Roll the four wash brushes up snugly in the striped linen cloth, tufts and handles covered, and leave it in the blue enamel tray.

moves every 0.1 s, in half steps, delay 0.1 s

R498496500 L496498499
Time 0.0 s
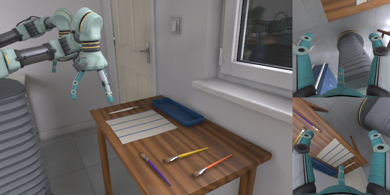C520 R451559426500600500432500573142t500418647i571541647m429541647e413522479 L400552510500600500568500427142t500582647i571459647m429459647e343502550

B502498498
B509492494
R498498500 B518484488
B527476482
B534470477
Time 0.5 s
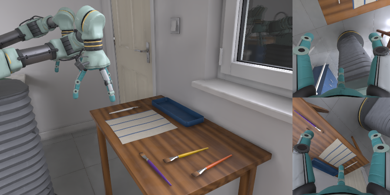C520 R456557423500600500434500575142t500418647i571541647m429541647e418522478 L407552508501600500566500425142t500582647i571459647m429459647e349502549

B541464473
B545459469
B548455467
B550454466
B550455466
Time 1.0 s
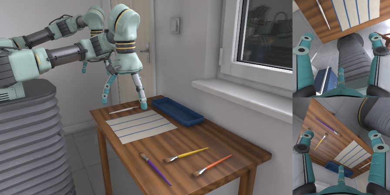C520 R485558407500600500442500581142t500418647i571541647m429541647e450522466 L445552497500600500558500419142t500582647i571459647m429459647e389502544

B548456467
L496496501 B544459470
B539464473
B533471477
B526478482
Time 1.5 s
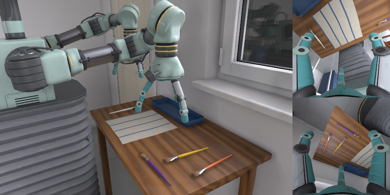C520 R512559387499600500451499587142t500418647i571541647m429541647e484522450 L483553480499600500549500413142t500582647i571459647m429459647e433502534

B517485488
B508493495
hold
hold
hold
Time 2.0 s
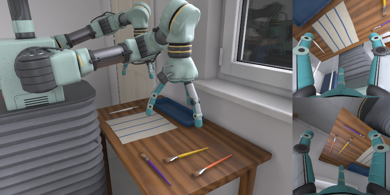C520 R518558382500600500454500589142t500418647i571541647m429541647e495521444 L491552476500600500546500411142t500582647i571459647m429459647e446502530

hold
hold
hold
hold
hold
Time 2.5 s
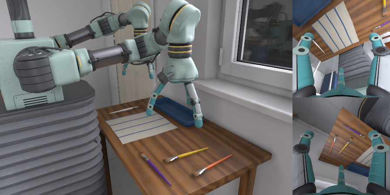C520 R518559382500600500454500589142t500418647i571541647m429541647e495522443 L492552476500600500546500411142t500582647i571459647m429459647e446502530

R496496501
hold
hold
hold
hold
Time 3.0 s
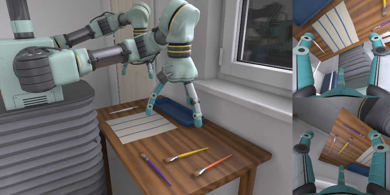C520 R518559382500600500454500589142t500418647i571541647m429541647e495522443 L491552476500600500546500411142t500582647i571459647m429459647e446502530

R496496501
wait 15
Rt500507500i494497500m506497500 L486516521500466500500t500493500i494503500m506503500
Rt500512500i490494500m510494500 L477534542500430500500t500488500i489506500m511506500
Rt500511500i490494500m510494500 L470550560500402500500t500489500i490506500m510506500
Rt500509499i491495499m509495499 L466556570500388500500t500491500i491506500m509506500
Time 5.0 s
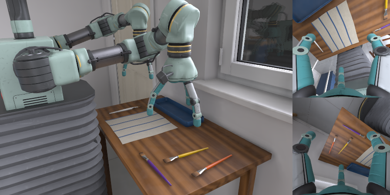C520 R518559382500600500454500589135t500425647i565538647m435538647e495522443 L490554478500600500557500418135t500575647i565462647m435462647e446504532

Rt500506500i491495500m509495500 L465558572500384500500t500494500i490506500m510506500e472574567
Rt500505500i490495500m510495500 L464560569500382500500t500495500i490506500m510506500
Rt500505500i490494500m510494500 L464560569500384500500t500495500i490505500m510505500
Rt500507500i490494500m510494500 L464560569500384500500t500493500i490505500m510505500
Rt500508500i490494500m510494500 L466562568502386500500t500492500i490506500m510506500
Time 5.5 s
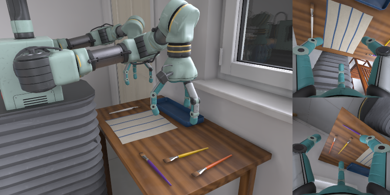C520 R518558382500600500454500589105t500436647i550529647m450529647e495522443 L484566491500600500598500479104t500564647i550471647m450471647e440517545

Rt500508500i490494499m510494499 L467562566502386500500t500492500i490506499m510506499
Rt500508500i490494495m510494495 L467564564502390500500t500491500i490506495m510506495
Rt500508500i490494491m510494491 L468564562500392500500t500491499i490506490m510506490
Rt500509500i489493487m511493487 L468566562500396500500t500491499i489507487m511507487e453582537
Rt500511495i490494490m510494490 L468568560500400500500t500489495i490506491m510506491
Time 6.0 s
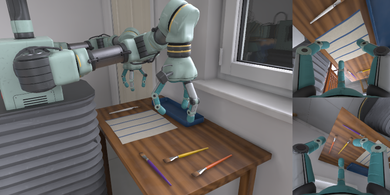C520 R518558382500600500454500589072t500449647i534520642m466520642e495522443 L478578504500600500586500551071t500551647i534480642m466480642e432531555

Rt500512492i492495495m508495495 L470570558500402500500t500488491i492505495m508505495
Rt500512488i497499498m503499498 L471570557502402500500t500488489i497501498m503501498
Rt500513490i497499499m503499499 L471570557502402500500t500487490i497501499m503501499
Rt500510494i498499500m502499500 L471570557502404500500e444558525
Rt500505500i499499500m501499500 L471570557500404500500t500496500i498501499e443556522
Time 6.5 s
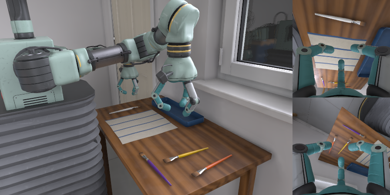C520 R518558382500600500454500589043t500467635i524514632m476514632e495522443 L473592515500600500537500593043t500532635i524486633m476486633e421546562

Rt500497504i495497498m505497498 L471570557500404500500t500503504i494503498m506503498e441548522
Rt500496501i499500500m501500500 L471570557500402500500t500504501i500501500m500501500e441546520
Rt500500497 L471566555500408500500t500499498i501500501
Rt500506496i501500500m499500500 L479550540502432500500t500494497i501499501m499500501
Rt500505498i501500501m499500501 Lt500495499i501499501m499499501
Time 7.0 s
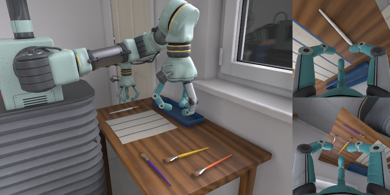C520 R518558382500600500454500589038t500469635i521513632m479513632e495522443 L467605526500600500474500597037t500531634i521488632m478488632e410555566

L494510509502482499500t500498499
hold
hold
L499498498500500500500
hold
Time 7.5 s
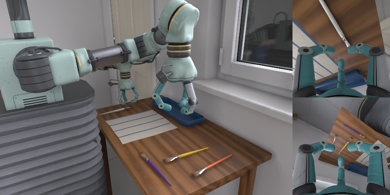C520 R518558382500600500454500589036t500474633i522513633m478513633e495522443 L466609530500600500458500591036t500526632i522487633m478487633e407558566

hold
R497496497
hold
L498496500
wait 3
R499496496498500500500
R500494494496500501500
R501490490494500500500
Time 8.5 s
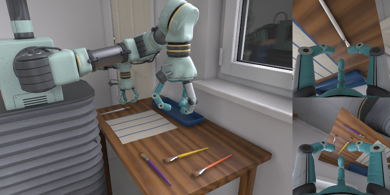C520 R518558382500600500454500589036t500474633i522513633m478513633e495522443 L466609530500600500458500591036t500526632i522487633m478487633e407558566

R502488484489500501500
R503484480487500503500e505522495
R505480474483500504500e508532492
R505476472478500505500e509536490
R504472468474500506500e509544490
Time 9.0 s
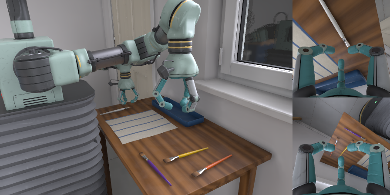C520 R518556379499600493454505589036t500474633i522513633m478513633e495524443 L466609530500600500458500591036t500526632i522487633m478487633e407558566

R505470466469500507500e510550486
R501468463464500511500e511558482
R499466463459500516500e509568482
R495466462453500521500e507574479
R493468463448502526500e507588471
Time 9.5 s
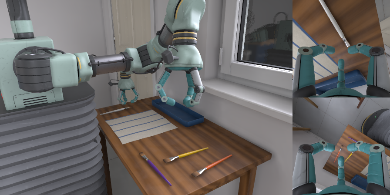C520 R519551372493596473453521586036t500474633i522513633m478513633e498533440 L466609530500600500458500591036t500526632i522487633m478487633e407558566

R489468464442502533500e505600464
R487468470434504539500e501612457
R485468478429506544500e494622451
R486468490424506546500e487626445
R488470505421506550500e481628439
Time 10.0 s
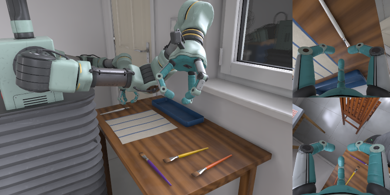C520 R517544365474575439448542574036t500474633i522513633m478513633e498551433 L466609530500600500458500591036t500526632i522487633m478487633e407558566

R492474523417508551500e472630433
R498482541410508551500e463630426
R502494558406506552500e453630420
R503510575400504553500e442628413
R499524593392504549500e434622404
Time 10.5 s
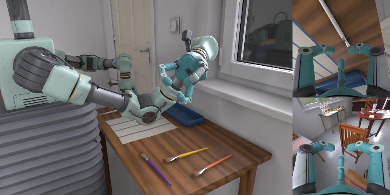C520 R515538368454519413433557548036t500474633i522513633m478513633e493576420 L466609530500600500458500591036t500526632i522487633m478487633e407558566

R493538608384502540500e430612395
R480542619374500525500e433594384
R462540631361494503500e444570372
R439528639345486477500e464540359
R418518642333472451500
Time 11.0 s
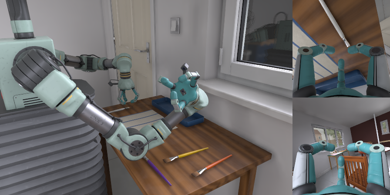C520 R514541389456443430420559502036t500474633i522513633m478513633e480598399 L466609530500600500458500591036t500526632i522487633m478487633e407558566

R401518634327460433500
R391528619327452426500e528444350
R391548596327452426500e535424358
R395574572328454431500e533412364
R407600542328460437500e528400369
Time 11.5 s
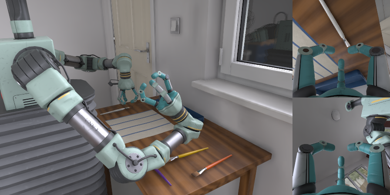C520 R496546416435424500452541423036t500474633i522513633m478513633e481594370 L466609529500600500458500591036t500526632i522487633m478487633e407558566

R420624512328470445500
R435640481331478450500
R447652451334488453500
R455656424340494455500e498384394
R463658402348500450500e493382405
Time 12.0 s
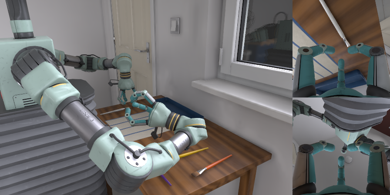C520 R480571421411480541472453416036t500474633i522513633m478513633e484575345 L466609529500600500458500591036t500526632i522487633m478487633e407558566

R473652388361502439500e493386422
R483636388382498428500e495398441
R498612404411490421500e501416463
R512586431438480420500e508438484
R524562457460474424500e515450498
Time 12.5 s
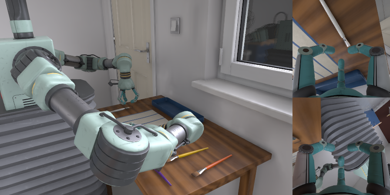C520 R475602401418550528444420477036t500474633i522513633m478513633e483554330 L466609529500600500458500591036t500526632i522487633m478487633e407558566

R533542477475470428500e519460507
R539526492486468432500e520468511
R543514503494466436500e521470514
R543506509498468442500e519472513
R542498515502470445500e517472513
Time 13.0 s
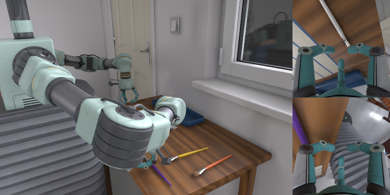C520 R482612395449586503416451477036t500474633i522513633m478513633e486546330 L466609529500600500458500591036t500526632i522487633m478487633e407558566

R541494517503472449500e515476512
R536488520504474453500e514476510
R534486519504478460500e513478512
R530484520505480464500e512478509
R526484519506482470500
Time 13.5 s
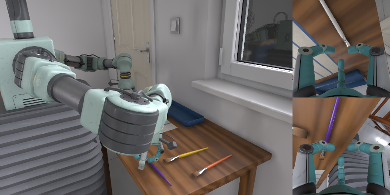C520 R491612398480598497410481460036t500474633i522513633m478513633e488541332 L466609529500600500458500591036t500526632i522487633m478487633e407558566

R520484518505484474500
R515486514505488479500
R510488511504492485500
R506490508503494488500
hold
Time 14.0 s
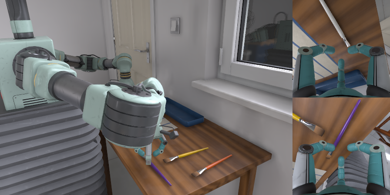C520 R496610401497600500413497451036t500474633i522513633m478513633e489539332 L466609529500600500458500591036t500526632i522487633m478487633e407558566

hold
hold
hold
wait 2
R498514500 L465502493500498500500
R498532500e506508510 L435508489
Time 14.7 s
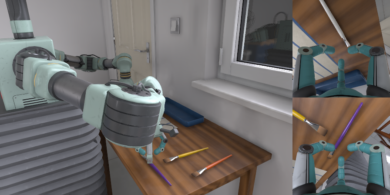C520 R497609402500600500414500450036t500474633i522513633m478513633e489539333 L466609529500600500458500591036t500526632i522487633m478487633e407558566

R498544501 L421518486500496500500
R500546502 L430526490
R500540502 L454534492
R500534500 L474540495
R498530500 L488540497
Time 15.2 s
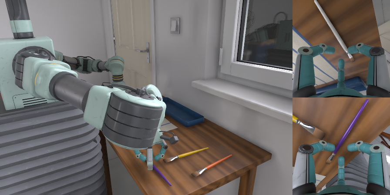C520 R497617402500600500413500450036t500474633i522513633m478513633e490541334 L455613527500600500456500590036t500526632i522487633m478487633e399561569

R498524500 L496536499e495514497
R498516501 L498530501e496506499
L498526501e498504500
L498518501
R498502500m499500500
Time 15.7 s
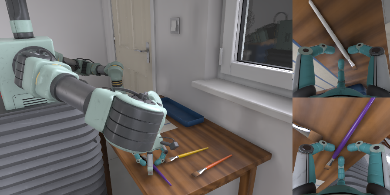C520 R497621402500600500413500450035t500474632i522513633m478513633e490543334 L454620527500600500456499590036t500526632i522487633m478487633e397564568

Ri501501500
hold
hold
Rt500504501i496498501m504498501 Lt500495500i496502500m504502500
hold
Rt500504500 Li496502500m504502500
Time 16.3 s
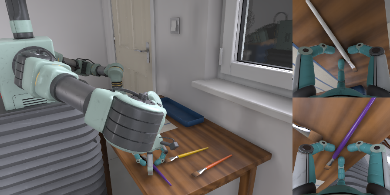C520 R497621402500600500414500450034t500475632i522513632m478513632e490543334 L454621527500600500456500590035t500526632i522487633m478488632e397564568

Rt500503500i496497500m504497500 Lt500497500i496502500m504502500
Rt500503500i496497500m504497500 Lt500497500i496502500m504502500
Rt500503500i496498500m504497500 Lt500497500i496502500m504502500
Rt500503500i496498500m504498500 Lt500497500i496502500m504502500
Rt500503500i496498500m504498500 Lt500496500i496502500m504502500
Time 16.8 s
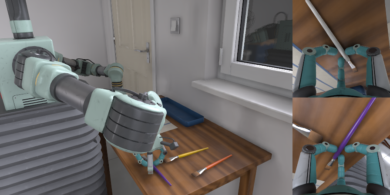C520 R497621402500600500414500450021t500481632i516509632m485509632e490543334 L454621527500600500456500590021t500519632i516491632m485491632e397564568

Rt500503501i496498501m504498501 Lt500496500i496502500m504502500
Rt500499501i496498501m500500501 Lt500499500i496503500m504503500
Ri496498500 Lt500502500i496503500m499500500
Rt500498500i496497500 Li496503500
Ri496497500 Li496503500
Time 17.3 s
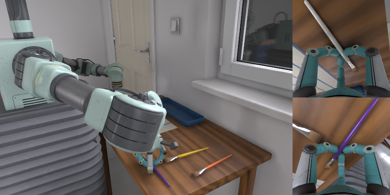C520 R497621402500600500413500450014t500482632i510507633m488507633e490543334 L454621527500600500456500590013t500517633i510493633m489493632e397564568

Ri496497500 Lt500499500i500501500m500501500
Rt500502500i499499499m501499499 Lt500496498i498502497m504503497
Rt500505498i497497497m506497497 Lt500493496i494504494m509505494
Rt500508496i493495494m509495494 Lt500491495i491506492m510506493
Rt500508496i492494493m509494494 Li493506495m507505496
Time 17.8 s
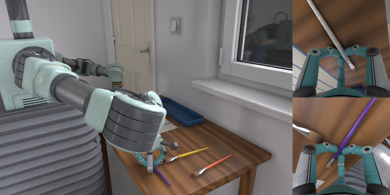C520 R497621402500600500413500450011t500482632i507505632m489507632e490543334 L454622527500600500456499590009t500517632i507495631m490494630e397564568

R498496500t500508496i492493494 L498494500t500492496i493506494m506505496
R498490500t500508496m505495496 L498488500
R498482500i494493495m506495495 L498480500
R498472501i493494494 L498470500
R498460501 L498460500
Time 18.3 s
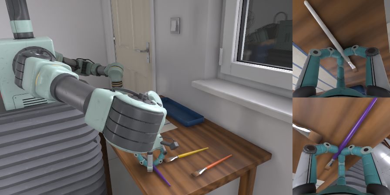C520 R497621402500600500414500450006t500484632i505505631m492506630e490543334 L454621527500600500456499590006t500516632i506494631m493494630e397564568

R498450501 L498452500
R498446500 L498448500
R498448500 L498450500
R498460500 L498460500
R498474500
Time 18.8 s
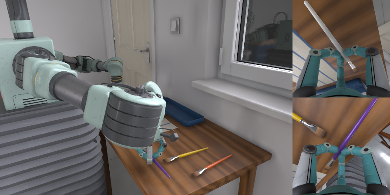C520 R497612402500600500414500450006t500484632i505505631m492506630e490539333 L454612527500600500456499590006t500516632i506494631m493494630e398559569

hold
hold
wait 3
L498496500
R498498501
L496494501
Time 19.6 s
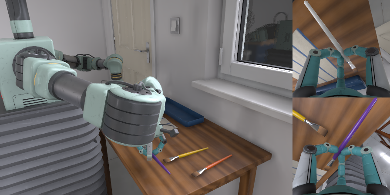C520 R497609402500600500414500450006t500484632i505505631m492506630e489538333 L454610527500600500456499590006t500516632i506494631m493494630e399557570

hold
R498496501
L498498500
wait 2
R498498549501500496500
R495500598502502492500
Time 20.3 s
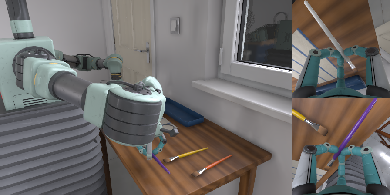C520 R497609402500600500414500450006t500484632i505505631m492506630e490538333 L454609527500600500456500590006t500516632i506494631m493494630e399557570

R495502641505502489500
R492502659505504489500e583528651
R491502665507502487500
R491500665507502487500
R491500665507502487500
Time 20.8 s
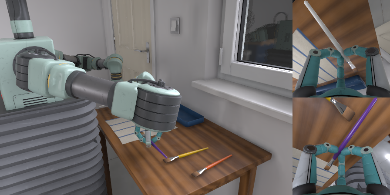C520 R497610425505600502413506451006t500484632i505505631m492506630e503543355 L454609527499600500456499590006t500516632i506494631m493494630e399557570

R491500665507504489500
R491500665507504489500
R491500665507504487500
R491500665507502487500
R491502663507502487500
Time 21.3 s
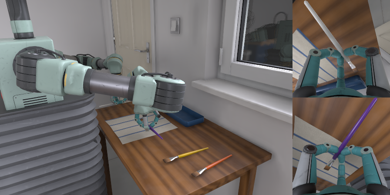C520 R496611457513599506413514453006t500484632i505505631m492506630e509547387 L454609527500600500456499590006t500516632i506494631m493494630e399557570

R493504657507502489500
R493508647507502489500
R494520618506502491500e471510614
R494534587504502493500e474508584
R495542550e480514553
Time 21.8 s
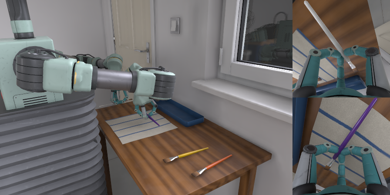C520 R494612487520598510413522455006t500484632i505505631m492506630e506549415 L454609527500600500456500590006t500516632i506494631m493494630e399557570

R498544522e487520526
R499532506502500499500
hold
hold
hold
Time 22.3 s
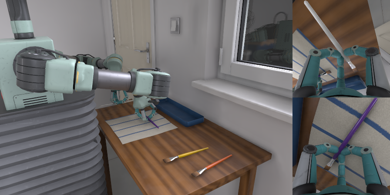C520 R494620493522597511413524456006t500484632i505505631m492506630e504551421 L454609527500600500456500590006t500516632i506494631m493494630e399557570

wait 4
R501496496
hold
hold
R499498496
hold
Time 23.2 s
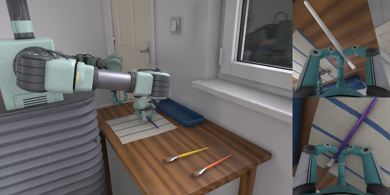C520 R494620493522597511414524456006t500484632i505505631m492506630e504551421 L454609527500600500456500590006t500516632i506494631m493494630e399557570

hold
R499498498
Rt500507497i495495495m505495496 L501496496500502500500
Rt500503499i501498498m500499499 L504496493500504500500
Rt500499501i509503501m494502502 L506498491500508498500
Rt500497500i511504501m491503502 L507498487502510499500
Rt500497500i512504502m491503502 L507498487502510499500
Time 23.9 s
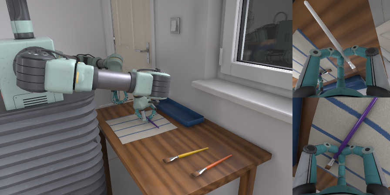C520 R494620493522597511414524456011t500483633i509507631m490507631e504551421 L454609527500600500458500591006t500516632i506494631m493494630e399557570

Rt500498500i507503501 L507496487502510499500
R499484496i503501500m498501500 L510498486502512500500
R501458494500502500500i499500500 L510498484502514499500
R507442481500510502500i499500500 L524498471504528499500
R517440459501524504500 L542498451509548496500
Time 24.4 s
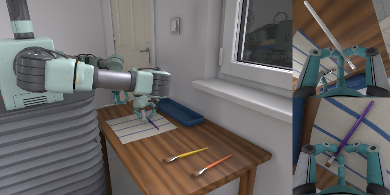C520 R494617493522597511413524456023t500480633i517510632m483509632e504550421 L456610525500600502466499594006t500516632i506494631m493494630e402557569

R532452426502544507500 L565500426514574495500
R546470392504564509500 L586502400518600494500
R557482368505578512500 L603502382520616493500
R562490355505586514500 L611502374520626493500
R564494349505590514500 L612502372520630493500
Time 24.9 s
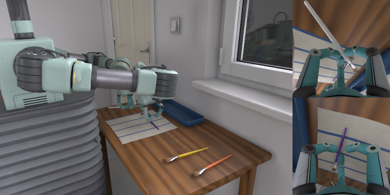C520 R502610477519598506403520489023t500480633i516510632m483509632e508546408 L471610509507599509520490597006t500516632i506494631m493494630e420554560

R564494349504592516500 L609504375520630493500
R564496347505592514500 L595512388520616493500
R566494348504592516500 L577526410516594494500
R566494348503592513500 L551540437512564495500
R566494350503592513500 L529546466505538495500
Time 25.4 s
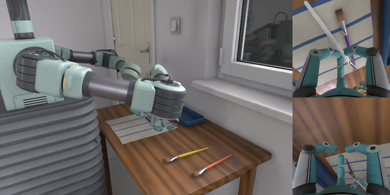C520 R515610447511599500412509547023t500480633i516510632m483509632e508549380 L490613488519597512581478554006t500516632i506494631m493494630e442548541

R564496349503592513500 L510542484e506518483
R564494349505592514500 L501526496
R554494371503578513500
R535496414502552509500
hold
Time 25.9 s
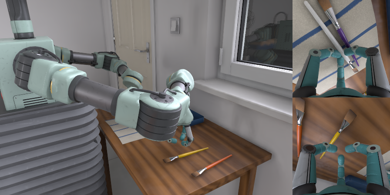C520 R527609420501600500453501588023t500480633i516510632m483509632e502549355 L493619485522597511586475544006t500516632i506494631m493494630e444550537

hold
hold
hold
R498496500
hold
hold
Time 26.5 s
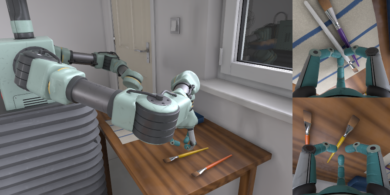C520 R528609416499600500459500591023t500480633i516510632m483509632e500549352 L493620485522597511586476544006t500516632i506494631m493494630e444550537

R497496503
hold
hold
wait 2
R498514501t500494500i506503500m494504500 Lt500493496i494506495m504505496
R498530501 Lt500497498i501502498m499502499
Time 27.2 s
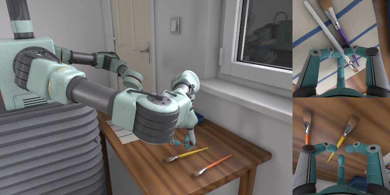C520 R528609417500600500459500591023t500480633i517510632m483509632e500549352 L493620485522597511586476544006t500516632i506494631m493494630e444550537

R498544501 Lt500501500i508498501m493498502
R498546501t500498500 Lt500503501i511496502m491497503
R496542501 Li511496502m490497503
R498534501 L498494501m494498502
R498528501 L497472503i502499500m498499500
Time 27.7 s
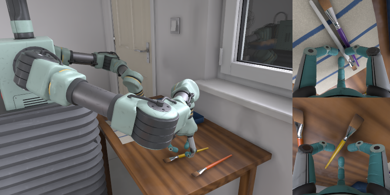C520 R528617417499600500459500591036t500474633i522513632m477513632e499553353 L493620485522597511586476544021t500519633i516491632m484491633e444550537

R498522501 L494448509500500502500
R498514500 L484436531499500504500
R498506500 L470438560496500507500
L450456597495500511500
L437470624492500514500
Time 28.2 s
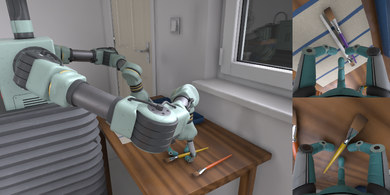C520 R528621417499600500459500591036t500474632i522513632m478513632e499555353 L491611490520598510587478544023t500519633i517490632m483491632e443545541

Rm500499501 L426480642492500516500
L424482650492500516500
L422484651491500518500
L421486653491500518500
R496500499 L419486653491500518500
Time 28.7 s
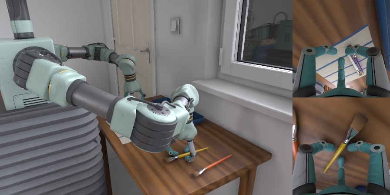C520 R528621417500600500459500591036t500474632i522513632m478513632e499555353 L477607517509599505589490545023t500519633i517490632m483491632e424540561

L423486645492500516500
L443490607493500513500
Rm499500502 L465494563
hold
hold
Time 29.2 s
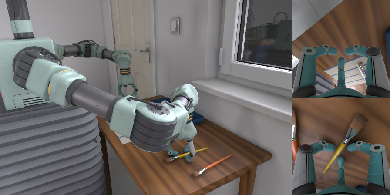C520 R528621417500600500459500591036t500474632i522513632m478512632e499555353 L465606538500600500589500545023t500519633i517490632m483491632e405536572

hold
Rm499501501
Rt500504500i497498500m503499501
Rt500505500i496498500m504498500
hold
Rt500503500i496498500m504498500
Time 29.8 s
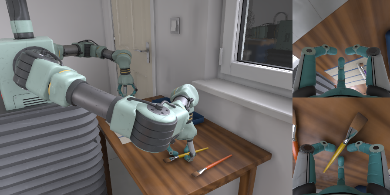C520 R528621417500600500459500591031t500477632i520512632m480511632e499555353 L465606539500600500589500545023t500519633i517490632m483491632e404536572

Rt500503500i496498500m504498500
Ri496498500
R498500500t500503500i496498500m504498500
Rt500503501i496498501m504498501
Rt500503501i496498501
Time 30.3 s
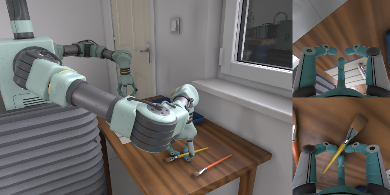C520 R528621417500600500459500591020t500481632i515509632m485509632e499555353 L465606539500600500589500545023t500519633i517490632m483491632e404536572

Rt500499500i496498500m504498500
Ri501500500m504497500
Rm504497500
Rm504497500
Rt500503499i497498498m501499499
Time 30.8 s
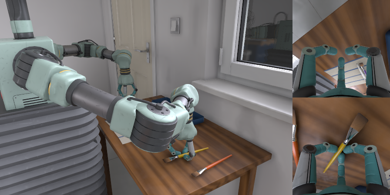C520 R528621417500600500459500591014t500482632i512507632m490506632e499555353 L465606539500600500589500545023t500519633i517490632m483491632e404536572

Rt500506497i492495495m504497496
Rt500509495i489493493m507495493
Rm507495494 L498496500
R498492500t500508496i495495496
R498484500i497494497m506494495
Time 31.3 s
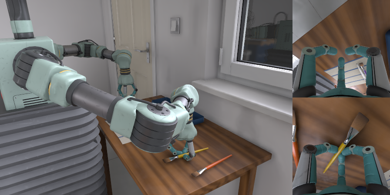C520 R528621417500600500459500591007t500483631i506506629m493505630e499555353 L465606539500600500589500545023t500519633i517490632m483491632e404536572

R498474500i494494496
R498466500
R498456500
R498448500 L498498500
R498448500
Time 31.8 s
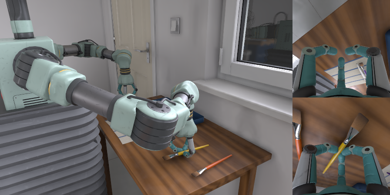C520 R528617417500600500459500591006t500484631i506506630m493505631e499553353 L465606539500600500589500545023t500519633i517490632m483491632e404536572

R498452501
R498466501
hold
hold
hold
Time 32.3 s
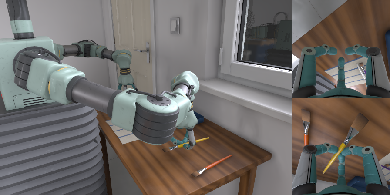C520 R528610417500600500459500591006t500484631i506506630m493505631e500549352 L465606539500600500589500545023t500519633i517490632m483491632e404536572

hold
R473498541499472496500
R448500582496442491500
R426500619495416486500
R418500634496406484500
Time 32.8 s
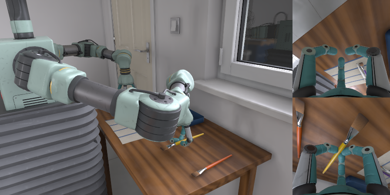C520 R524610424502600499445502583006t500484631i506506630m493505631e501549355 L465606539500600500589500545023t500519633i517490632m483491632e404536572

R415500639496402484500
R413502639496402484500
R413502639496402484500
R413502637496402484500
R415500637496402484500
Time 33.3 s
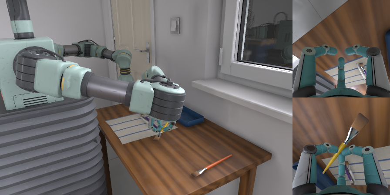C520 R509610450513599500407512534006t500484631i506506630m493505631e508550377 L465606539500600500589500545023t500519633i517490632m483491632e404536572

R416502635496402484500
R418504632496406484500
R423510623495412486500
R438522598497428489500i495494495m507495494
R453534569498448493500
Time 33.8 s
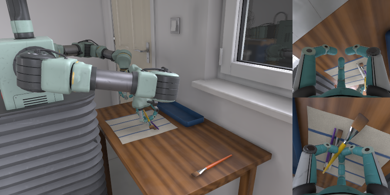C520 R493612476521598508406522472006t500484631i506506630m493505631e509548405 L465606539500600500589500545023t500519633i517490632m483491632e404536572

R474542539499470496500
R485542517500484498500
R495530505
hold
R498506500
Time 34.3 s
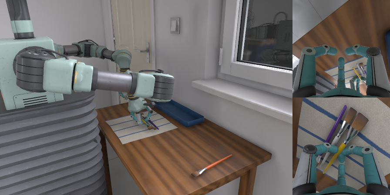C520 R489619483522597511414524456006t500484631i506506630m493505631e506551414 L465606539500600500589500545023t500519633i517490632m483491632e404536572

hold
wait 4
R501498496
hold
hold
R499498496
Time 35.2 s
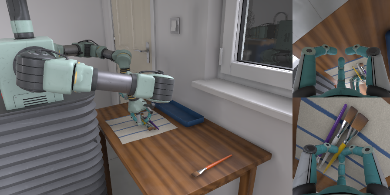C520 R489620483522597511414524456006t500484631i506506630m493505631e506552414 L465606539500600500589500545023t500519633i517490632m483491632e404536572

hold
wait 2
Rt500504498i497497497m504497497
Rt500499500i499500500m501500500
Rt500498500i501501500m499501500
Rt500497500i503501500m497501500
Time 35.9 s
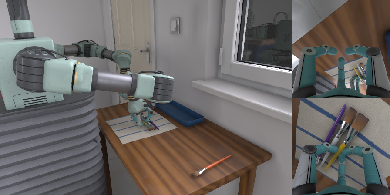C520 R489620483522597511414524456008t500483632i506506631m493506631e506552413 L465606539500600500589500545023t500519633i517490632m483491632e404536572

Rt500497500i504502500m496502500
Ri506503500m494503500
Rt500500501i506502501m494503501
Rt500501500i505502501m495502501
R501482496i503501501
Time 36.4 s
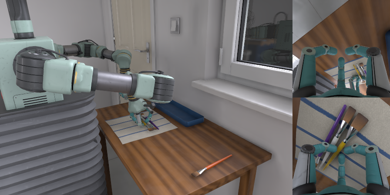C520 R489620483522597511414524456019t500480632i513509631m487509631e506552413 L465606539500600500589500545023t500519633i517490632m483491632e404536572

R501458494500498500500t500501500
R514440479498490500500
R530438454496476501500i501500501
R553454423493458502500i502500501m499500500
R576470391491442504500
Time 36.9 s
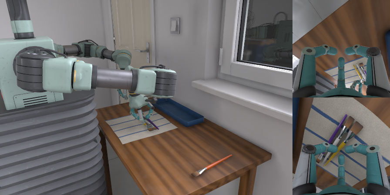C520 R491612479521597511417524450021t500481632i515510632m485510632e508547411 L465606539500600500589500545023t500519633i517490632m483491632e404536572

R591484371489428503500
R599492358488422505500
R602494355488418505500
R602494353488418505500
R602494353489418503500
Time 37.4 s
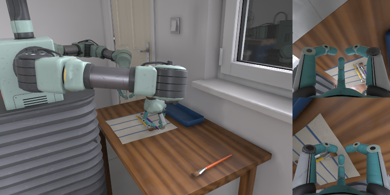C520 R509610455513599512449517416022t500481632i516510632m484510632e510538383 L465606539500600500589500545023t500519633i517490632m483491632e404536572

R602494353489418503500
R602496355489418503500
R602496355487416503500
R602496355487416503500
R602494355487416503500
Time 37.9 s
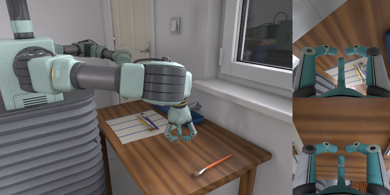C520 R529609427505600508500508400022t500481632i516510632m484510632e505532359 L465606539500600500589500545023t500519633i517490632m483491632e404536572

R602494355487416503500
R602494355487416503500
R585494377489430503500
R554494419493452502500
hold
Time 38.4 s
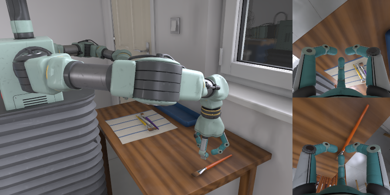C520 R548609401500600501549501413022t500481632i516510632m484510632e502528351 L465606539500600500589500545023t500519633i517490632m483491632e404536572

hold
hold
R498498500
hold
R498508500t500493500i506503500m494503500
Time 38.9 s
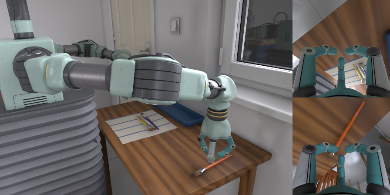C520 R550609397500600501555501417022t500481632i516510632m484510632e501528350 L465606539500600500589500545023t500519633i517490632m483491632e404536572

R498524500
R498538500
R498544500
R498544500
R498536501
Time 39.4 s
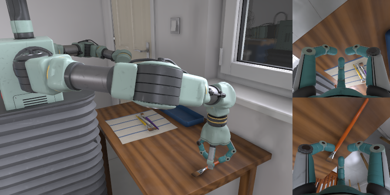C520 R550615397500600500555500417035t500474632i522513632m478512632e502530351 L465606539500600500589500545023t500519633i517490632m483491632e404536572

R498530501
R498524501
R498518500
R498510500
hold
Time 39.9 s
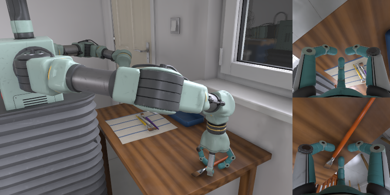C520 R550621397500600500555500417036t500474632i522513632m478513632e502534352 L465606539500600500589500545023t500519633i517490632m483491632e404536572

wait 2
Rt500506501i496498501m504498501
hold
Rt500505500
Rt500503500i496497500m504498500
Rt500503500i496497500m504497500
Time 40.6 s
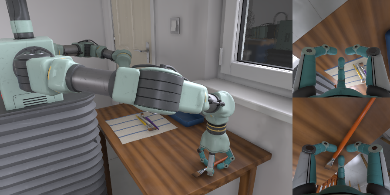C520 R550621397500600501555500417027t500480633i519511633m481511633e502534353 L465606539500600500589500545023t500519633i517490632m483491632e404536572

Rt500503500i496497500m504497500
Rt500503500i496498500m504498500
Rt500504500i496498500m504498500
Rt500499500i496498500m504498500
Ri496497500m499500500
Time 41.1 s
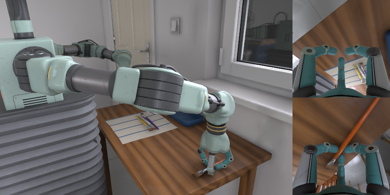C520 R550621397500600501555501417016t500483633i513508632m487508632e502534353 L465606539500600500589500545023t500519633i517490632m483491632e404536572

Ri496497500
Ri496497500
Rt500502499i499499499m502499499
Rt500505498i496497497m507496497
Rt500508496i493495494m510494494
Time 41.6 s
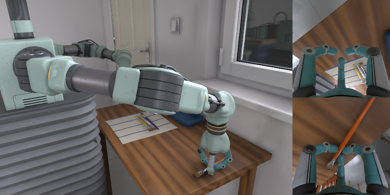C520 R551621397500600501555500417014t500482632i509506632m487508632e502534353 L465606539500600500589500545023t500519633i517490632m483491632e404536572

Rt500508496i492494494m509494494
R496496499t500509496
R498490500t500509496i494494495m504494497
R498480500t500508496i493494494m506494495
R498470501
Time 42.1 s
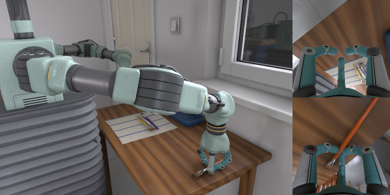C520 R550621397500600500555501417007t500484632i506506631m493507630e502534352 L465606539500600500589500545023t500519633i517490632m483491632e404536572

R498460501
R498450501
R498446500
R498448500
R498458500
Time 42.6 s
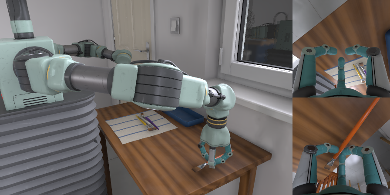C520 R550614397500600501555501417007t500484632i506506631m493507630e502531351 L465606539500600500589500545023t500519633i517490632m483491632e404536572

hold
hold
hold
hold
hold
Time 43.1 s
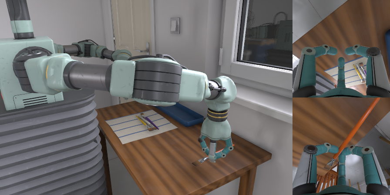C520 R550609397500600500555500417007t500484632i506506631m493507630e501528350 L465606539500600500589500545023t500519633i517490632m483491632e404536572

hold
R498496501
R497496503
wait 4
R464498542502522499500e505496512
R433498584507546498500
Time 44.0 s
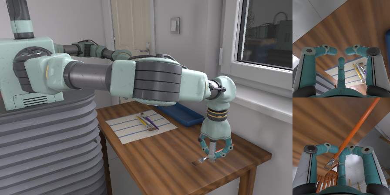C520 R550609398500600500555500416007t500484632i506506631m493507630e502528350 L465606539500600500589500545023t500519633i517490632m483491632e404536572

R405498620509564496500
R393498634511572497500
R390500639511574497500
R390500639513576497500
R390500639513578497500
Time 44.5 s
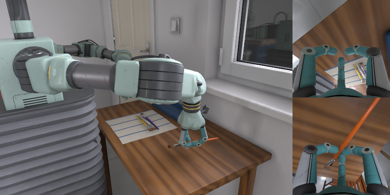C520 R533610420503600506517505402007t500484632i506506631m493507630e503529354 L465606539500600500589500545023t500519633i517490632m483491632e404536572

R390500639513578497500
R387500640513578497500
R387500640513578497500
R389500641514578495500
R390500639514578495500
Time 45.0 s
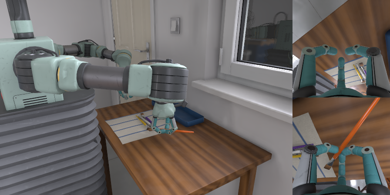C520 R512610447510599511468513406007t500484632i506506631m493507630e509535370 L465606539500600500589500545023t500519633i517490632m483491632e404536572

R388500638513576497500
R390500639513576497500
R390502637513576497500
R396506630513572497500
R412518609511560497500
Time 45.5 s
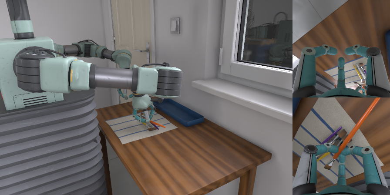C520 R492611474517598512428521434007t500484632i506506631m493507630e510543400 L465606539500600500589500545023t500519633i517490632m483491632e404536572

R433532582509546498500e465532613
R459542547505528497500e475520572
R478544521e484516539
R492534506
hold
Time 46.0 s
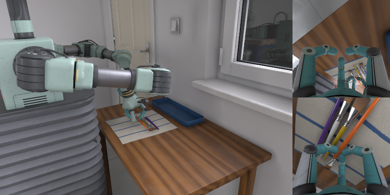C520 R482618487522597511414524455007t500484632i506506631m493507630e504548421 L465606539500600500589500545023t500519633i517490632m483491632e404536572

hold
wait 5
R499498496
hold
hold
hold
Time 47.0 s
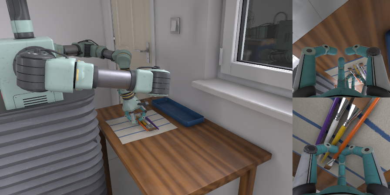C520 R482620487522597511414524455007t500484632i506506631m493507630e504550421 L465606539500600500589500545023t500519633i517490632m483491632e404536572

Ri494494494
Rt500505497i498496496m502496497
Rt500500499i505500500m495500500
Rt500497500i510503501m491503502
Rt500497501i511503502m490503503
Ri510503502m491503503
Ri504502501m496501501
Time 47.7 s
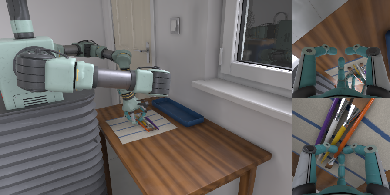C520 R482620487522597511414524455018t500482632i513508631m486508632e504550421 L465606539500600500589500545023t500519633i517490632m483491632e404536572

Ri500501500m499500500
R501492496m501500500
R503470495500502502500
R509442490499502504500
R532426473495500511500
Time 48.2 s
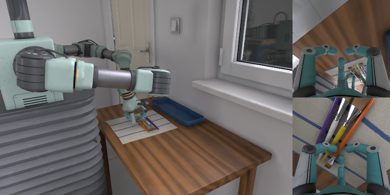C520 R482619487522597511414524455023t500481633i517510632m483510633e504549421 L465606539500600500589500545023t500519633i517490632m483491632e404536572

R558424453491500520500
R591432428484500531500
R609440414482500537500
R588458430486500531500
R553474456
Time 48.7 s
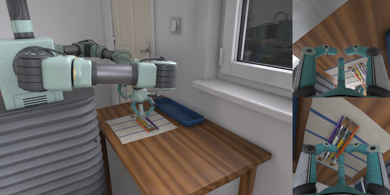C520 R493606478509600503411509455023t500481633i517510632m483510633e509540409 L465606539500600500589500545023t500519633i517490632m483491632e404536572

hold
hold
hold
hold
Li500500501m500500501
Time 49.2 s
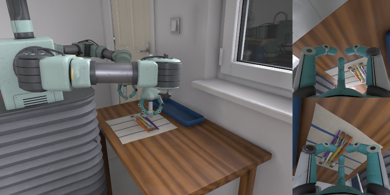C520 R500603472500600500411500454023t500481633i517510632m483510633e510537403 L465606539500600500589500545023t500519633i517490632m483491632e404536572

Lt500507506i506497506m494496506
Lt500523513i523487515m477487515
Lt500543515i539478515m461477515
Lt500550509i545474508m454474508
Lt500536502i531482501m469482501
Lt500522497i519489497m481489497
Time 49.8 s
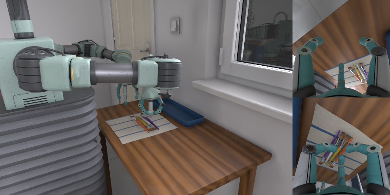C520 R500603472500600500411500454023t500481633i517510632m483510633e510537403 L465606539500600500589500545120t500567650i559466650m441466650e404536572

hold
hold
Lm499499499
hold
Ri500500501
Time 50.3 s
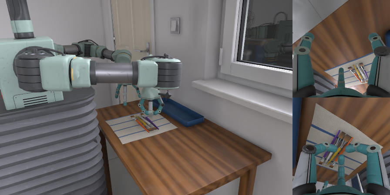C520 R500603472500600500411500454023t500481633i517510632m483510633e510537403 L465606539500600500589500545142t500582647i571459647m429459647e404536572

Rt500493506i506503506m494504506
Rt500476514i523513515m477513515
Rt500456515i539522515m461522515
Rt500451508i546526508m454526508
Rt500462500i532518500m468518500
Rt500478497i519511497m481511497
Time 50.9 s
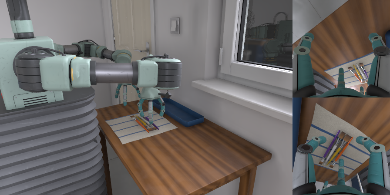C520 R500603472500600500411500454105t500440650i552530650m448530650e510537403 L465606539500600500589500545142t500582646i571459647m429459646e404536572

hold
hold
hold
R507498498500488500500t500506500i496498500m504498500 L511496490500512500500t500495500i496502500m504502500
R516498496500474500500t500514500i489494500m511494500 L523496481500524500500t500487500i490506500m511506500
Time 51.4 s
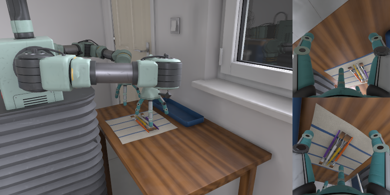C520 R500603472500600500411500454142t500418647i571541647m429541647e510537403 L465606539500600500589500545142t500582646i571459647m429459646e404536572

R522498495500464500500t500512500 L534496474500536500500t500488500m510506500
R526498494500458500500t500509499i491495499m509495499 L537494468500542500500t500490500i491505499m510506500
R526498496500458500500t500506499i491495499m509495499 L539494469500544498500t500494500i491505499m510506500
R524500496500456500500t500505500i490494500m509495500 L539494469500544498500t500495500i491505500m510506500
R524500496500456500500t500505500i490494500m510494500 L537496468500544498500t500496500i490506500m510506500
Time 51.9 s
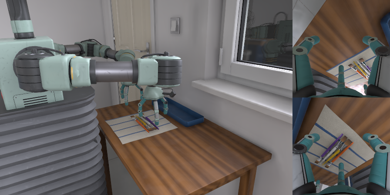C520 R503604472500600500423500437117t500433646i557533647m443533647e510535403 L471606535500600500597500526116t500566647i557467647m443467647e410535570

R524500496502456500500t500506500i489494500m511494500 L537496468500544500500t500494500i489506500m510506500
R524498496500456500500t500508500i490494500m510494500 L537494468500544500500t500493500i490506500m510506500
R526498496502458500500t500508500i490494500m510494500 L539494469500544500500t500492500i490506500m510506500
R524498496500456500500t500508500i490494500m510494500 L539494469500544500500t500491500i490506500m510506500
R524500496500456500500t500508500i490494500m510494500 L539496469500542500500t500491500i490506500m510506500
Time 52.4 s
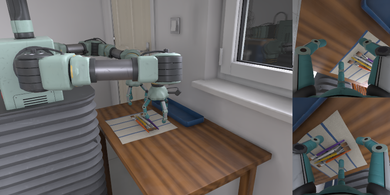C520 R508604472500600500444500417087t500444646i542524647m458524647e511533402 L478605529500600500600500497087t500557647i543476647m458476647e419533565

R524498496500456500500t500509500i490494500m510494500 L539496469500542498500t500491500i489506500m511506500
R523498498500458500500t500511500i490494500m511494500 L537494468500542498500t500490500i489506500m511506500
R524498496500458500500t500512500i490494500m511494500 L537494470500542498500t500488500i489506500m510506500
R523500498500458500500t500512500i496498500m505497500 L537494470500542500500t500488500i495503500m505503500
R523500498502462500500t500512500i496498500m504497500 L536496474500538500500t500487500i496502500m503502500
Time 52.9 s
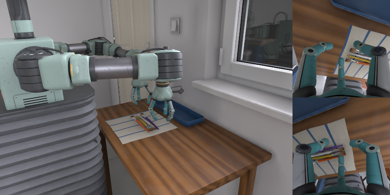C520 R513604471500600500470500405054t500458646i527516647m473516647e511531402 L486605524500600500595500469053t500542647i527484647m474485647e427532559

R520500501502466500500t500511500m502499500 L533498476500534500500t500496499i498501499m502501499
R518502503500474498500t500505499i490494497m510494497 L528500478500528500500t500493498i488507496m511506496
R513504505500480498500t500502500i499499500m501500500 L525502484500522498500t500496500i499501500m501500500
R510504509500486498500t500505499i494497498m506497498 L521504489t500494499i494503498m506504498
R510506511500492500500t500513496i487493494m512493494 L518506492500508500500t500485495i486508493m514509493
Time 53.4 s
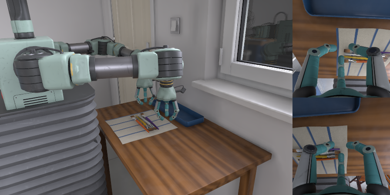C520 R517605471500600500491500400033t500471646i520511645m481511645e511530403 L493605519500600500586500449032t500529646i518489645m482489645e433531554

R507506512t500501501i503502501m497502501 L516506494t500499500i500499500m499500500
R507508512 L516508496500502500500t500503502i507496503m492495503
R505508512 L513508497
R505508514 L513508497
R505508514 L513506497
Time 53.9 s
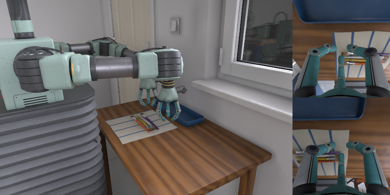C520 R519607474500600500495500400035t500474647i522513646m479513646e510531406 L496607518500600500584500446033t500526646i520488646m479488646e436532551

R505508514 L513506497
R507508514 L513508497
R507506514 L515508498
R507506514 L514508495
R505506512 L513508497
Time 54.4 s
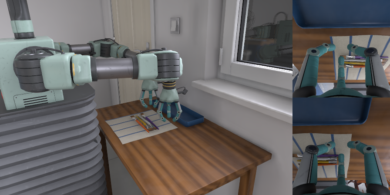C520 R521609477500600500495500400037t500474647i523514647m477513647e510533409 L499608518500600500584500445037t500527647i522487647m477487647e438533549

R504504509
R501502504
L500498498
hold
hold
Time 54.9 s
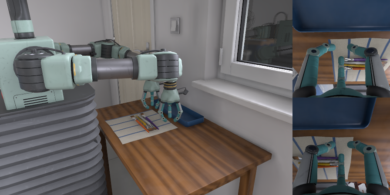C520 R522610478500600500495500400037t500474647i523514647m477513647e509534411 L501610518500600500584500445037t500527647i522487647m477487647e439534547

hold
hold
R496498501
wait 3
R498496500
hold
hold
R498512500 L498512500
R496526499 L498526500
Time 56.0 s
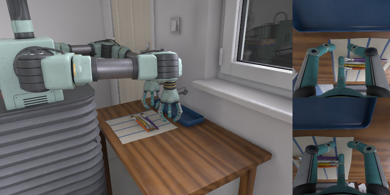C520 R522610479500600500495500400037t500474647i523514647m477513647e509534411 L501610518500600500584500445037t500527647i522487647m477487647e439534547

R497536497 L498536500
R499534498 L498536500
R499528498 L498530500
R498522500 L498522500
L498514500
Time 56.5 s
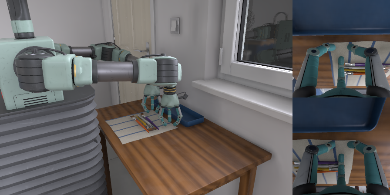C520 R522616479500600500495500400037t500474647i523514647m477513647e509537412 L501616518500600500584500446037t500527647i522487647m477487647e439538547

hold
Rt500499500
R499504498i500499500
hold
Li501500500
Rt500503500i497498500m503498500 Lt500496500i497502500m504502500
R494504499t500504500i496498500m504497500 L497500497t500495500i496502500
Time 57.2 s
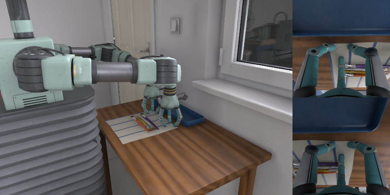C520 R522617479500600500495500400037t500474646i523513646m477513647e509538412 L501617518500600500584500446037t500527647i522487646m477487647e440539546

R490504499t500505500i496498500 L496500493t500495500m504503500
R488504499t500505500i496498500m504497500 L494500492t500494500i496502500m504503500
R486504498t500505500i497498500m504498500 L492500490t500494500i496502500m504503500
R486504498t500505500i497498500m504498500 L490500489t500494500i496502500m504503500
R484504498t500505500i497498500m504498500 L490502489t500494499i496503500m505502500
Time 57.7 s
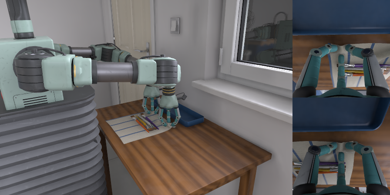C520 R520617479500600501495501400024t500480647i517510646m483510646e509538412 L501617516501600500584499445024t500520647i517490647m483490647e440539546

R484504498t500505500i497498500m504497500 L490502489t500493499i496503500m505502500
R484504498t500505500i497498500 L492502490t500494499i496503500m505502500
R484504498t500505500i497498500m504497500 L491500487t500494500i496502500m505503500
R484504498t500505500i496498500m504498500 L491500487t500495500i496502500m504503500
R485504500t500505500m504498500 L491500487t500494500i496502500m504503500
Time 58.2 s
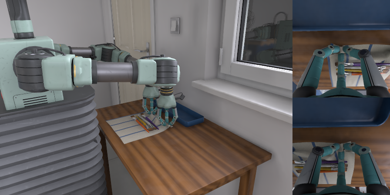C520 R518617480500600501495501400012t500487647i513508646m489507646e509538412 L500617514501600500584499445009t500513647i511494647m490493647e440539546

R485504500t500505500i496498500m504498500 L492502490t500494500i495502500m505503500
R488504499t500505500m504497500 L492502490t500494500i495503500m505503500
R488504497t500505500i496498500 Lt500498499i495503499m506504499
Rt500499500i496497500m504497500 Li493504499m502502499
R493502496i495497500m500498500 L493502494t500491495i490505494m509506494
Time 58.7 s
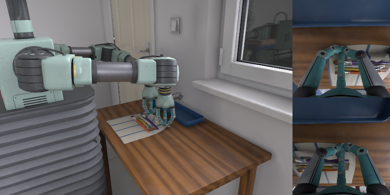C520 R516617480500600501495501400004t500492647i510506647m493506647e508538412 L499617513501600500584499446003t500510648i509496648m493495648e440539546

R489490495t500499499i494496499 L491488494t500480490i478511485m521512485
R485474494t500512494i488493492m512492492 L486474490t500471482i469517473m532518473
R480456491t500522488i477487482m525486481 L480454491t500470480i467519470m534520469
R478444488t500529481i469483471m533482470 L476444488
R480454489i470482472 L480452491i467519470
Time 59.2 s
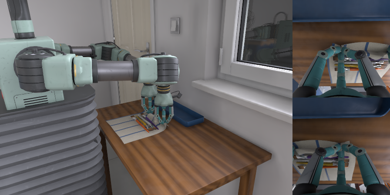C520 R514613479500600500495500400002t500491647i508505647m493504647e509536412 L498614511500600500584500446000t500507647i508496648m493495648e439537547

Rm532481471
hold
hold
R498496500
hold
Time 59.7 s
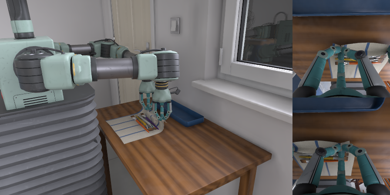C520 R512609478500600500495500400002t500491647i507505647m493504647e509533410 L496609510500600500584500446000t500507647i508495648m493495648e438534548

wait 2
R478482488 L478482490
R460468479 L460468479
R440460470 L440460470
R428462465 L428464465
R423478462500500502500 L425478462500500502500
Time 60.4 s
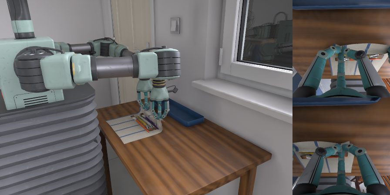C520 R508606476500600500495500400002t500491647i507505647m493504647e510530407 L492606508500600500584500446000t500507647i508495648m493495648e437531550

R423492462497500505500 L423494462499500506500
R427512463495500511500 L429512463495500511500
R434526467492500516500 L434524467492500516500
R447536472491500520500 L445536473489500520500
R458542479489500520500 L458540479489500520500
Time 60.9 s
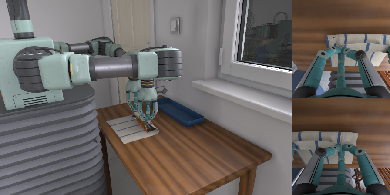C520 R494605469496600498495498400002t500491647i507505647m493504647e511531403 L478605501496600498584502445000t500507647i508496648m493495648e434531553

R469544484489500520500 L469544484491500520500
R476544488491500518500 L478544488492500516500
R486540492494500515500 L486540492495500513500
R491534496496500509500 L491534496496500509500
R495524497 L494524499
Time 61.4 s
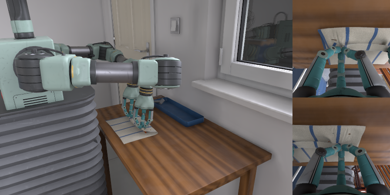C520 R488613466484598492495491401002t500491647i507505647m493504647e510538404 L472614498484598492583509445000t500507647i508496648m493495648e434538552

R496512499
hold
hold
hold
hold
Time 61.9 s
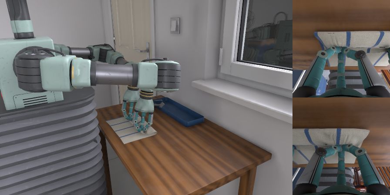C520 R487616466482598491496490401002t500491647i507505646m493504647e510540404 L471617498482598491583510445000t500507647i508496648m493495648e434540552

hold
hold
R499500496t500526483i471483474m530482473 L496498501t500473481i468518471m532519471
R498500493t500514490i483490485m518489484 L493498502t500486489i481511483m519512483
R499500489t500494498i503501497m497501497 L491498504t500507497i502499495m497499495
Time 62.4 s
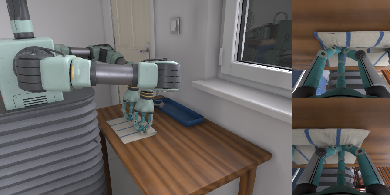C520 R487616466482598491496490401002t500491647i507505647m493504647e510540404 L471617498482598491583510445000t500507647i508496648m493495648e434541552

R499498487t500483500i515508500m485508500 L490498506t500518499i514491499m484492499
R499498487t500481501i517510501m482510501 L490496506t500520501i516490501m482490501
R499496489t500482502m485509502 L490496506t500515502i515491503
R499498489t500487501i506504501m494504501 L490496506t500508501i506496501m494496501
R499498489t500490501i503502501 L490498506
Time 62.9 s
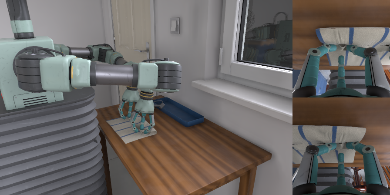C520 R487616464482598491496490401034t500475645i521513646m478512646e510540402 L469617499482598491583510445035t500526646i522487646m478487646e433540553

R499498489t500495501i501500501m502499500 L490498506
R499498489t500508499i491495497m511494496 L490498506t500498500i497502499m504502499
R499498489t500519494i480489490m521488489 L490498506t500492498i491505497m509505497
R497500489t500526489i471484482m528484481 L488498505t500487496i486509494m515509494
R497498489t500496503i508504504m491505504 L488496505t500488496i487508494m513508494
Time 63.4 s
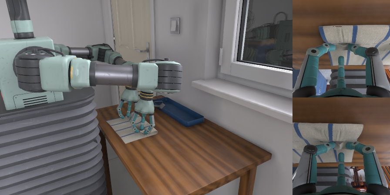C520 R488616462482598491496490401022t500478644i515509643m486508643e510539401 L468617500482598491583510445033t500526646i520488645m480488646e432540554

R497494489 L488494505t500505502i507496503m493496503
R496480491500504500500 L491480504500496500500m488493505
R492464492500510498500 L488466499502490499500
R478462488500530494500t500497500 L478462488505470497500
R463466482499550489500t500499500i501501500 L464468480510448494500
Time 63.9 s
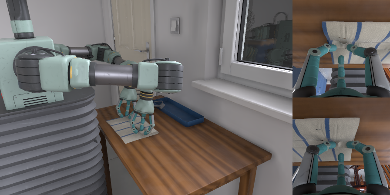C520 R487615460482598491494490401035t500474647i522512647m478512647e511538398 L466615501482598491584510447034t500526646i521488646m479488646e430539556

R450478477498572483500e500520469 L451478473513428491500
R441486474499586481500 L442486469515412489500e475530516
R435492471499596479500 L437492465515404489500e479542509
R433494470499600479500 L437494463516400488500
R431494470499602479500 L435494463518400488500
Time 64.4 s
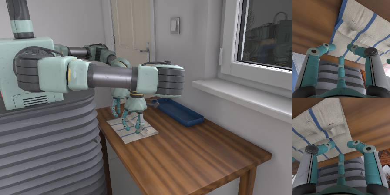C520 R479610456489599497451492413037t500473647i523513647m477513647e511541393 L458611496491599493599508489037t500527647i522487647m477487647e426541559

R435494473499596479500 L439494464517404490500
R452496479500572485500 L456494472512428493500
R470496488 L473496483505456495500
hold
hold
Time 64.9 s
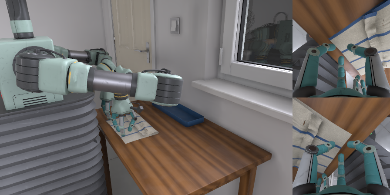C520 R469610451500600500412500452037t500473647i523513647m477513647e510547395 L448610491500600500590500543037t500527647i522487647m477487647e427548557

L496498499
hold
R500500500 L498500500
R508510502500498500500 L502510500502498500500
R515522506500496500500 L508522502502494500500
R515532504 L508532502
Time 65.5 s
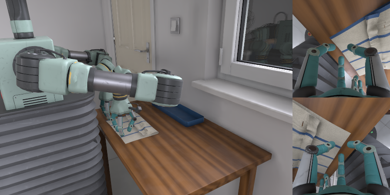C520 R468610451500600500411500454037t500473647i523513647m477513647e509547395 L448610490500600500589500546037t500527647i522487647m477487647e427548557

R508534502500496500500 L504534501500496500500
R502530500 L500532500
R498524500 L498526500
R498516500
hold
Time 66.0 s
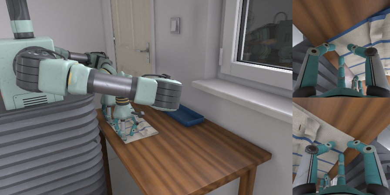C520 R470616452500600500412500452037t500473647i523513647m477513647e509551394 L449617491500600500588500548037t500527647i522487647m477487647e426552556

hold
hold
R501502502t500506500i495498500m504497500 L502500499t500495500i496503500m504502500
R502502507 L507500498
R502502509t500506500i495498500m504497500 L509500496t500495500i496502500m504502500
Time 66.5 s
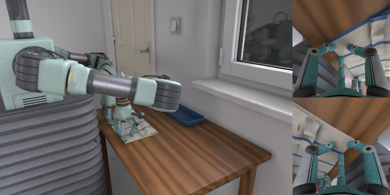C520 R470617452500600500412500452033t500476647i521512647m479512647e509551394 L449617491500600500588500548033t500524647i521488647m478487647e426553556

R501502511t500505500i496497500m505497500 L511500497t500495500i495502500m505503500
R501502511t500505500i496497500 L511500497t500495500i496502500
R503502511t500505500i496497500m504498500 L511500499t500495500i496502500m504503500
R503502511t500505500i496497500m504497500 L511500499t500495500i496503500m504503500
R503502511t500505500i496498500m504497500 L511500499t500495500i496503500m504503500
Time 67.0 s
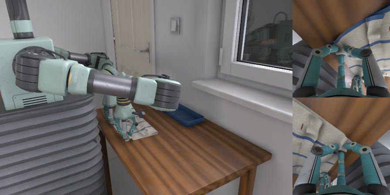C520 R471617454500600500412500452017t500485646i515509646m485509646e509551396 L452617490500600500588500548019t500516647i515491647m484491647e427553555

R503502511t500504500i496498500m504497500 L511500497t500495500i496503500m504503500
R503502511t500504500i496498500m504498500 L511500497t500495500i496502500m505502500
R503502511t500504500i496498500m504498500 L511500497t500495500i496502500m504502500
R503502511t500504500i497498500m504498500 L511500497t500495500i496502500m504502500
R504502509t500504500i496498500m503497500 L509500498t500495500i496503500m504503500
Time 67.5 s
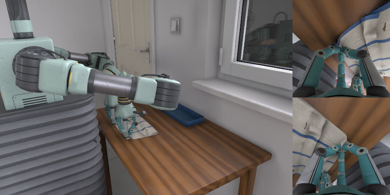C520 R472617456500600500412500452004t500492646i509506646m490506646e509551397 L454617490500600500588500548006t500509647i510494647m489494647e428553554

R502502507t500504500i498498500m504497500 L509500498t500495500i495503500m504503500
Rt500505500i500499500 Li499501499m505503499
R501502504t500501499i499498499m501498499 L504500499t500499499m506504499
R505490505t500511493i486490491m513490491 L506488501t500497498i497503498m503503498
R509474506t500521487i474483481m525484481 L511472505t500487493i485510491m514510491
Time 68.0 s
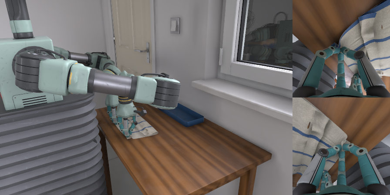C520 R473617458500600500412500452003t500494647i509507647m492507647e509551398 L455617489500600500588500548003t500508648i509494647m492494648e429552554

R514454510t500528481i467480471m532480471 L516454508t500477486i474516481m525516480
R518444511 L518444511t500470480i467520471m532520470
R514454508 L513454507t500471480
hold
hold
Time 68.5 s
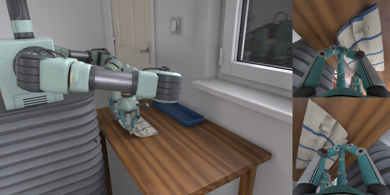C520 R476610459500600500412500452002t500495647i508506647m492506647e510546399 L458610491500600500588500548001t500506647i508494647m493494647e430547555

R500494500
hold
hold
R516480510 L516480508
R532462519 L534462519
R551448528 L553450528
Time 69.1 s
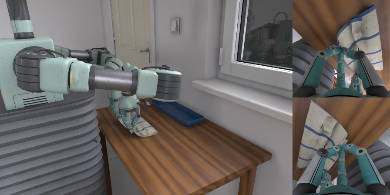C520 R476609460500600500412500452002t500495647i508506647m492506647e510545399 L459609491500600500588500548001t500506647i508494647m493494647e430546555

R558448531 L559448534
R565458535 L565456535
R571468539 L571468539
R572484541500500498500 L572484539500500498500
R572498539501500496500 L572498539501500496500
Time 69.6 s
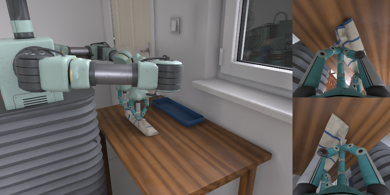C520 R487600466500600500412500452002t500495647i508506647m492506647e511537400 L470600498500600500588500548001t500506647i507494647m493494647e431538555

R571514537504500491500 L569514538504500491500
R566526533507500487500 L563526535507500487500
R555536529508500484500 L554536530508500484500
R543542524509500482500 L543542524509500482500
R531546516509500482500 L532546519509500482500
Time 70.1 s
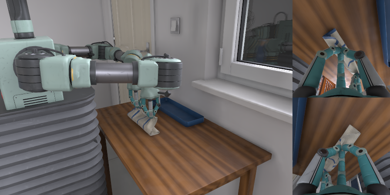C520 R501603473505600502412505452002t500495647i508506647m492506647e510537403 L484603505505600503588495548001t500506647i507494647m493494647e432538554

R522548512511500482500 L522546512510500484500
R514546508510500484500 L514546508508500486500
R507544504507500487500 L507542504508500486500
R504538501507500489500 L504538501
R500532500 L500532500504500493500
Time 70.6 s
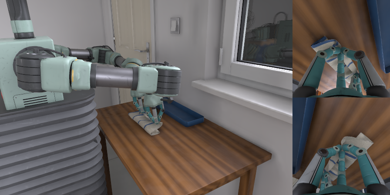C520 R506612476515598508414517453002t500495647i508507647m492506647e510543403 L489612508515599508586483547001t500506647i507494647m493494647e432544553

R498520500 L498522500
R498510500
L498504500500500498500
hold
L498498500
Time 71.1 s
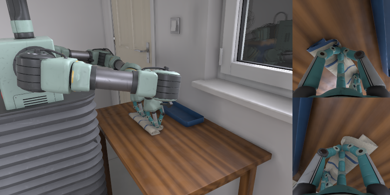C520 R506616476518598510414521453002t500495647i508507647m492506647e509546402 L489617508518598510586479547001t500506647i507494647m493494647e432547553

hold
hold
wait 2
R500500498 L499498504
R503500497t500518487i475484479m524484479 L499498506t500480486i475516479m525516478
R506498493t500494497i498497494m501497494 L498498508t500505496i499502494m501503493
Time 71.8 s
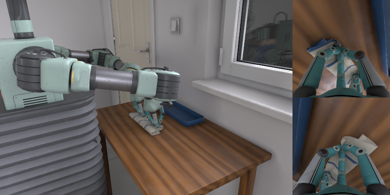C520 R506616476518598510414521453002t500495647i508507647m492506647e509546402 L489617508518598510586479547001t500506647i507494647m493494647e431547553

R508498492t500473500i522511500m477511500 L498498510t500526499i523488499m477489499
R508498492t500468501i528516501m471516501 L499496510t500531500i529484500m471484500
R508496494t500472501i528516502m472516502 L498496510t500528501i529483502m471483502
R506498493t500485500i519511501m481511501 L498496510t500516500i516491501m485491501
R506500493i514508500m486508500 L498498510t500507500i510495500m491495500
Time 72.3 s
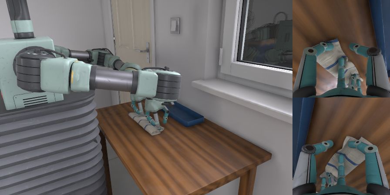C520 R508616475518598510414521453051t500464647i528516646m472516646e509546401 L489616510519598510586479547055t500536646i530482646m469482646e430547554

R506500493i512506500m489506500 L498498510i507497501m494497500
R506502491i511505501m490505501 L499498510
R506502491 L499498510i505498501
R506500491 L498500510m498499501
R506502493m496503501 L498498510i502498501m499500501
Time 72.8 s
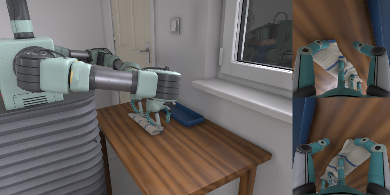C520 R510616474518598510414521453073t500458647i540523646m461522646e509546400 L489616512518598510586479547072t500542646i538478646m461478646e429546555

R506498493i502501501m498502501 L498496510i501499501m502501501
R504484493500494500500i501500501m500501501 L496480507500506500500
R500466492502484500500i499499501m502500501 L495464505498516500500i500500501m503501500
R492458490509458504500i497498501m504499501 L488456499491542496500i499501500m502501500
R485458486514430508500i495497500m505498500 L478460496486570492500i497502499
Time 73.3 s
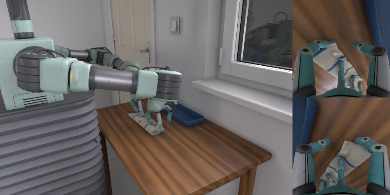C520 R511615473517598511415520451077t500458647i542524647m458524647e510545398 L489615513518598509587479545072t500542646i540477647m462478647e428545556

R478468480522406510500i495498499m504498499 L470468494481594487500
R477478478527392509500m503498499 L467476493478608482500
R475484475534388505500 L467484493478612474500t500499500
R475488475541386500500 L465488493477614467500
R476490473549388494500 L465492493480612458500
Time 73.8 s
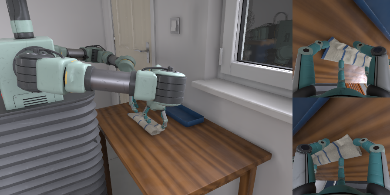C520 R507609470501596529453526416069t500458647i537521646m463522646e510543384 L484609512525596485596474494069t500542646i537479646m463479647e416544565

R475494475554390489500 L465494493480610449500
R475498475558394484500 L465496493482606444500
R477500476560400483500 L467498493483600440500
R482500481550426484500 L474500495486574451500
R490498489532454490500 L486500498492544467500
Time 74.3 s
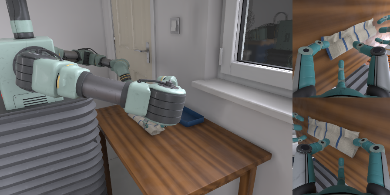C520 R502608466476583551519555419069t500458647i536521646m463521646e506548367 L478608510530583453558445440069t500542646i537479646m463479647e400549572

hold
L496498499
hold
L498498500500502500500
hold
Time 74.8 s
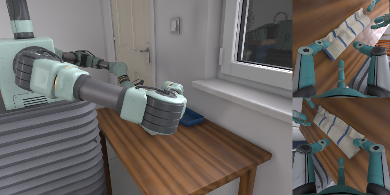C520 R501608465469576557537564433069t500458647i536521646m463521646e504551363 L476608509531577444537436433069t500542646i537479646m463479647e395551573

hold
hold
R497514495 L497512495
R497528495 L496528493
R498536493 L496536493
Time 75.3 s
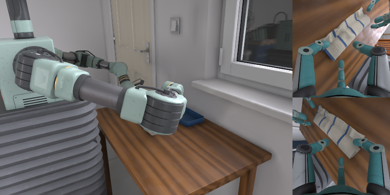C520 R501608465469576557537564433069t500458647i536521646m463521646e504551363 L476608509531577444537436433069t500542646i537479646m463479647e395551573

R499534496 L497534495
R499522498 L499522498
hold
hold
Ri500500501
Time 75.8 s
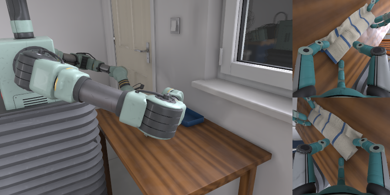C520 R501614464469576557537564433068t500458647i536521646m463521646e503554363 L476614508531577444537436433069t500542646i537479646m463479647e396555572

hold
Ri500501501m501501501
Rt500504500i496499501m504499501 Lt500496500i497502500m504502499
Rt500505500i495499500m504498500 L498500500t500495500i496502500m505503499
R498502500t500505500i495498500m505498500 L498500501m505502500
R499502498t500505500i495498500m505498500 Lt500495500i496502500m504502500
Rt500505500i495498500m505498500 L495500503t500495500i496502500m504502500
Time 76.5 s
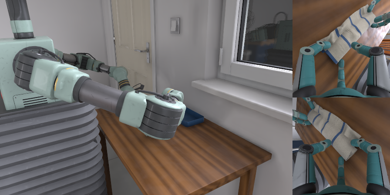C520 R501614464469577557537564433058t500463647i532517647m467518646e503554363 L476615508531577444537436433060t500537646i534481646m468481646e396555572

R499502496t500505500i495498500m505498500 Lt500495500i496502500m504502500
Rt500505500i495498500m505498500 L496500501t500495500i496502500m504502500
R501500496t500505500i495498500m504498500 L498500501t500495500i496502500m504502500
R501500496t500505500i495498500m504498500 L498502501t500495500i496502500m504502500
R501500496t500505500i495498500m504498500 L497502503t500495500i496502500m504502500
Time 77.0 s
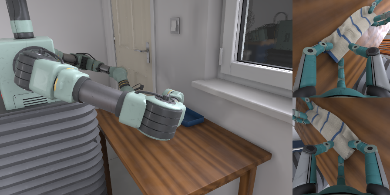C520 R501615464469577557537564433043t500471647i525513646m474514646e503554363 L476615509531577444537436433046t500529646i528484646m473484646e395555572

R499500496t500505500i495498500m504498500 Lt500496500i496502500m504502500
R499500496t500505500i496498500m504498500 L495500503t500496500i496502500m504502500
R499500496t500505500i495498500m504498500 L496500501t500496500i496502500m504503500
R499502498t500505500i495498500m504498500 L496500501t500496500i496502500m504503500
R499502498t500505500i495498500m504498500 L496502501t500496500i496502500m504503500
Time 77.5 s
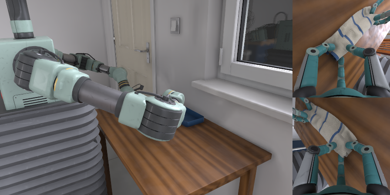C520 R501615463469577557537564433029t500479647i519510647m479511646e503555363 L475616510531577444537436433033t500522646i523487646m479487646e395555572

R499502498t500505500i495498500m504498500 Lt500496500i496502500m504502500
R499500496t500505500i495498500m504498500 L498502501t500496500i496502500m504502500
R501500496t500505500i495498500m504499500 L498500501t500496500i496502500m504502500
R501502496t500505500i495498500m505499500 L497500503t500496500i496502500m504502500
Rt500505500i495498500m505498500 L497500503t500496500i496502500m505502500
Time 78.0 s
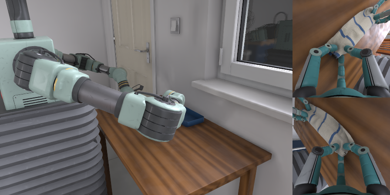C520 R501616462469576557537564433015t500486647i512506647m484508647e503555362 L475616510531577444537436433021t500516646i518490646m483491647e394555572

R499502496t500505500i495498500m505498500 Lt500496500i496502500m505502500
Rt500505500i494497500m505499500 L498502501t500496500i495502500m505503500
R499502496t500506499i494497499m506498499 L496502501t500495500i495502500m505503500
Rt500507499i493497499m507498499 L496502501t500495500i495502500m506503500
R501504496t500504499i496499498m507498499 L496502501t500495500i494502499m506502499
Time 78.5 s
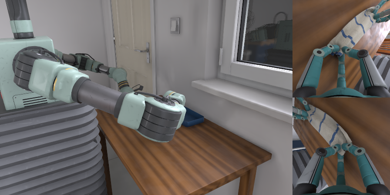C520 R502616462469576557537564433007t500491648i509504648m487505648e503555362 L475617511531577444537436433010t500510647i514494647m488495648e394555572

Rt500502499m508498499 Lt500494500i493502500m507503499
R499502498t500510495i488495494m511496495 L498500500t500493499i492502499m508503499
R498494500500500500500t500520489i475488484m522490485 L499492498498498500500t500498499i496499499
R500482502502500500500t500529481i466483472m532485473 L500482498t500486493i483507491m517508490
R501470502503500503500t500530479i464481468m534483470 L502470499496500499500t500476486i471514480m529515478
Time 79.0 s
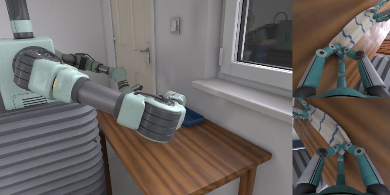C520 R502616462469576557537565433004t500491648i509503648m489504648e502555362 L475616511531576444537435433006t500509649i513495649m490496650e393555572

R503460503505500503500m533483471 L504460501495500497500t500469479i465519470m537520466
R505452503505500503500m533483472 L507452504495500497500m536521467
R507448504507500504500 L507450504493500496500
R507458504 L507460504i467518472
L503474503
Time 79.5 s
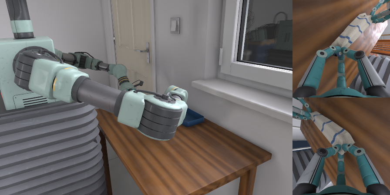C520 R503609463468574559535568435003t500492648i508504648m490504647e503553361 L476609511533574441536432436002t500507648i509495647m492495649e393553573

hold
hold
hold
hold
hold
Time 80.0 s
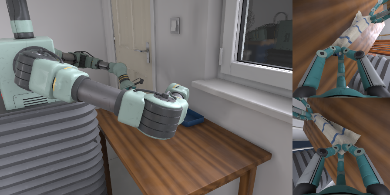C520 R503607463467573560535568436003t500492648i508504648m490504647e503552361 L477607511533573440535432436002t500506648i509495647m492495649e393553573

hold
hold
hold
hold
hold
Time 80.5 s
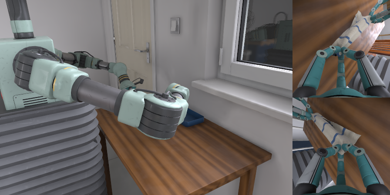C520 R503607463467573560535569436003t500492648i508504648m490504647e503552361 L477607512533573440535432436002t500506648i509495647m492495649e393553573

hold
hold
hold
hold
hold
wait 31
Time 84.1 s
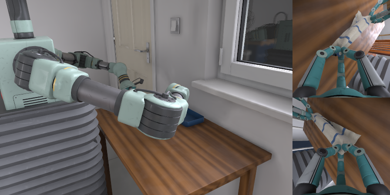C520 R503607463467573560535569436003t500492648i508504648m490504647e503552361 L477607511533573440535432436002t500506648i509495647m492495649e393553573

hold
hold
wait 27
R509488506490526522500 L509488506486474521500
R519478513480552546500 L521478516471448542500
R531470523472576567500 L531470524458426559500
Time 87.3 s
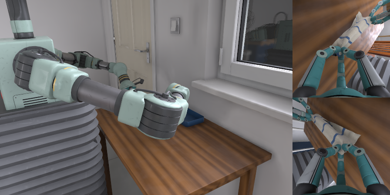C520 R504606463467573560528569433003t500492648i508504648m490504647e503552361 L477606512533573440542432440002t500506648i509495647m492495649e393553573

R539470526467584578500 L538470530451416568500
R545474532464588582500e515492539 L544474536450414574500
R551478536464590584500t500529480 L550478540449412576500
R555482541462590583500 L557482544451414578500e547490487
R559486542460590585500 L560486547450414580500
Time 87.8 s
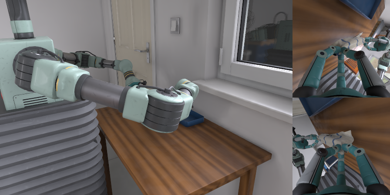C520 R512602469465568564455547424003t500492648i508504648m491505647e505551366 L485602518535568436588452497001t500506648i509495647m492494649e396552572

R561488545458588584500 L564488549454414581500
R565494546456588582500 L566492550456416582500
R567498544458582576500 L568496549460422576500
R570500543462574567500 L568500549466428570500
R568504540468562554500 L567504546473440557500
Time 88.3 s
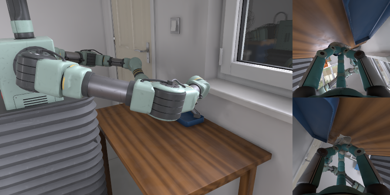C520 R524601479465567565409491460003t500492647i508504648m491506647e508550379 L498601527534567434585509553001t500506648i509496647m492494649e407550569

R565508537473550541500 L566508542482450545500
R560516532479536526500 L557518535492464533500
R551526526481526516500 L550524529498474524500
R541532519484518506500 L539530525504482516500
R531534514485512500500 L530534518508488510500
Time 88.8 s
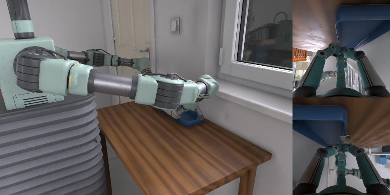C520 R536604486467569564407465490002t500492647i508504648m491506647e509549394 L511604534534569436561535571001t500506648i509496647m492494649e420549562

R526534511487506495500 L523536516511494507500
R521534507490502491500 L519534513514498503500
R519528507492494482500 L515528512519504497500
R515522504493488471500 L514520510528512489500
R512514503497478456500 L508512508538520479500
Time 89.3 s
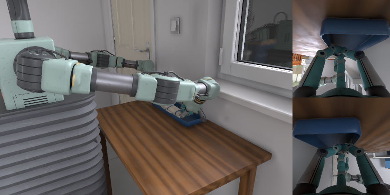C520 R541610489471574560406468495002t500493647i508504648m491506647e508550405 L516610537534574442557532575001t500506648i509496647m493494649e428550555

R508506502498472444500 L507508506547528469500
R508502500500466434500 L505504505555534465500
R508502500500464430500 L505502505559536462500
R508504500498462429500 L505502505561538462500
R508504500496462429500 L506502508561538462500
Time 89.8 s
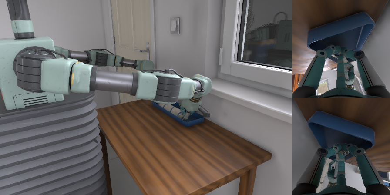C520 R543612491489582556403503477002t500493647i508504648m491506647e509548402 L518612538540582459574497568001t500506647i509496647m493493649e426548558

R510504502495462431500 L506504508559538462500
R510504502496464435500 L509504506557536465500
R506504501496472451500 L505504505542528474500
R505504497498482468500
hold
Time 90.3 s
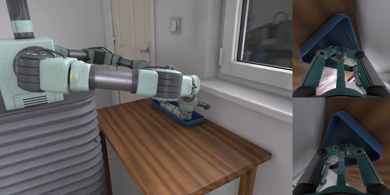C520 R546613492511583555418539457002t500493647i508505648m491506647e510545398 L521613539551583478581461543001t500506647i509495647m493493649e423546561

R501504494
hold
hold
hold
hold
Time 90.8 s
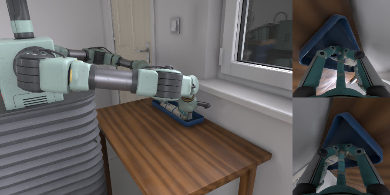C520 R546613492513583555421542455002t500492647i508505648m491505647e510544398 L521613539552583479581459541001t500506647i509495647m493493649e422545561

hold
hold
hold
hold
hold
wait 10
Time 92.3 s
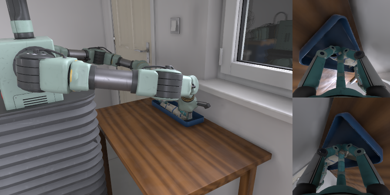C520 R546613492513583555421542455002t500492647i508505648m491505647e510544398 L521613539552583479581459541001t500506647i509495647m493493649e422545561

hold
hold
hold
hold
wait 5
R500502492t500524483i469482473m528484477 L495500503t500476483i471516476m530520473
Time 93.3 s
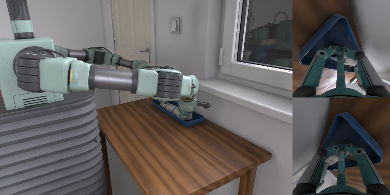C520 R546613492513583555421542455002t500492647i508505648m491505647e510544398 L521613539552583479581459541001t500506647i509495647m493493649e422545561

R500500492t500509492i485491487m513492489 Lt500492492i486508489m514511487
R501498490t500493498i504502497m497501498 L493498504t500508498i503498498m496500496
Rt500488500i509506499m492505501 L493498504t500513499i509494500m490496498
R500494492t500487500i511507500m491506501 L493494502t500514501i511491502m490494500
Rt500492501i509506501m492505502 L494492500t500509501m491495501
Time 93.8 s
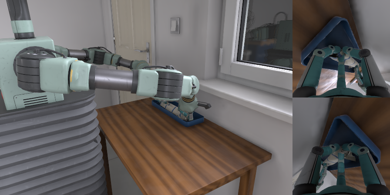C520 R547613491513583555421542455014t500484646i512507646m487507646e510544397 L521613540552583480581459541014t500515646i513494645m487493645e422545561

R497492495t500498500m497502501 L494490500t500502501i503498501m497498501
R500490494500500500500 L495490503
R501484490t500501500i502502501m501500500 L495484505t500499500
R503478488 L492478508
R504468485 L491468510i499500500
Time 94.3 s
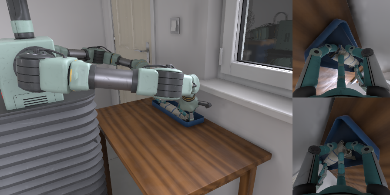C520 R547612490513583554421542455026t500479646i519511646m482510647e510543397 L520612541552583480582458540025t500520647i518490647m482490647e421544562

R504460483i499499500 L486460513
R502446476 L481446516
R496434466 L469434515
R478424451i499499500 L446424509
R459416436 L422416497
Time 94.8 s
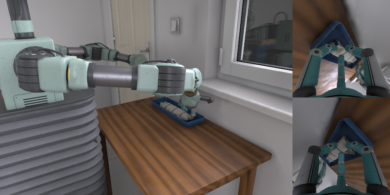C520 R548603486513583555421542455025t500480646i518511647m483510647e511539392 L517603544552583480582458540024t500520646i517490647m482490647e418540565

R435414423e495438406 L400414487
R421412415 L386412479
R413412412 L378412475
R415418414 L382418476
R436438436 L412440481
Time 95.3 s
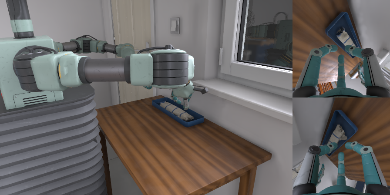C520 R536587471514583555421543455025t500480646i518510647m483510647e510527374 L498587542553583480581458540024t500520646i517490647m482490647e402530573

L447464488
L477484492
hold
hold
hold
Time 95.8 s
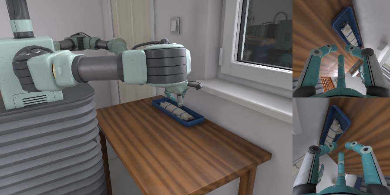C520 R530581465513583554421542455025t500480646i518510647m483510647e507523364 L489581540552583480582458540024t500520646i517490647m482490647e393526576

R497496497
hold
hold
R499496498 L498496500
hold
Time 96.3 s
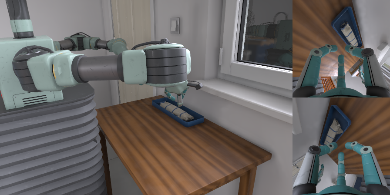C520 R529581465513583555421542455025t500480646i518510647m483510647e507523364 L489581540552583480582458540024t500520646i517490647m482490647e392526576

hold
hold
hold
hold
hold
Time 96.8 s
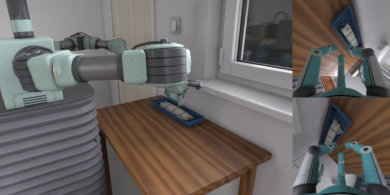C520 R529581465513583554421542455025t500480646i518510647m483510647e507523364 L489581540552583480582458540024t500520646i517490647m482490647e392526576

done
